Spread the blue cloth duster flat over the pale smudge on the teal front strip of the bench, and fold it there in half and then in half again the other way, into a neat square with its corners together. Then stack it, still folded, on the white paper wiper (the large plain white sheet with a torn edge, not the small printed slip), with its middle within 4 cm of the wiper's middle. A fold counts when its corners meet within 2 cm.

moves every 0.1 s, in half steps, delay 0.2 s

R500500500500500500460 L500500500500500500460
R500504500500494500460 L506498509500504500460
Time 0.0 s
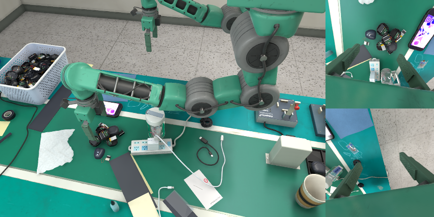C549 R480659486500600500523500597104e568632489 L430678382500600500522500597104e523635376

R502508502500486500460 L515498521500512500460
R505514503500478500500 L527496539500522500500
R507520505500470500460 L535494552500530500460
R507524505500464500460 L541494559500534500460
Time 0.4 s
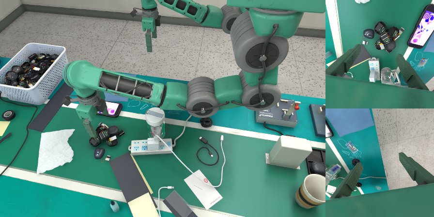C549 R481661487500600500514500599093e569633489 L433677386500600500530500595090e525635377

R507524505500462500460 L543492560500534500460
R507524503500460500460 L544492562500534498460
R505524503500460500460 L544494562500536498460
R505524503500462500460 L542494563500536500466
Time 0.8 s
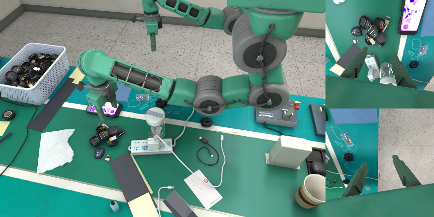C549 R482666487500600500487500599064e571635489 L442676398500600500552500585054e532635379

R507524505500462500460 L542496563502536500500
R507524505500462500460 L541496561502534500500e523494503
R505526505500462500464 L541500559500534498500
R505524503500462502500 L539502557500534500500e515504505
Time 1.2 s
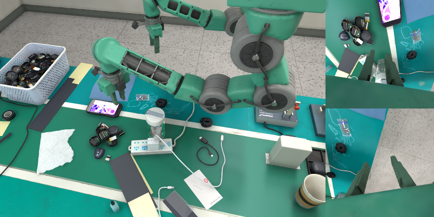C549 R484671488500600500460500592048e573636489 L451675411500600500572500569020e537635380

R507526503500462500500e516504501 L538508555500536500500e513512503
R507528503500462500500e515500501 L540510557502536500500
R505530505500462500500 L541512559502534498500
R507536505500462500500 L544524564500534498500
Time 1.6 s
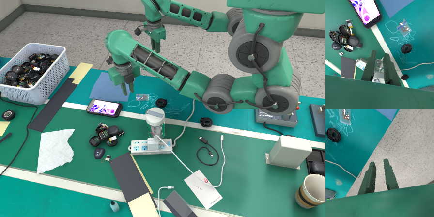C549 R485676489500600500437500578021e576637489 L459676423499600500587501549020e540636381

R507538505500462500500 L547530568500536500500
R507542505500462500500 L547538570500536500500
R507544505500462500500 L547544568502534500500
R507546505500462500500 L544550564502534500500
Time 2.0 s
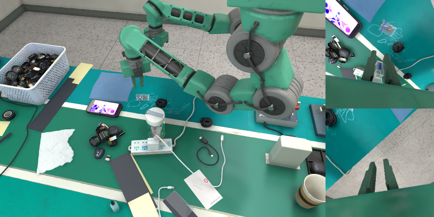C549 R486684490500600500418500557021e579639489 L468682436500600499597500525020e542638382

R507544503500462502500 L542552563502534500500
R507546503500462502500 L541554561500534500500
R505544505500464500500 L541552559500534500500
R505536505500470500500 L535544550502528500500
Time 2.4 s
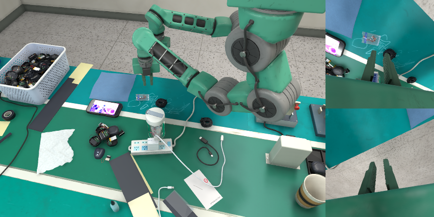C549 R487694490500600500405500533021e581641489 L477692450500600499600500501020e543642383

R502526502498478500500 L524532538502520500500
R502516500498486500500 L515520521502512500500
hold
hold
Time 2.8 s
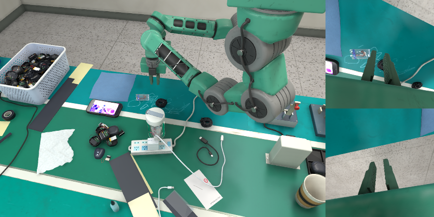C549 R488700491500600500401500516021e582642489 L483700458500600500599500485020e543644385

L500500500500500500500
hold
L500500500
Le502494500 B500497504
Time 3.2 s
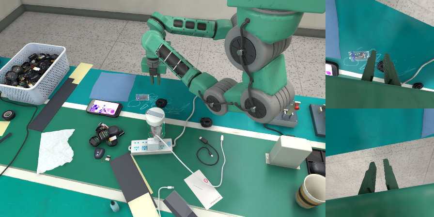C549 R488700491500600499401500516021e583642489 L483700458500600500599500484020e543644385

B501492510
B501486517
B502481524
B502476531
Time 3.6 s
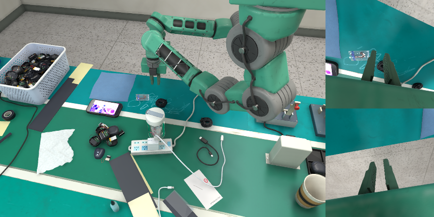C549 R487700492500600500401500513021e581641493 L483700458500600500599500487020e545643388

B503471538
B503466544
B504461549
B505457555
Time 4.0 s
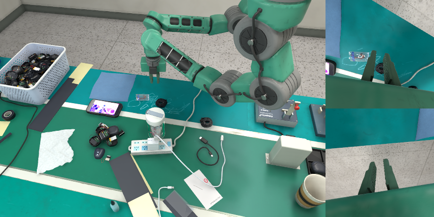C549 R482700495500600500400500502021e576641506 L482700461500600500600500498020e551643397

B506453560
B506449565
B507446569
B508443574
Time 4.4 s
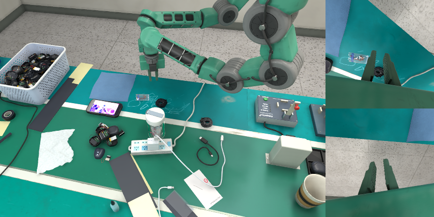C549 R474700499500600500401500485021e565641526 L479700466500600500599500515020e559643415

B508441577
R496498501500500502500 B509438579
B509436582
R498500502 B509435584
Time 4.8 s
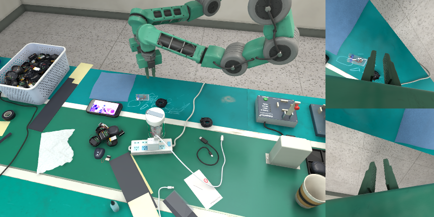C549 R463700502500600500407500463021e545641549 L475700471500600500593500537020e564643439

B510433586
B510433586
B510433587
B510433587
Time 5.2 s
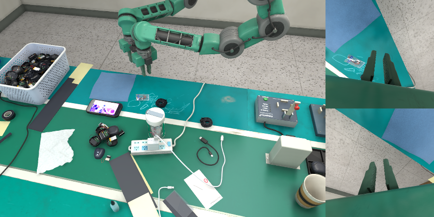C549 R449700503500600500419500441021e517641569 L469700476500600500581500559020e563643467

B509433586
B509435584
B509436582
B509438580
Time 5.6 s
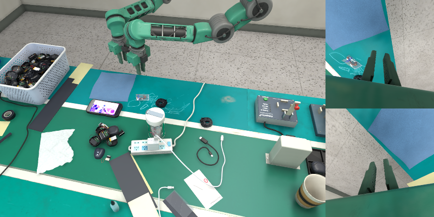C549 R436700501500600500437500423021e485641581 L462700479500600501563500577020e556643494

B508441576
B508443574
B507445570
B506449565
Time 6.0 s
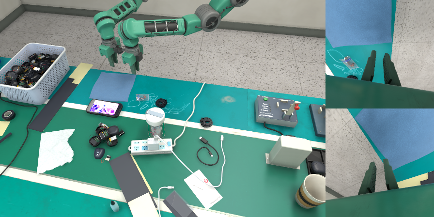C549 R425700495500600500456500410021e455641585 L456700480500600500544500590020e543643516

B505453561
B505458554
B505462549
B504466543
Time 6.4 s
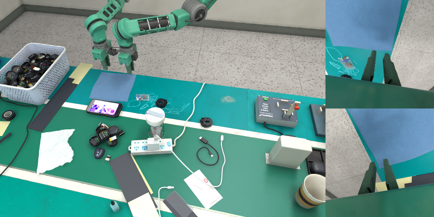C549 R418700489500600500473500404021e431641583 L450700480500600500527500596020e530643531

B503471537
B502476531
B501481524
B501487517
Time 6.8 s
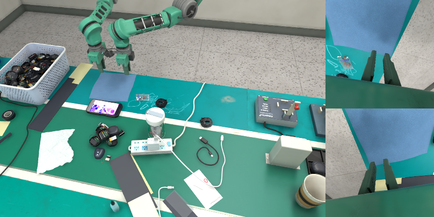C549 R413700484500600500484500401021e416641579 L447700479500600500516500599020e520643539

B501493510
hold
hold
hold
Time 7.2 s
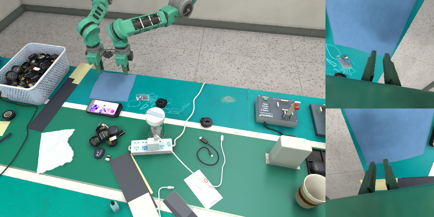C549 R412700483500600500487500401021e411641577 L446700478500600500513500599020e517643541

hold
hold
hold
hold
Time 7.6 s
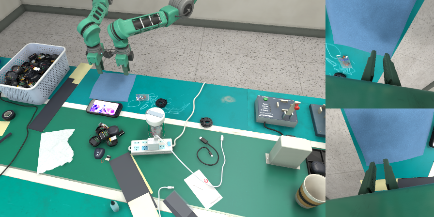C549 R413700483500600500487500401021e412641578 L446700479500600500513500599020e517643541

R500516502 L500516500
R499538504500502500500 L500538502500502500500
R498554509500504500500 L500554502500504500500
R498556509500506500500 L500556502500506500500
R499548504 L500550500
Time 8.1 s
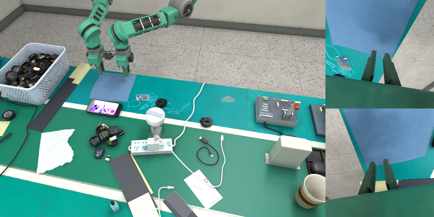C549 R412705483500600500486500401021e412643578 L446705479500600500514500599020e517645541

R498538500 L500540500
R500524500 L500524500
R500514502 L500512500
R502510512500502500500 L502510510500502500500
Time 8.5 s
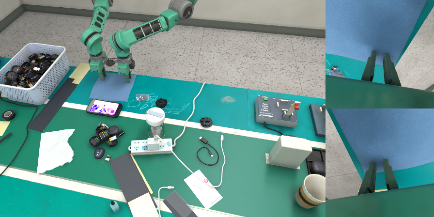C549 R412714484500600500484500401020e412645579 L446714479500600500516500599019e517647541

R503508524502504500500 L502508518500506500500
R506506538502506500500 L504506530500508500500
R506504550502508500500 L506506538502508500500
R505506546500508500500 L507506535502506500500
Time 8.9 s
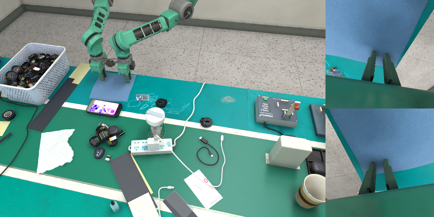C549 R412714486500600500482500402020e411645582 L446714480500600499518501598019e518647543

R505506534500506500500 L506506527502506500500
R503506522
L504506511
hold
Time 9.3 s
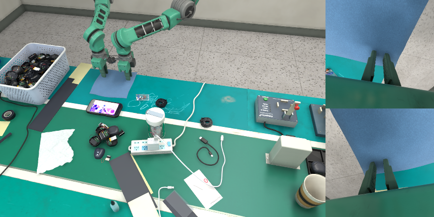C549 R413714492500600499478499402020e411644588 L447714485500600500523500597019e521647545

hold
R502486510494500501520 L504486509494500501521
R502466512486500503500e496502542 L504466511484500503500e513498512
R502462518478500504500 L505460515477500505500e540496533
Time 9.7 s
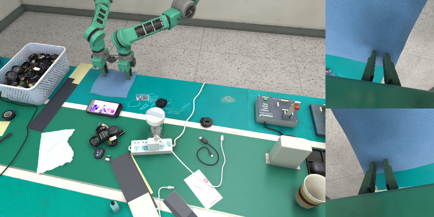C549 R413713493499600498478498403021e411644589 L447713486500600499523501597020e522647546

R499470516473500506500 L507470515471500506500
R499482516467500507500 L509482514467500507500
R500490518465500507500 L510490516465500507500
R500496520465500509500 L510496518465500507500
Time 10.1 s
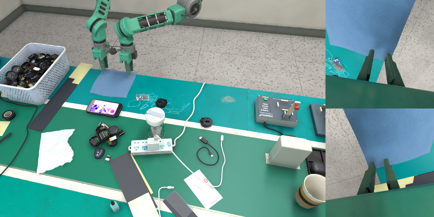C549 R413707497495598479478479405031e409642604 L448707488495598479522521595038e531647552

R500496518463500510500 L510498516465500507500
R500498518463500508500 L510500516465500509500
R498498519463500508500 L510498516463500510500
R498500519463500508500 L510500516463500508500
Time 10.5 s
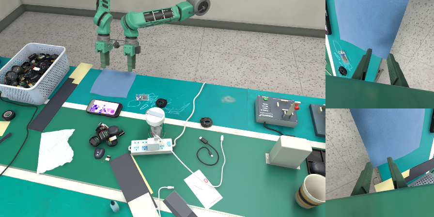C549 R413706501490589456480454413040e403639621 L450706492490589456520545587040e544647557

R499504515465500507500 L507504513465500507500
R498518511465500509500 L504516509465500507500
R499528506467500507500 L505528505467500509500
R499532496475500505500 L501532496475500507500
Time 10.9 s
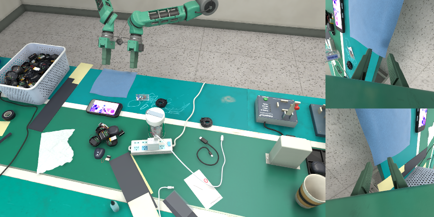C549 R413707504485574435483433427040e389633630 L452707495485574435517567572040e553647555

R498522482482500502500 L496524482484500503500
R493514469 L494514471492500502500
R491506467 L493506467
R496500478 L496502478
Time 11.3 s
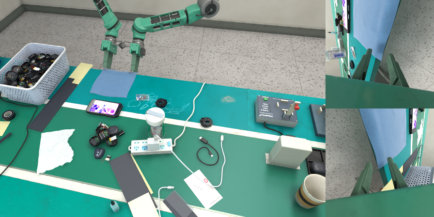C549 R412712501483564425486424437040e386635628 L451712492483565426515576563040e553649554

Re505518503
Re496514503
hold
hold
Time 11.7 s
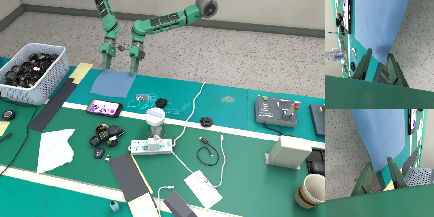C549 R412712499483564425485424437040e390637628 L451712489483565426514576563040e552650555

R500500498
R500500498500500500460 L500500500500500500460
R500500500
hold
hold
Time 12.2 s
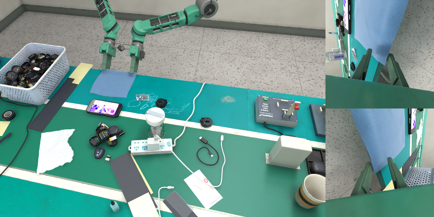C549 R412712498483564425485424437040e390637628 L451712489483565426514576563040e552650555

hold
hold
hold
hold
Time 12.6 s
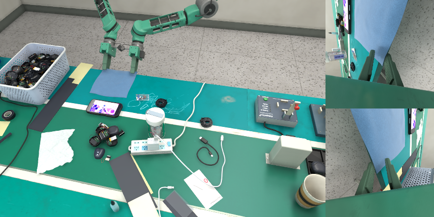C549 R412712499483564425485424437020e390637628 L451712489483565426514576563017e552650555

hold
hold
hold
hold
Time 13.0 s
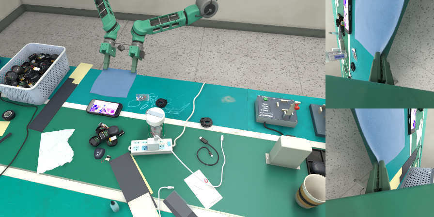C549 R412712498483564425485423437002e390637628 L451712489483564425514577563002e552650555

R500498500 L500498500
R498484492508502500500 L500484492508500498500
R498466480516502499500e536516495 L498464482516500497500
R499442464525502495500e558534484 L495440466523500493500
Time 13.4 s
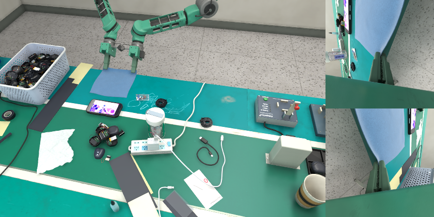C549 R412712498483565426485424437002e391637628 L451712489483565426515576563002e552649555

R497428458531500493500 L495426458531500492500
R498418453535500493500 L495416454535500493500
R499416455535500493500 L495414456535500493500
R501414455533500493500 L497414458533500491500
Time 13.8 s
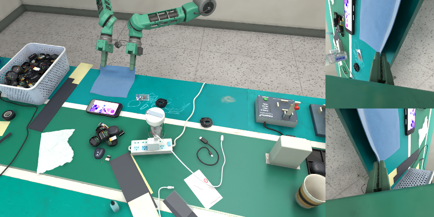C549 R411699492485578439482437424002e403645621 L450699482486578439518563576002e545648558

R501412457531500493500 L499412455531500492500
R503412456531500493500e526548350 L503412456529500492500e428466458
R505412456531500493500e520530343 L505412456527500492500e430462449
R509412453531502493500 L509412455529500492500
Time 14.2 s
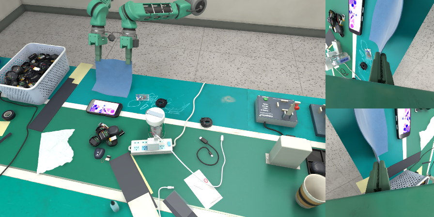C549 R411682483489590457480456413002e410654596 L449682474490590458520543588002e530644552

R513414452531502493500 L511414453529500494500
R524422448521502494500 L523426452522500496500
R536434448511500496500e505472436 L534436450512500498500e470476455
R540458459 L538460459
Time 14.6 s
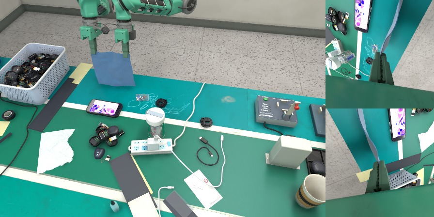C549 R413664473494597477478476406002e412650567 L451664464494597476522524594002e518635540

R533478471 L531478471
R517490484 L519494486
R507498496
hold
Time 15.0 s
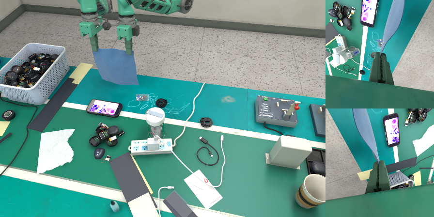C549 R420656465495598480478479405002e414645557 L458656456495598479522521595002e516633536

L498500500
hold
hold
hold
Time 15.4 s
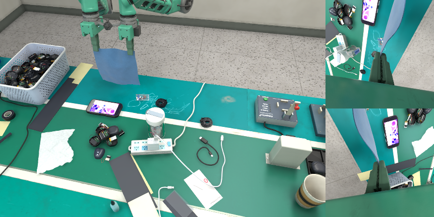C549 R420656465495598479478479405002e414645557 L459656456495598479522521595002e516633536

hold
hold
hold
hold
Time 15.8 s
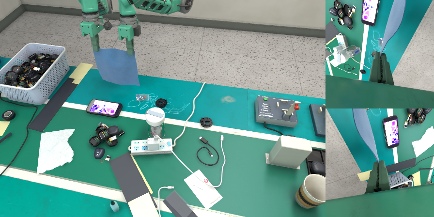C549 R420656465495598479478479405002e414645557 L458656456495598479522521595002e516633536

hold
hold
hold
hold
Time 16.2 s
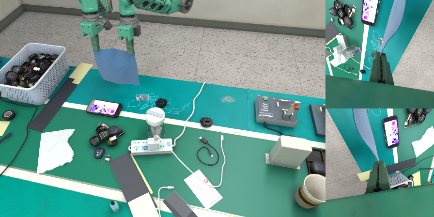C549 R420656465495598479478479405002e414645557 L458656456495598479522521595002e516633536

B500501500
B501506500
B502513500
B503522500
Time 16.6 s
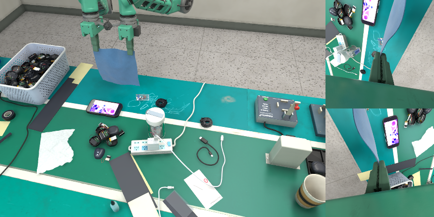C549 R420656465495598479478479405002e414645557 L459656456495598479522521595002e517633536

B503530500
B504538500
B505544501
B507551501
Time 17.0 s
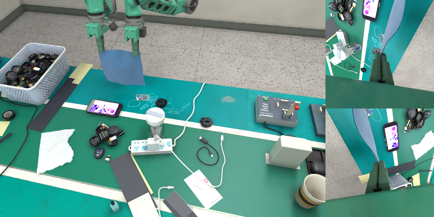C549 R430656462495598479478479405002e426645553 L468656453495598479522521595002e528633532

B507557501
B508562500
B508565500
B508568500
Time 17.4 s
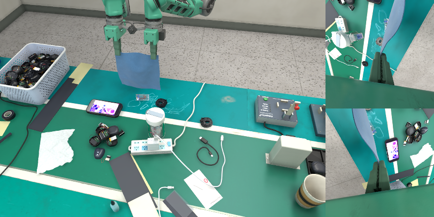C549 R452656454495598479478479405002e448645546 L490656446495598479522521595002e550633525

B508571501
B509572501
B509572501
B509571500
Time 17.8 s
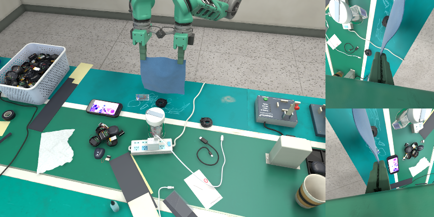C549 R480656445495598479478479405002e477645536 L518656436495598479522521595002e579633515

B508569500
B508567501
B508563501
B507559501
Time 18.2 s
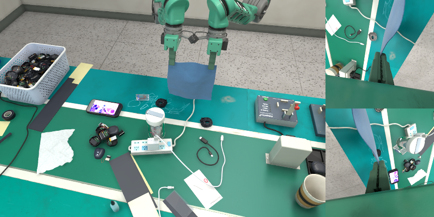C549 R509656436495598479478479405002e505645527 L547656427495598479522521595002e607633506

B507553500
B506546500
B505540500
B504532501
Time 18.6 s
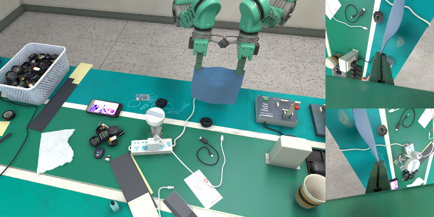C549 R532656428495598479478479405002e527645520 L571656419495598479522521595002e629633499

B503525501
B502516500
B501508500
hold
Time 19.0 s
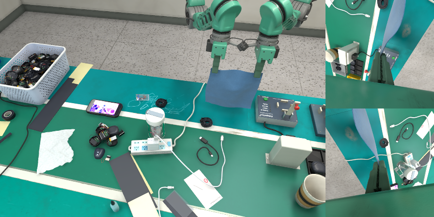C549 R545656424495598479479479405002e538645516 L583656415495598479521521595002e640633496

hold
hold
hold
hold
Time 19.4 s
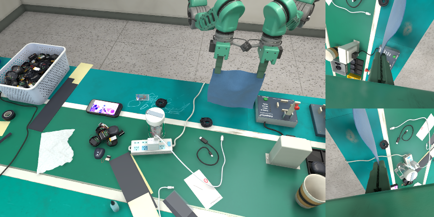C549 R545656424495598479479479405002e538645516 L583656415495598479521521595002e640633496

hold
hold
hold
hold
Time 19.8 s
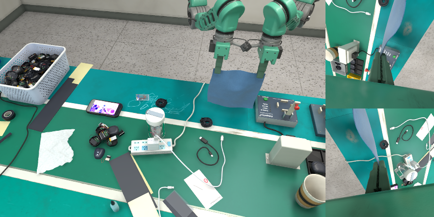C549 R545656424495598479479479405002e538645516 L584656415495598479521521595002e640633496

hold
hold
hold
hold
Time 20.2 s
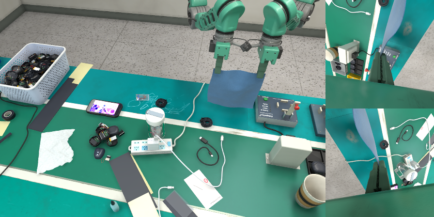C549 R545656424495598479479479405002e538645516 L584656415495598479521521595002e640633496

R497522496 L499524496
R497546496e497516515 L499548494
R499562504498502500500 L501564504498502500500
R502564520492502502500 L501562516494502501500
R507558535488500502500 L507558533488500502500
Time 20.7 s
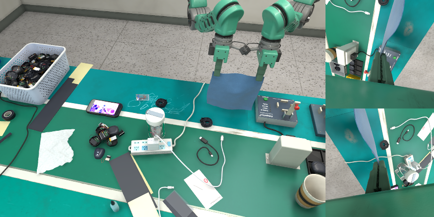C549 R545662423495598480479479405002e538648519 L584662414495598479522521595002e641637497

R510548547486500503500 L509548545486500503500
R510540549484500503500 L511542551484500503500
R510542549482500504500 L511542551482500504500
R512548549480500504500 L512548549480500504500
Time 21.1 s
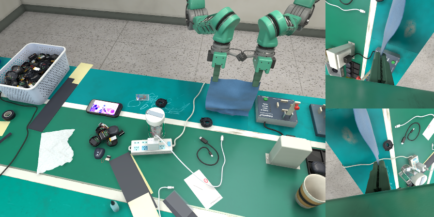C549 R546673430493596471478470407002e535655534 L585673421494596471522529593002e650644508

R513554550478500504500 L513554550478500504500
R511556551477500505500 L512556549477500505500
R510556549475500505500 L510556549475500507500
R510554549475500505500 L510554549475500507500
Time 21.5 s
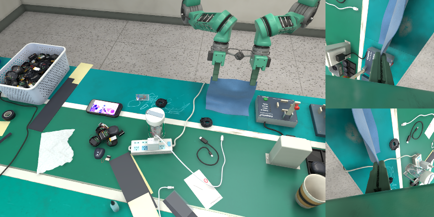C549 R549683440490590458479457412002e528655556 L587683431491590458520543588002e665647520

R512552547475500505500 L510554549475500507500
R512554547475500505500 L510554549475500505500
R512554547475498505500 L510554547477500505500
R509550543477498505500 L509550543478500504500
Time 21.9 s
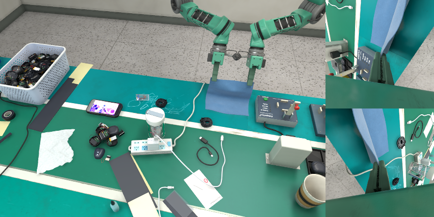C549 R551694451486581443481441421002e513648571 L590695442487581443518559579002e681645526

R508546539478500504500 L510546539481500506500
R507540533482500504500 L509540533483500506500
R508534527486500503500 L508536527486500503500
R505530523488500502500 L505530523488500502500
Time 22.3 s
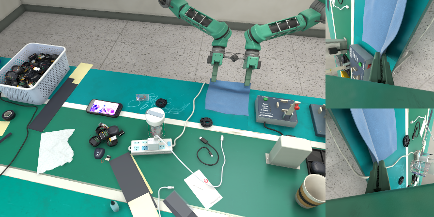C549 R553705460484570431485429431002e497643569 L592705451484571431516571569002e692644521

R504526522490500502540 L504526522488500502540
R503516514494500499540 L503516514494500501540
R501506504498502498540e492496493 L501506504498500500540e509526496
R500500500500500500540 L500500500500500500540
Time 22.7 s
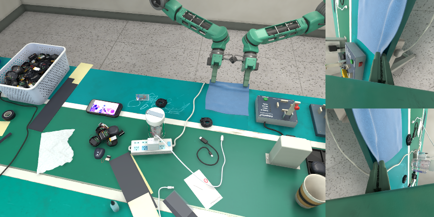C549 R554710464483564425486424437002e490642563 L593711456483564425515576563002e694644515

R498500500500500502540 L498500500500500500540
R500500500500500500535 L500500500500500500533
hold
hold
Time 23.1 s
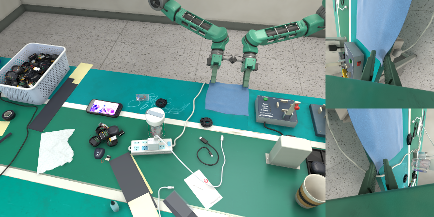C549 R554711465483564425486423438029e491642562 L593711456483564425514577563030e695648515

hold
hold
R500500502500500500510 L500500502500500500510
R503502514 L502502512
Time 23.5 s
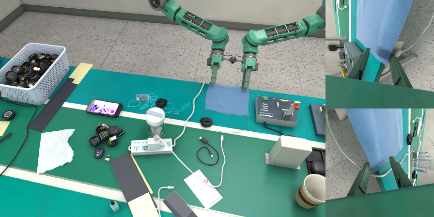C549 R554711464483564425485423438051e491642563 L593711456483564425514577563050e695648516

R505504523 L505504523
R506506527 L506504529
R507506525 L507504525
R505504515 L505504515
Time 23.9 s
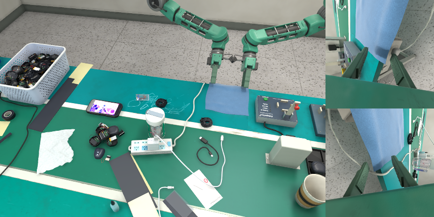C549 R555711468483564425485423438061e487641558 L594711459483564425514577562060e696647512

hold
hold
hold
hold
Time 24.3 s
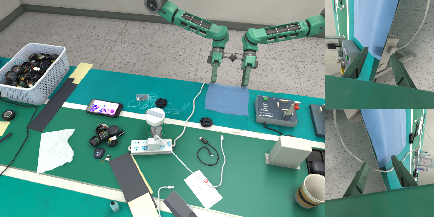C549 R556712470483564425485423438061e485641555 L594712462483564425514577563060e697647510

R495500487 L495500487
R493500475 L492500473
R490500471 L492500469
R493500475502500500460 L492500473500500500460
R495500485502500500460 L495500485500500500460
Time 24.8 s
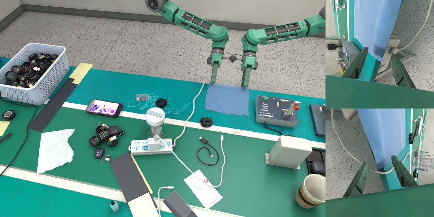C549 R555712467483564425485423438061e489641561 L593712458483564425514577563060e695648514

R499498496500500500460 L499500496500502500460
L501500504
R501500504500500500460 L501500504500500500460
R501500504500500500460 L501500504500500500460
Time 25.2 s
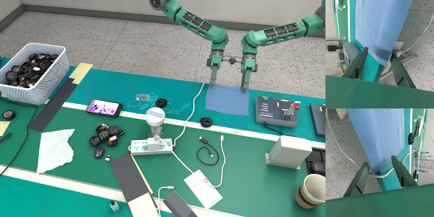C549 R554712465483565426485424437055e491642563 L593712455482564425515577563055e695648516

R501500504500500500460 L500500502500500500460
R500500502500500500467 L501500504500500500467
R500500502
R500500502 L500500502
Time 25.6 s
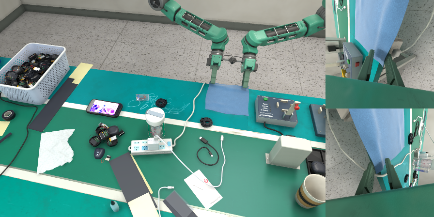C549 R554712465483565426485424437020e490642562 L593712456482564425515577563020e695648515

hold
hold
R499492496508500498500 L499490496508500498500
R498480490518500496500 L498480490518500496500
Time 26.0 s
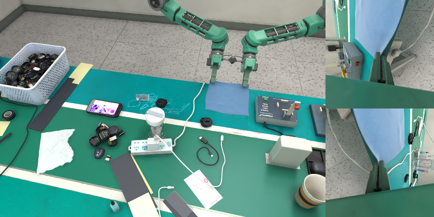C549 R554712465483565426485424437002e490642562 L593712456482564425515577562002e695648515

R497468484525500495500 L497468484527498494500
R496462478531500493500 L496462478533498491500
R492460473535500493500 L492460473535500491500
R493464469537500492500e599542506 L492464469537500492500e461508520
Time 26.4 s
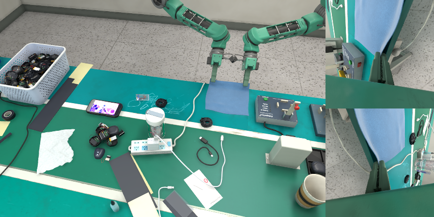C549 R554707463485574435483433428002e500642571 L592707454485575435516567573002e691648522

R493472467537500492500 L493472467537500492500e416520509
R495478464537500492500 L493478465539500490500e406528489
R490482463539500492500 L488482464539500490500
R490484463539500492500 L488484464539500490500
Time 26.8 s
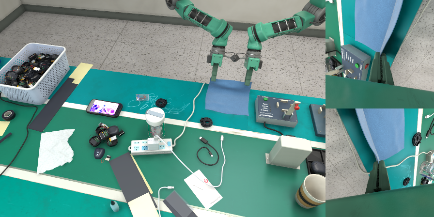C549 R552701457490589456480455413002e520650568 L591701448490589456520545587002e675652525

R492492463537500492500 L492492463537500490500
R492496463537500492500 L492496463537500492500
R491502465539500492500 L493502465537500492500
R491506467539500492500 L491506465537500492500
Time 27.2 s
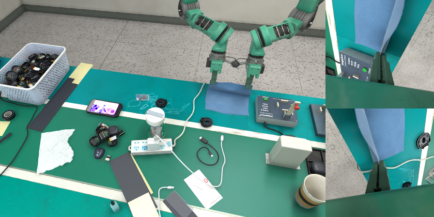C549 R551698449495598481478481405002e532656548 L589698440496598482522519596002e656654514

R493512469537500492500 L491512467537500490500
R493516469537500490500 L492516469537500490500
R494518471539500490500 L494518471537500492500
R494518471537500490500 L494518471537500492500
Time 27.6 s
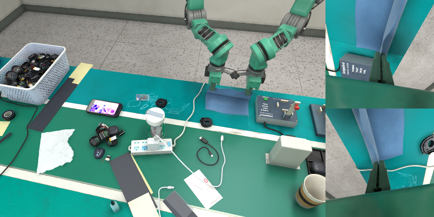C549 R549700442501600508477508403002e536655527 L587700433502600508522491597002e643651499

R494522473537500492500 L494522473539500492500
R492528473537500492500e500448402 L492526473537500492500e471478447
R493530475537500492500e498446402 L495530477535500493500
R496530482533500491500 L496532480535500491500
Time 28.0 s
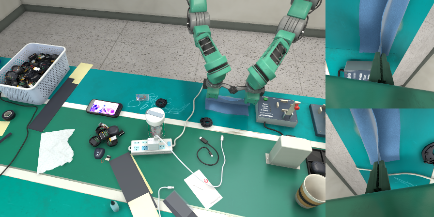C549 R547704436508594534479535409002e537647506 L586704428508593535521464591002e633645482

R496528491525500495500 L497524484527500494500
R497520495518500496500 L498516492518500496500
R500510500510500498500 L500508498508500498500
L500504502504500499500
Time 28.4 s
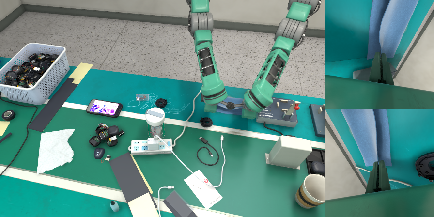C549 R546709432512584553481555418002e537640491 L585709423512583554519445581002e626638468

hold
hold
hold
R500500500500500500516 L500500498500500500516
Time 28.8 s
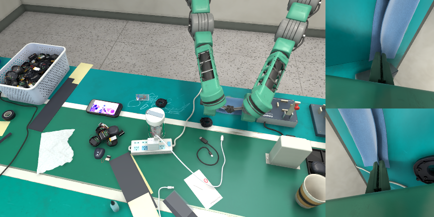C549 R546710432513582556481557420002e537640490 L585710424513582556518442580002e625638467

hold
L500500500
hold
hold
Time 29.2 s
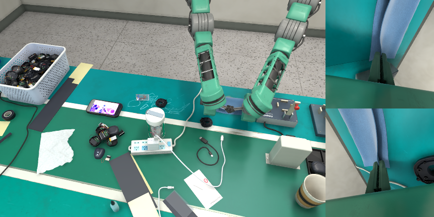C549 R546710432513582555481557420004e537640490 L585710423513582556518442580009e625638466

hold
hold
hold
R498494492 L498494492498500500500
R496484478496500501500 L496484478494500501500
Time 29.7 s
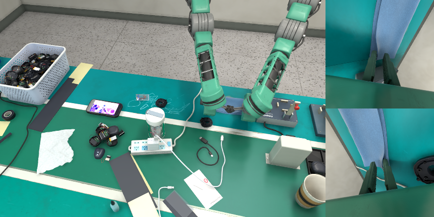C549 R546710432513582556481557420018e537640490 L585710423513582556518442580018e625638466

R493474467492500502500 L493474467490500502500
R493472467488500502500 L491472467488500502500
R496474478482500504500 L496474478482500504500
R500476492475500505500 L500474490475500505500
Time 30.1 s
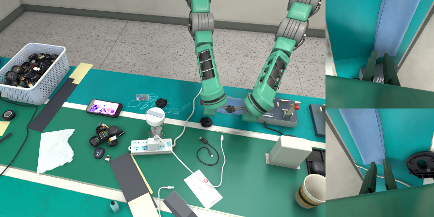C549 R545706427512585551481553417018e536638488 L583706418512585551519447583018e625636465

R507478503473506508540 L506472499471500506522
R512484510479520508540 L511472502473500506500
R514490509486530509540 L515472501475500505500
R517492511490534510540 L516472501475500505500
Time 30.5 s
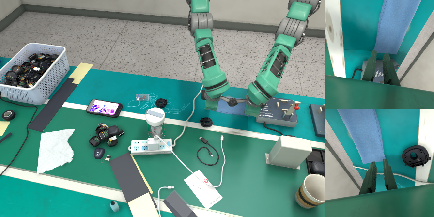C549 R546701427510593536473537411018e537644498 L584700417508594534521465591018e630642475

R520494516490534510540 L519472502475502505500
R520494518489534508540 L521470504475502505500
R520492516489534508540 L521470504477500505500
R519492514490534510540 L519470502477500505500
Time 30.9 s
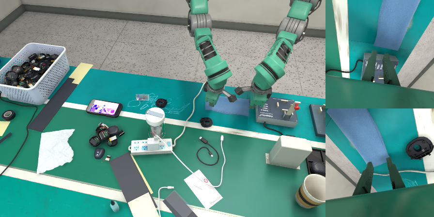C549 R550700429511596526450527418044e537650507 L588694417504599516523483596020e636647485

R519492514490534510540 L521472502477500505500
R520494516490534510538 L521470502475500505500
R520494516489534508500 L521470504475500505500
R520494516488534509500 L519470504475500505500
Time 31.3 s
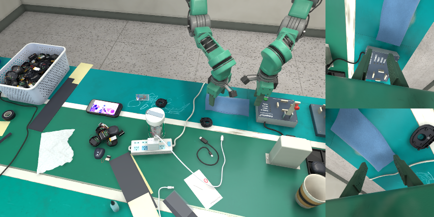C549 R554698432509598516430517431080e538654515 L592688417500600499523501597040e642650495

R518494517488534511500 L519470504477500505500
R517496515490534510500 L519470504477500505500
R517500513490534510500 L521468502475500505500
R519500512489534508500 L521468502475500505500
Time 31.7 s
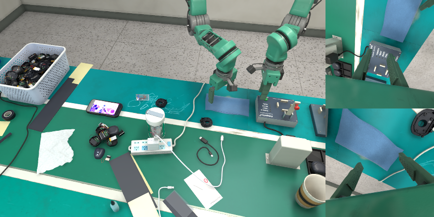C549 R558697436504600506414507449100e538657522 L596681418496598481522519596040e648653504

R519504514493536506500 L521466504475500505500
R517506515498536502500 L521464504473500506500
R519508510500536502500 L523462503471500506500
R519510510500538500500 L523460503471500506500
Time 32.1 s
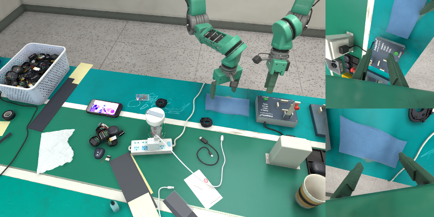C549 R561698438500600500404501472100e537659526 L601674419492593463521538590040e654654514

R520512510500538500500 L524462505473500508500
R519514510500536500500 L522462506473500508500
R518514508500536500500 L524462505473500506500
R518516508500534500500 L521462504473500506500
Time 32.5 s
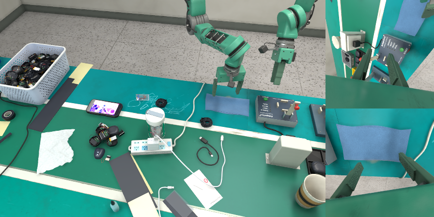C549 R565700440500600500400500499100e537660527 L605666420487583445519556581040e662654525

R516512507500530500500 L519468504477500505500
R511510506500522500500 L515476503482500504500
R507506505500514500500 L509484502488500502500
hold
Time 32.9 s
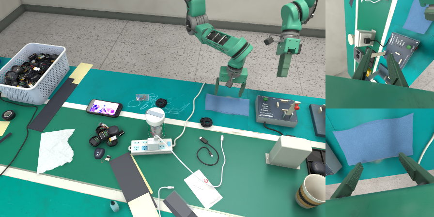C549 R569702442500600500402500520100e537660528 L610659421484572433517569570040e669651535

L500500500
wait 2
R500502500
R502514498500502500500
R504528497500504500500
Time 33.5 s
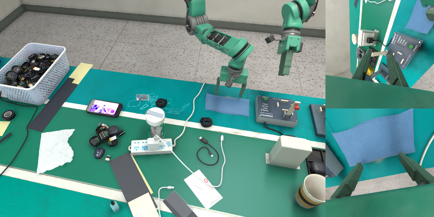C549 R569703442500600501403500522100e537661529 L610659421484570431516571569040e670651536

R504532497
R504528499498502498500
R502524500
R500522500
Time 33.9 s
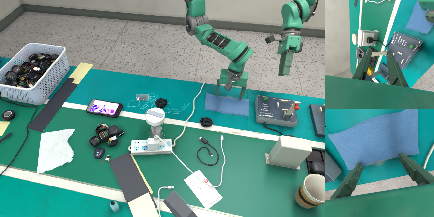C549 R569708442500600501403500524100e537661529 L610659421484571431516571569040e670651536

R498516502500494500500
R497514505500486500500
R493510508502480500500
R490506512502474500500
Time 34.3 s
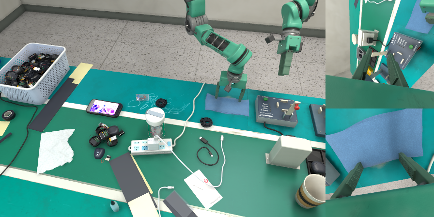C549 R570710442500600499403500523099e537661530 L610659421484570431516571569040e670651536

R489504515502468500500
R487504515500464500500
R486504513500462500500
R488504513500460500500
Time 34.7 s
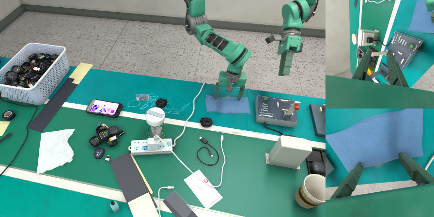C549 R568710443500600500400500504100e536661532 L610659421484571431516571569040e670651536

R488504511502460500500
R488504511502460500500
R489504508500460500500
R489504508500460500500
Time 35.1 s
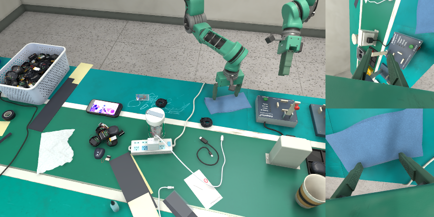C549 R566710445500600500403500477100e535661534 L610659421484571431516571569040e670651536

R489504506500460500500
R489504506502460500500
R491504506502462500500
R491504504500462500500
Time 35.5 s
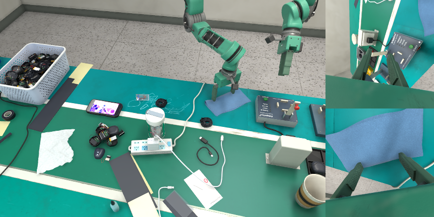C549 R564710447500600499413500451100e534661536 L610659421484571431516571569040e670651536

R493504504500460500500
R495504503500460500500
R495504503500460500500
R495504503500460502500
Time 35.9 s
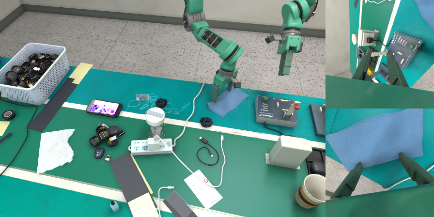C549 R562710447501600499429500430100e534660537 L610659421484571431516571569040e670651536

R494504501502460502500
R494504501502460500500
R494506501500462500500
R496504501500466500500
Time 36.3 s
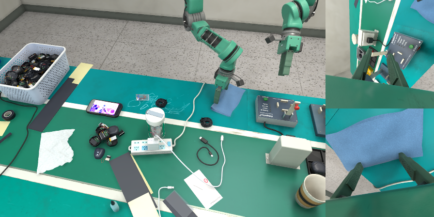C549 R562710447500600500450500413100e534660537 L610659421484571431516571569040e670651536

R500504500500470500500
R498504500500474502500
R498504502500480502500
R498504502500486500500
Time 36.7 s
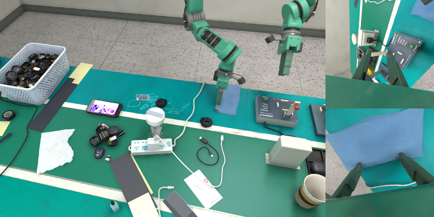C549 R561710447501600500471500404100e534660537 L610659421484571431516571569040e670651536

hold
hold
hold
R499486504493500504490
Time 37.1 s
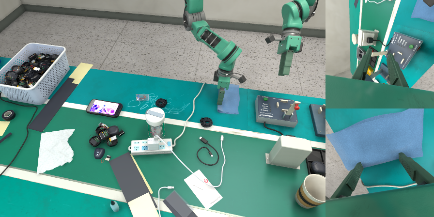C549 R561710447501600500478500402100e534660537 L610659421484571431516571569040e670651536

R500470508485502505490
R510466518477502507490
R519474525471502508500
R527486531465500507500
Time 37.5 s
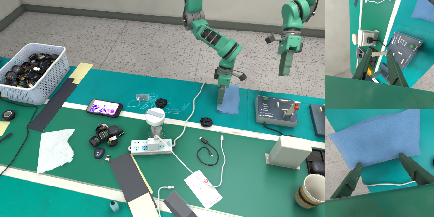C549 R561706448498600492477492403100e532659543 L610659421484571431516571569040e670651536

R532492536463500508460
R535498540465500507460
R536498537465500507460
R536498537465500507460
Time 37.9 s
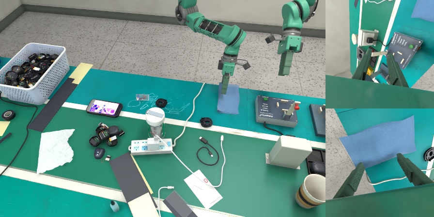C549 R567703455492595469478468408090e520656555 L610659421484571431516571569040e670651536

R534498538465500507460
R532502538463500508462
R529508533463500508500
R521526522467500507500
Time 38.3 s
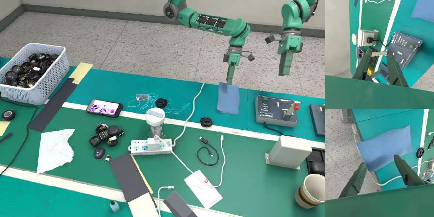C549 R574703463487583446481444419065e505653552 L610659421484571431516571569040e670651536

R514542507471498506500
R504542491478500504500
R496530478486500503500
R492516471
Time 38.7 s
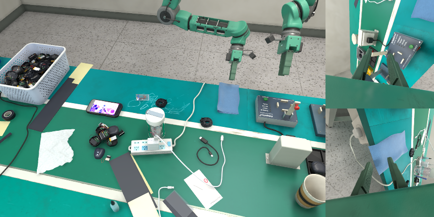C549 R578709466483567428485426434040e502653545 L610659421484571431516571569040e670651536

R492508469
R496502478
hold
hold
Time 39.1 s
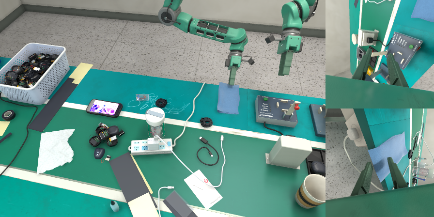C549 R577712460482564425485423438040e504654547 L610659421484571431516571569040e670651536

hold
hold
R500500500500500500460
hold
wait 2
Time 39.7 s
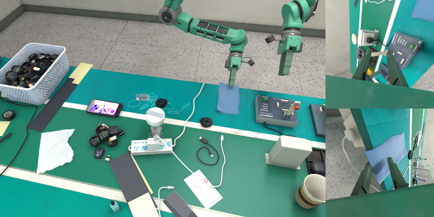C549 R577712460482564425485423437040e504654547 L610659421484571431516571569040e670651536

hold
hold
hold
hold
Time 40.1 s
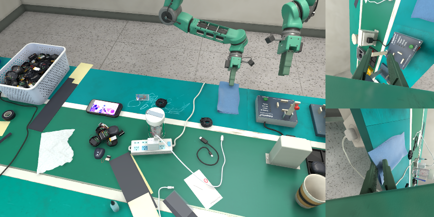C549 R577712460482564425485423437007e504654547 L610659421484571431516571569040e670651536

hold
hold
R500500500502500500500
R499492496508500498500
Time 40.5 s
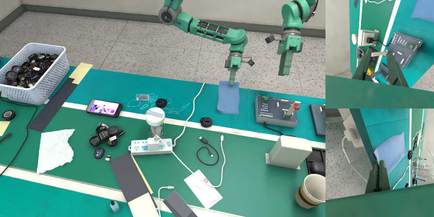C549 R577712460482564425485423438003e504654547 L610659421484571431516571569040e670651536

R498480492518500496500
R497468484525500493500
R496462478533500491500
R494462473537500492500
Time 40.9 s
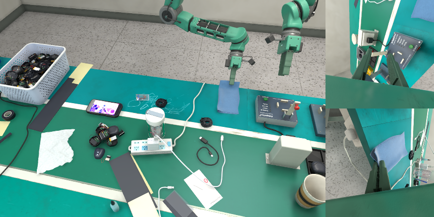C549 R576708458484572433483431430003e506654550 L610659421484571431516571569040e670651536

R495464468537500492500
R495470466537500492500
R493478469537500492500
R491484467537500492500
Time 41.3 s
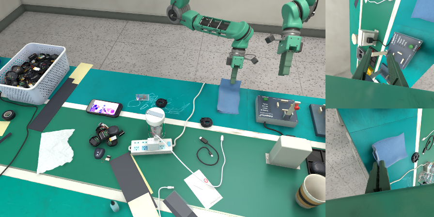C549 R575701452489588454480453414003e518657551 L610659421484570431516571569040e670651536

R491486465537500492500
R492490463537500492500
R492496463537500492500
R491502465537500492500
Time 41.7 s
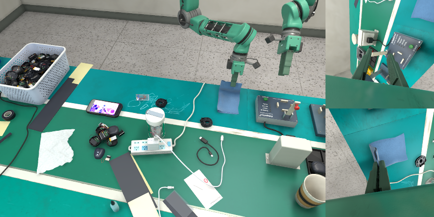C549 R573698445495598478478478405003e532659539 L610659421484570431516571569040e670651536

R491506467537500492500
R493512467539500492500
R493514469537500490500
R494516471537500490500
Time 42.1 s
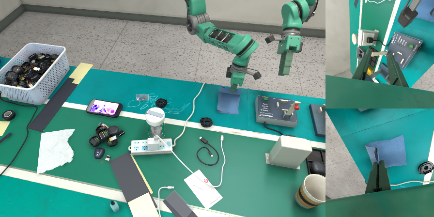C549 R571700438501600505477505403003e540658522 L610659421484570431516571569040e670651536

R492518473537500492500
R494522473537500492500
R494524473535500491500e510450412 Le500502500
R493526477535500491500e507446415 Le500504500
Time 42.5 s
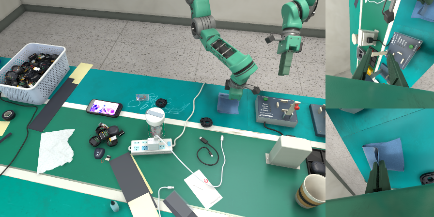C549 R570703432507595532478533408003e543651504 L610659421484570431516571569040e670651536

R494526481533500493500e507448417 Le500504500
R496524489525500495500e506462433 Le498506498
R498516492518500496500e502482469 Le498498498
R500508498510500498500
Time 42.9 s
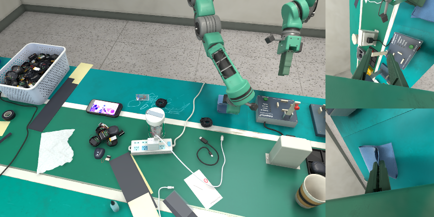C549 R569708428512584553481554418003e544641487 L610659421484570431516571568040e670651536

hold
R500500500500500500500
hold
hold
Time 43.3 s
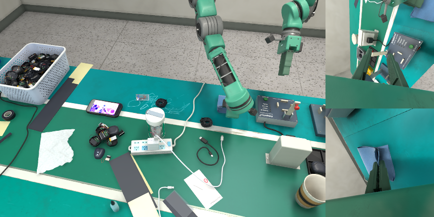C549 R569709427513582556482557420003e544640484 L610658421484570431516571569040e670651536

hold
hold
R500500500500500500515
hold
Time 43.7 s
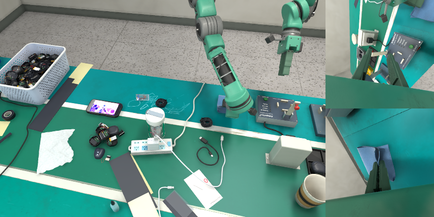C549 R569709428513582556482557420003e544641484 L610659421484571431516571569040e670651536

hold
hold
hold
hold
R498494492498500500500
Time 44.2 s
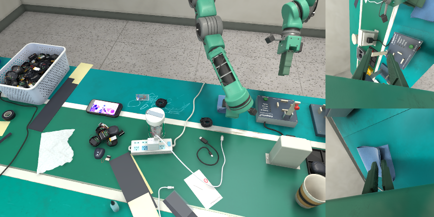C549 R569709428513582556482557420018e544641484 L610659421484571431516571569040e670651536

R496484478496500501500
R493476469492500502500
R493474469488500502500
R493474477482500504500
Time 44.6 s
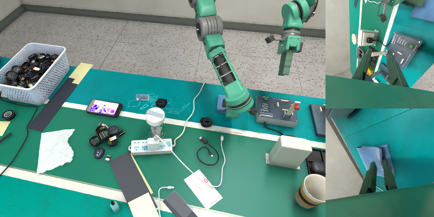C549 R569707425513583554481556419018e544639482 L610659421484571431516571569040e670651536

R494476489477500507500
R490480502471500508532
R486484513467500507500
R478490523467500507500
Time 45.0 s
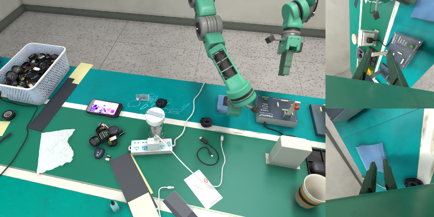C549 R567702421510590542479543412018e544643489 L610659421484571431516571569040e670651536

R475492528467500509500
R474500532467500509500
R477508537469500507500
R480514539475500505500
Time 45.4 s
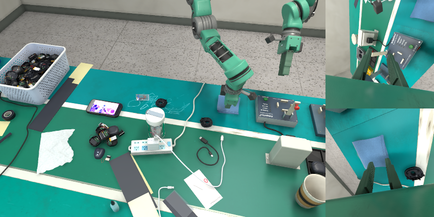C549 R563700425504598519478519404038e541652508 L610659421484571431516571569040e670651536

R486512531480500504500
R492508518487500505500
R497504507
hold
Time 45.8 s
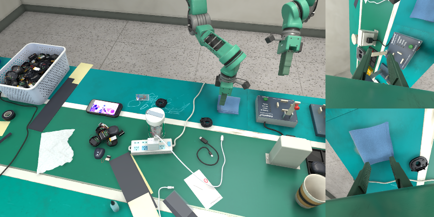C549 R559702433501600501477501403050e538656523 L610659421484571431516571569040e670651536

hold
hold
hold
hold
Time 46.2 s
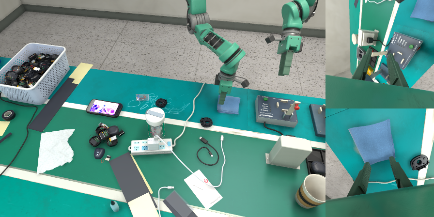C549 R559702433500600500477500403050e538657524 L610659421484571431516571569040e670651536

R498510502
R497530505
R497542507
R498540502500498498500
R500532500
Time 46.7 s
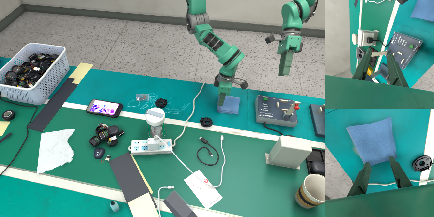C549 R558707434500600500477500403050e537657525 L610659421484571431516571569040e670651536

R500526500500500500500
R500518502
hold
R502508512
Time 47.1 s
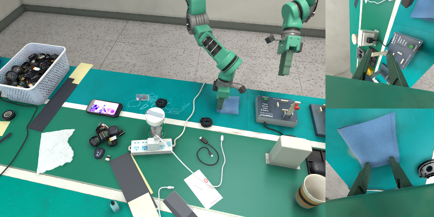C549 R558712433500600500478500403049e537658525 L610658421484570431516571569040e670651536

R506506527
R510506549
R513506565
R515506572
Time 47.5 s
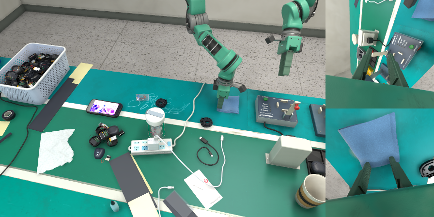C549 R559712437500600499477499403050e536658529 L610658420484570431516571569040e670651536

R515506572
R515506572
R514506569
R512506559
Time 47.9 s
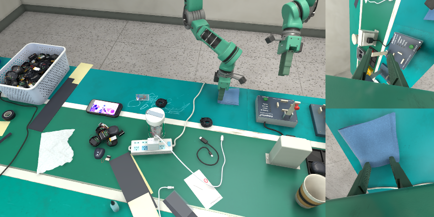C549 R562712451500600499478499403050e533658541 L610659421484571431516571569040e670651536

R510506547
R507506531
hold
hold
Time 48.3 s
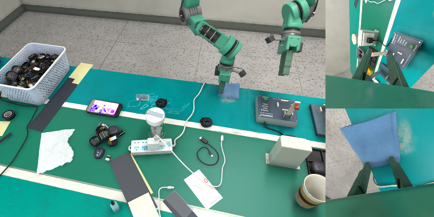C549 R564712459500600499477499403050e529656548 L610659421484571431516571569040e670651536

R499504506
hold
hold
hold
R501482506496500501508
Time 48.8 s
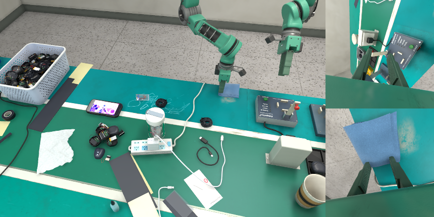C549 R564712460500600499478499403050e529656548 L610659421484570431516571569040e670651536

R502460510488500502500
R508454511478500504500
R514464509471500508500
R520476508467500509500
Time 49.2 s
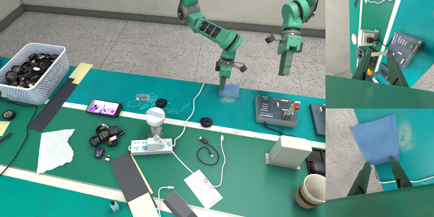C549 R565706461498600491478491403052e526655552 L610659421484571431516571569040e670651536

R522486508463500508500
R524494507461500508500
R524498509461500508500
R527498511461500508500
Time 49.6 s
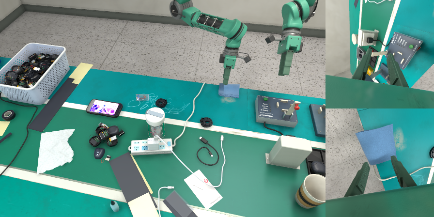C549 R569702463492594466479465409058e515652557 L610659421484571431516571569040e670651536

R529498510463500508500
R527496511463500508500
R526496509461500508500
R527498511461500508500
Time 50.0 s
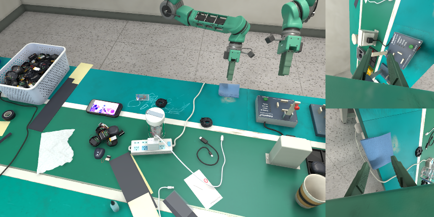C549 R575702465486580442482441422058e504650552 L610659421484571431516571569040e670651536

R525500511463500508500
R524506509463500508500
R520516506463500508500
R513532501467500507500
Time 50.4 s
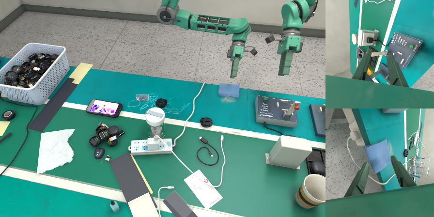C549 R580702467482561423486421441058e501652542 L610659421484571431516571569040e670651536

R505542497473498506500
R498538482483498506500
R493522469492500502500
R492508461
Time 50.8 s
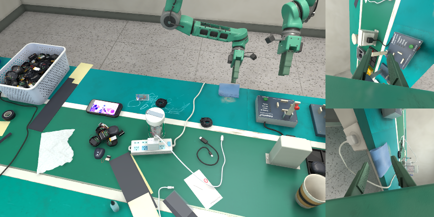C549 R582709466480543412490410458058e505655537 L610659421484571431516571569040e670651536

R490504463
R493502477
hold
hold
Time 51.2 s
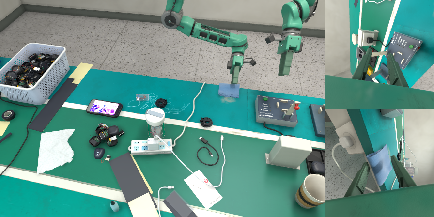C549 R580710459480542412490409459058e506655541 L610659421484571431516571569040e670651536

hold
R500500500500500500460
R500500500500500500460
R500500500500500500460
hold
R500500500500500500460
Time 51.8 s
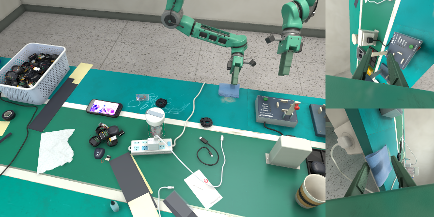C549 R580710459480543412490410459055e506655541 L610659421484571431516571569040e670651536

R500500500500500500460
R500500500500500500466
hold
hold
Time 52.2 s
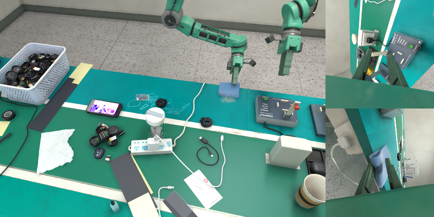C549 R580710459480543412490410459020e506655541 L610659421484571431516571569040e670651536

hold
hold
hold
hold
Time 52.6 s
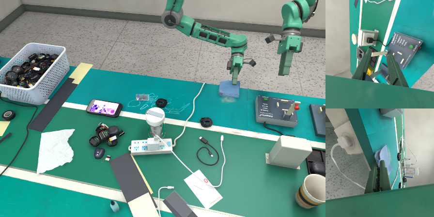C549 R580710459480543412490410459004e506655541 L610659421484571431516571569040e670651536

hold
R498490498504500499500
R497472495512500498500
R491450488520500498500
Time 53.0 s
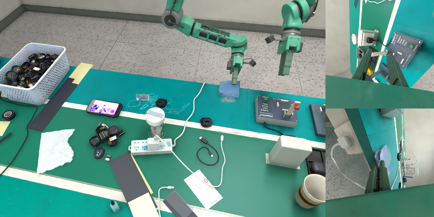C549 R580710459480543412490410458004e506655541 L610659421484571431516571569040e670651536

R488430482528500496500
R481420479533500493500
R474420475533500493500
R462424467527500494500
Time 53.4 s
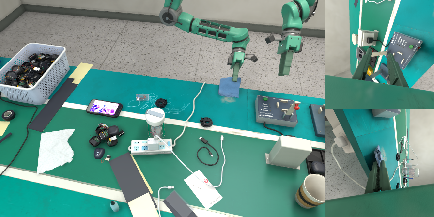C549 R578699456482557420488418445004e504652548 L610659421484571431516571569040e670651536

R451430459518500496500
R441436453512502498500
R434440450508502500500
R432442449508500500500
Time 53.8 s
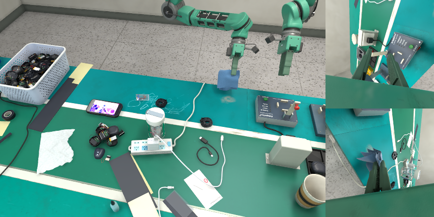C549 R570683449485571431484429431004e511651556 L610659421484570431516571569040e670651536

R430444447508500498500
R430444447508500498500
R432444449508500498500
R432444447508502498500
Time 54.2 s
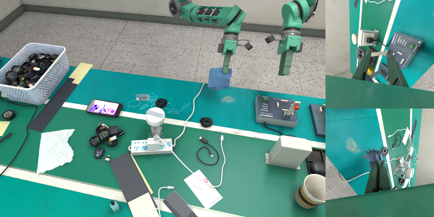C549 R555672439485575435483434427004e523652558 L610659421484570431516571569040e670651536

R432444447510502498500
R432446449510500500500
R434446450508500500500
R444456459506500499500
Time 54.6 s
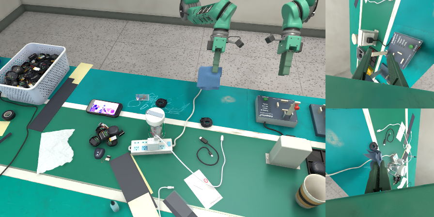C549 R541660428486579440482439423004e533654546 L610659421484570431516571569040e670651536

R459466470506500499500
R476480483
R488490492
hold
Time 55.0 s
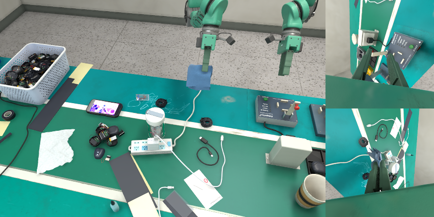C549 R531652420487582444482442420004e536654533 L610659421484570431516571569040e670651536

hold
hold
hold
hold
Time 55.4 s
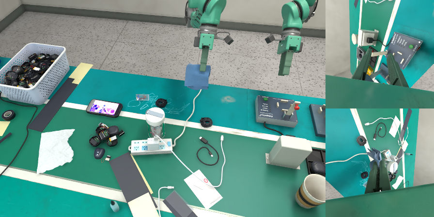C549 R530651420487582444482442420004e536654533 L610659421484571431516571569040e670651536

hold
hold
hold
hold
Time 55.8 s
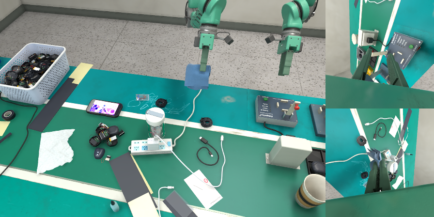C549 R530651420487582444482442420004e536654533 L610659421484571431516571569040e670651536

hold
B500499500
B502495500
R500500500 B506489500
B509483500
B513476500
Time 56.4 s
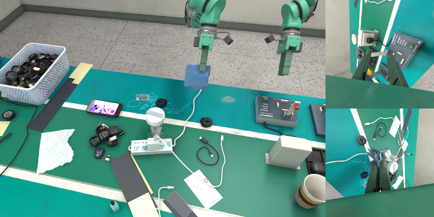C549 R528651419487582444482442420004e534654532 L608659421484571431516571569040e668651535

B516470499
B519465499
B521460500
B524455500
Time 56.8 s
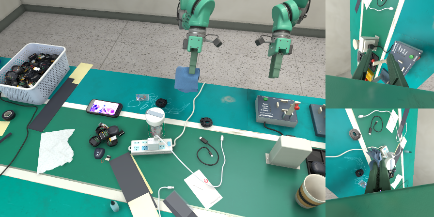C549 R515651415487582444482442420004e521654528 L595659416484571431516571569040e655651531

B526451499
B529446499
B530443499
B532439500
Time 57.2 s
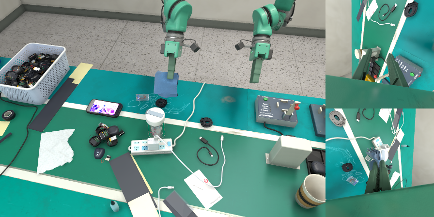C549 R493651409487582444482442420004e499654522 L572659409484571431516571569040e633651524

B533437500
B534435499
B535435499
B535435499
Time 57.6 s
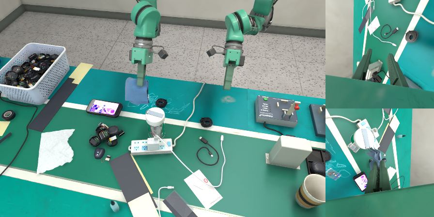C549 R464651400487582444482442420004e470654513 L543659401484571431517571569040e604651516

B535435499
B534435499
B534436499
B533438500
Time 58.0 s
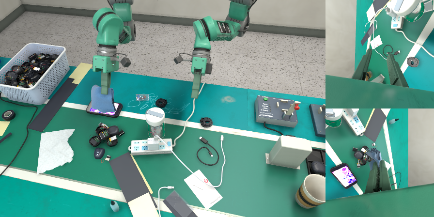C549 R433651391487582444482442420004e440654504 L513659392483570431517571568040e574651506

B531441500
B529445499
B528447499
B526452499
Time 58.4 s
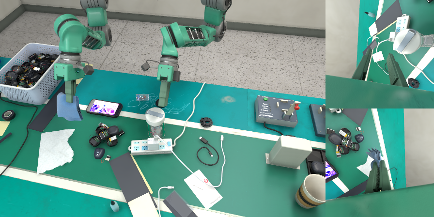C549 R406651383487582444481442420004e412654496 L486659384483571431517571568040e547651498

B523457500
B521462500
B518467500
B514472499
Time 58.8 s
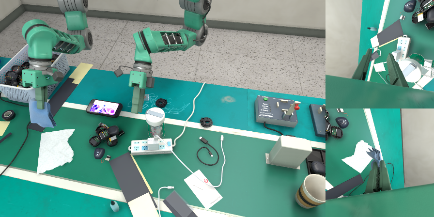C549 R385651377486582444481442420004e392654490 L465659377483570431517571568040e526651492

B511479499
B508485500
B505491500
hold
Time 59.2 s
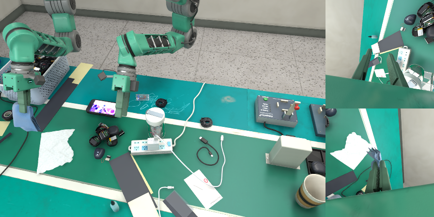C549 R374651374486582444481442420004e382654487 L454659374483571431517571568040e516651488

hold
hold
hold
hold
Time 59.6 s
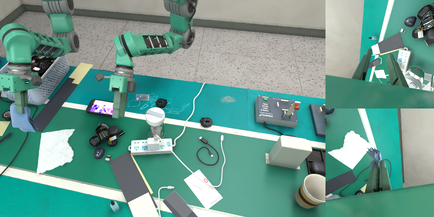C549 R374651374486582444481442420004e381654487 L454659374483571431517571568040e515651488

hold
hold
hold
hold
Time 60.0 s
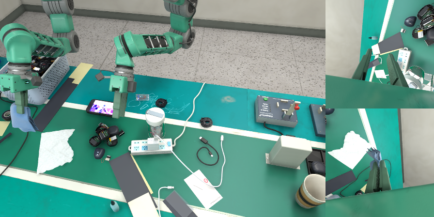C549 R374651374486582444481442420004e381654487 L453659374483571431517571568040e515651488

hold
hold
hold
R504520491498500500500
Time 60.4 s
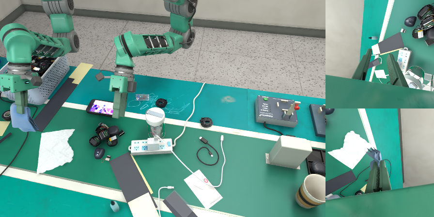C549 R374651374486582444481442420004e381654487 L453659374483571431517571568040e515651488

R508544482496500501500
R510570471494500501500
R513584465492500502500
R516596460492498502500
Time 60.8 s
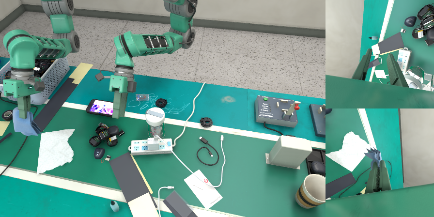C549 R375659370486580442481441422004e381655489 L453659374483571431517571568040e515651488

R518596459490498502500
R516596460490500502500
R515592466490500500500
R515580485
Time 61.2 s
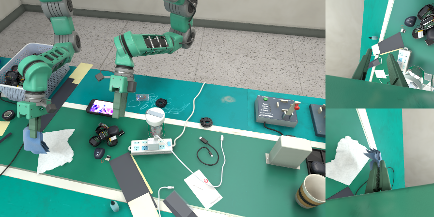C549 R378679362485577438483436425004e380658492 L453659374483571431517571568040e515651488

R514564507496500501500
R512550528
R511542543
R510536547
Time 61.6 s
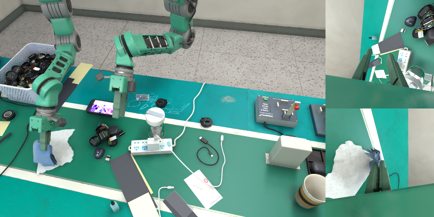C549 R381693362484575435483434427004e379658496 L453659374483571431517571568040e515651488

R509534545
R508532539502498500500
R507528535504498499500
R507526531506500499500
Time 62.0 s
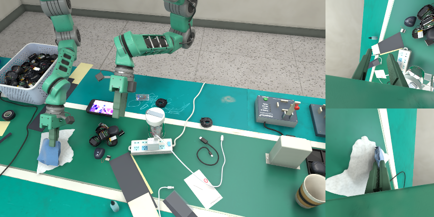C549 R383700371485575436483434427004e378657505 L453659374483571431517571568040e515651488

R508526531508500498500
R508526529508500498500
R506522527506500499500
R504514518
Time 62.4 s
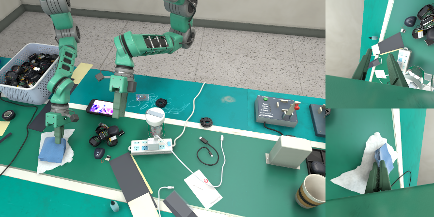C549 R385705378486578439483437424004e376656509 L453659374483571431517571568040e515651488

hold
hold
hold
hold
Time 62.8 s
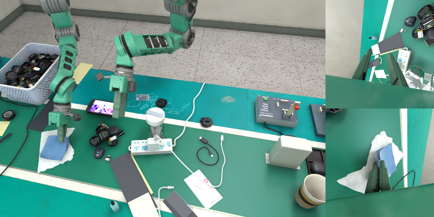C549 R385707380486579440482438423004e376656511 L453659374483571431517571568040e515651488

R500500500500500500532
hold
hold
hold
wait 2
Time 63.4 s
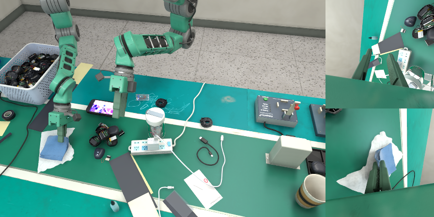C549 R385707380486578440482438424007e376656511 L453659374483571431517571568040e515651488

hold
hold
R500500502
R503496516
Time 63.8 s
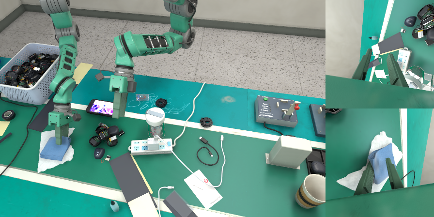C549 R385707380486579440482438423036e376656511 L453659374483571431517571568040e515651488

R506490529502500500540
R505484536502500500540
R505474532504500499540
R499454523508500498540
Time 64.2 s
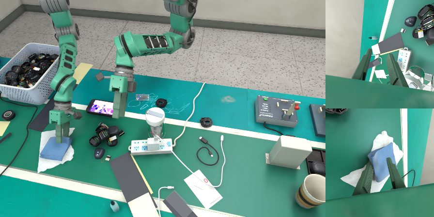C549 R386705384486579440482439423036e374654515 L453659374483571431517571568040e515651488

R492432512513500495540
R487414505517500494537
R486408503520500496500
R486406503520500496500
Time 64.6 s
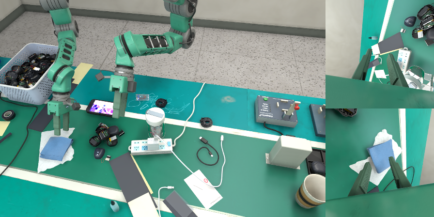C549 R385695388488583445481444419056e376653514 L453659374483571431517571568040e515651488

R489414504518500496500
R490432502514502497500
R492454502510502498500
R496476501506500499500
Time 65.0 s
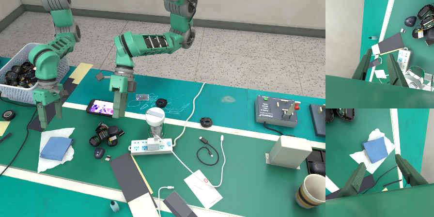C549 R383676389490589456480455413080e379654504 L453659374483570431517571568040e515651488

hold
hold
hold
hold
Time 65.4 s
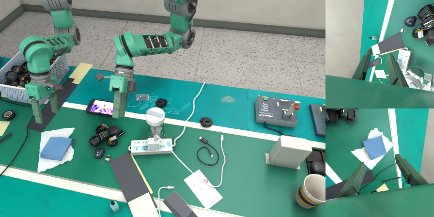C549 R382672389491591459479458412080e379654501 L453659374483571431517571568040e515651488

hold
hold
hold
hold
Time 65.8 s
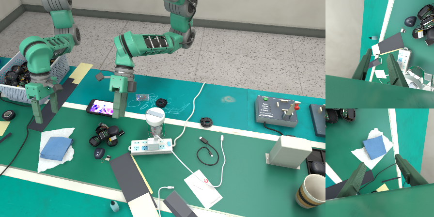C549 R382672389491591459479458412080e379654501 L453659374483571431517571568040e515651488

hold
hold
hold
hold
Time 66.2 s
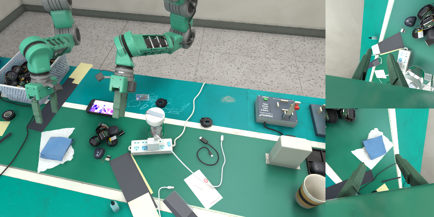C549 R382672389491591459479458412080e379654501 L453659374483571431517571568040e515651488

done
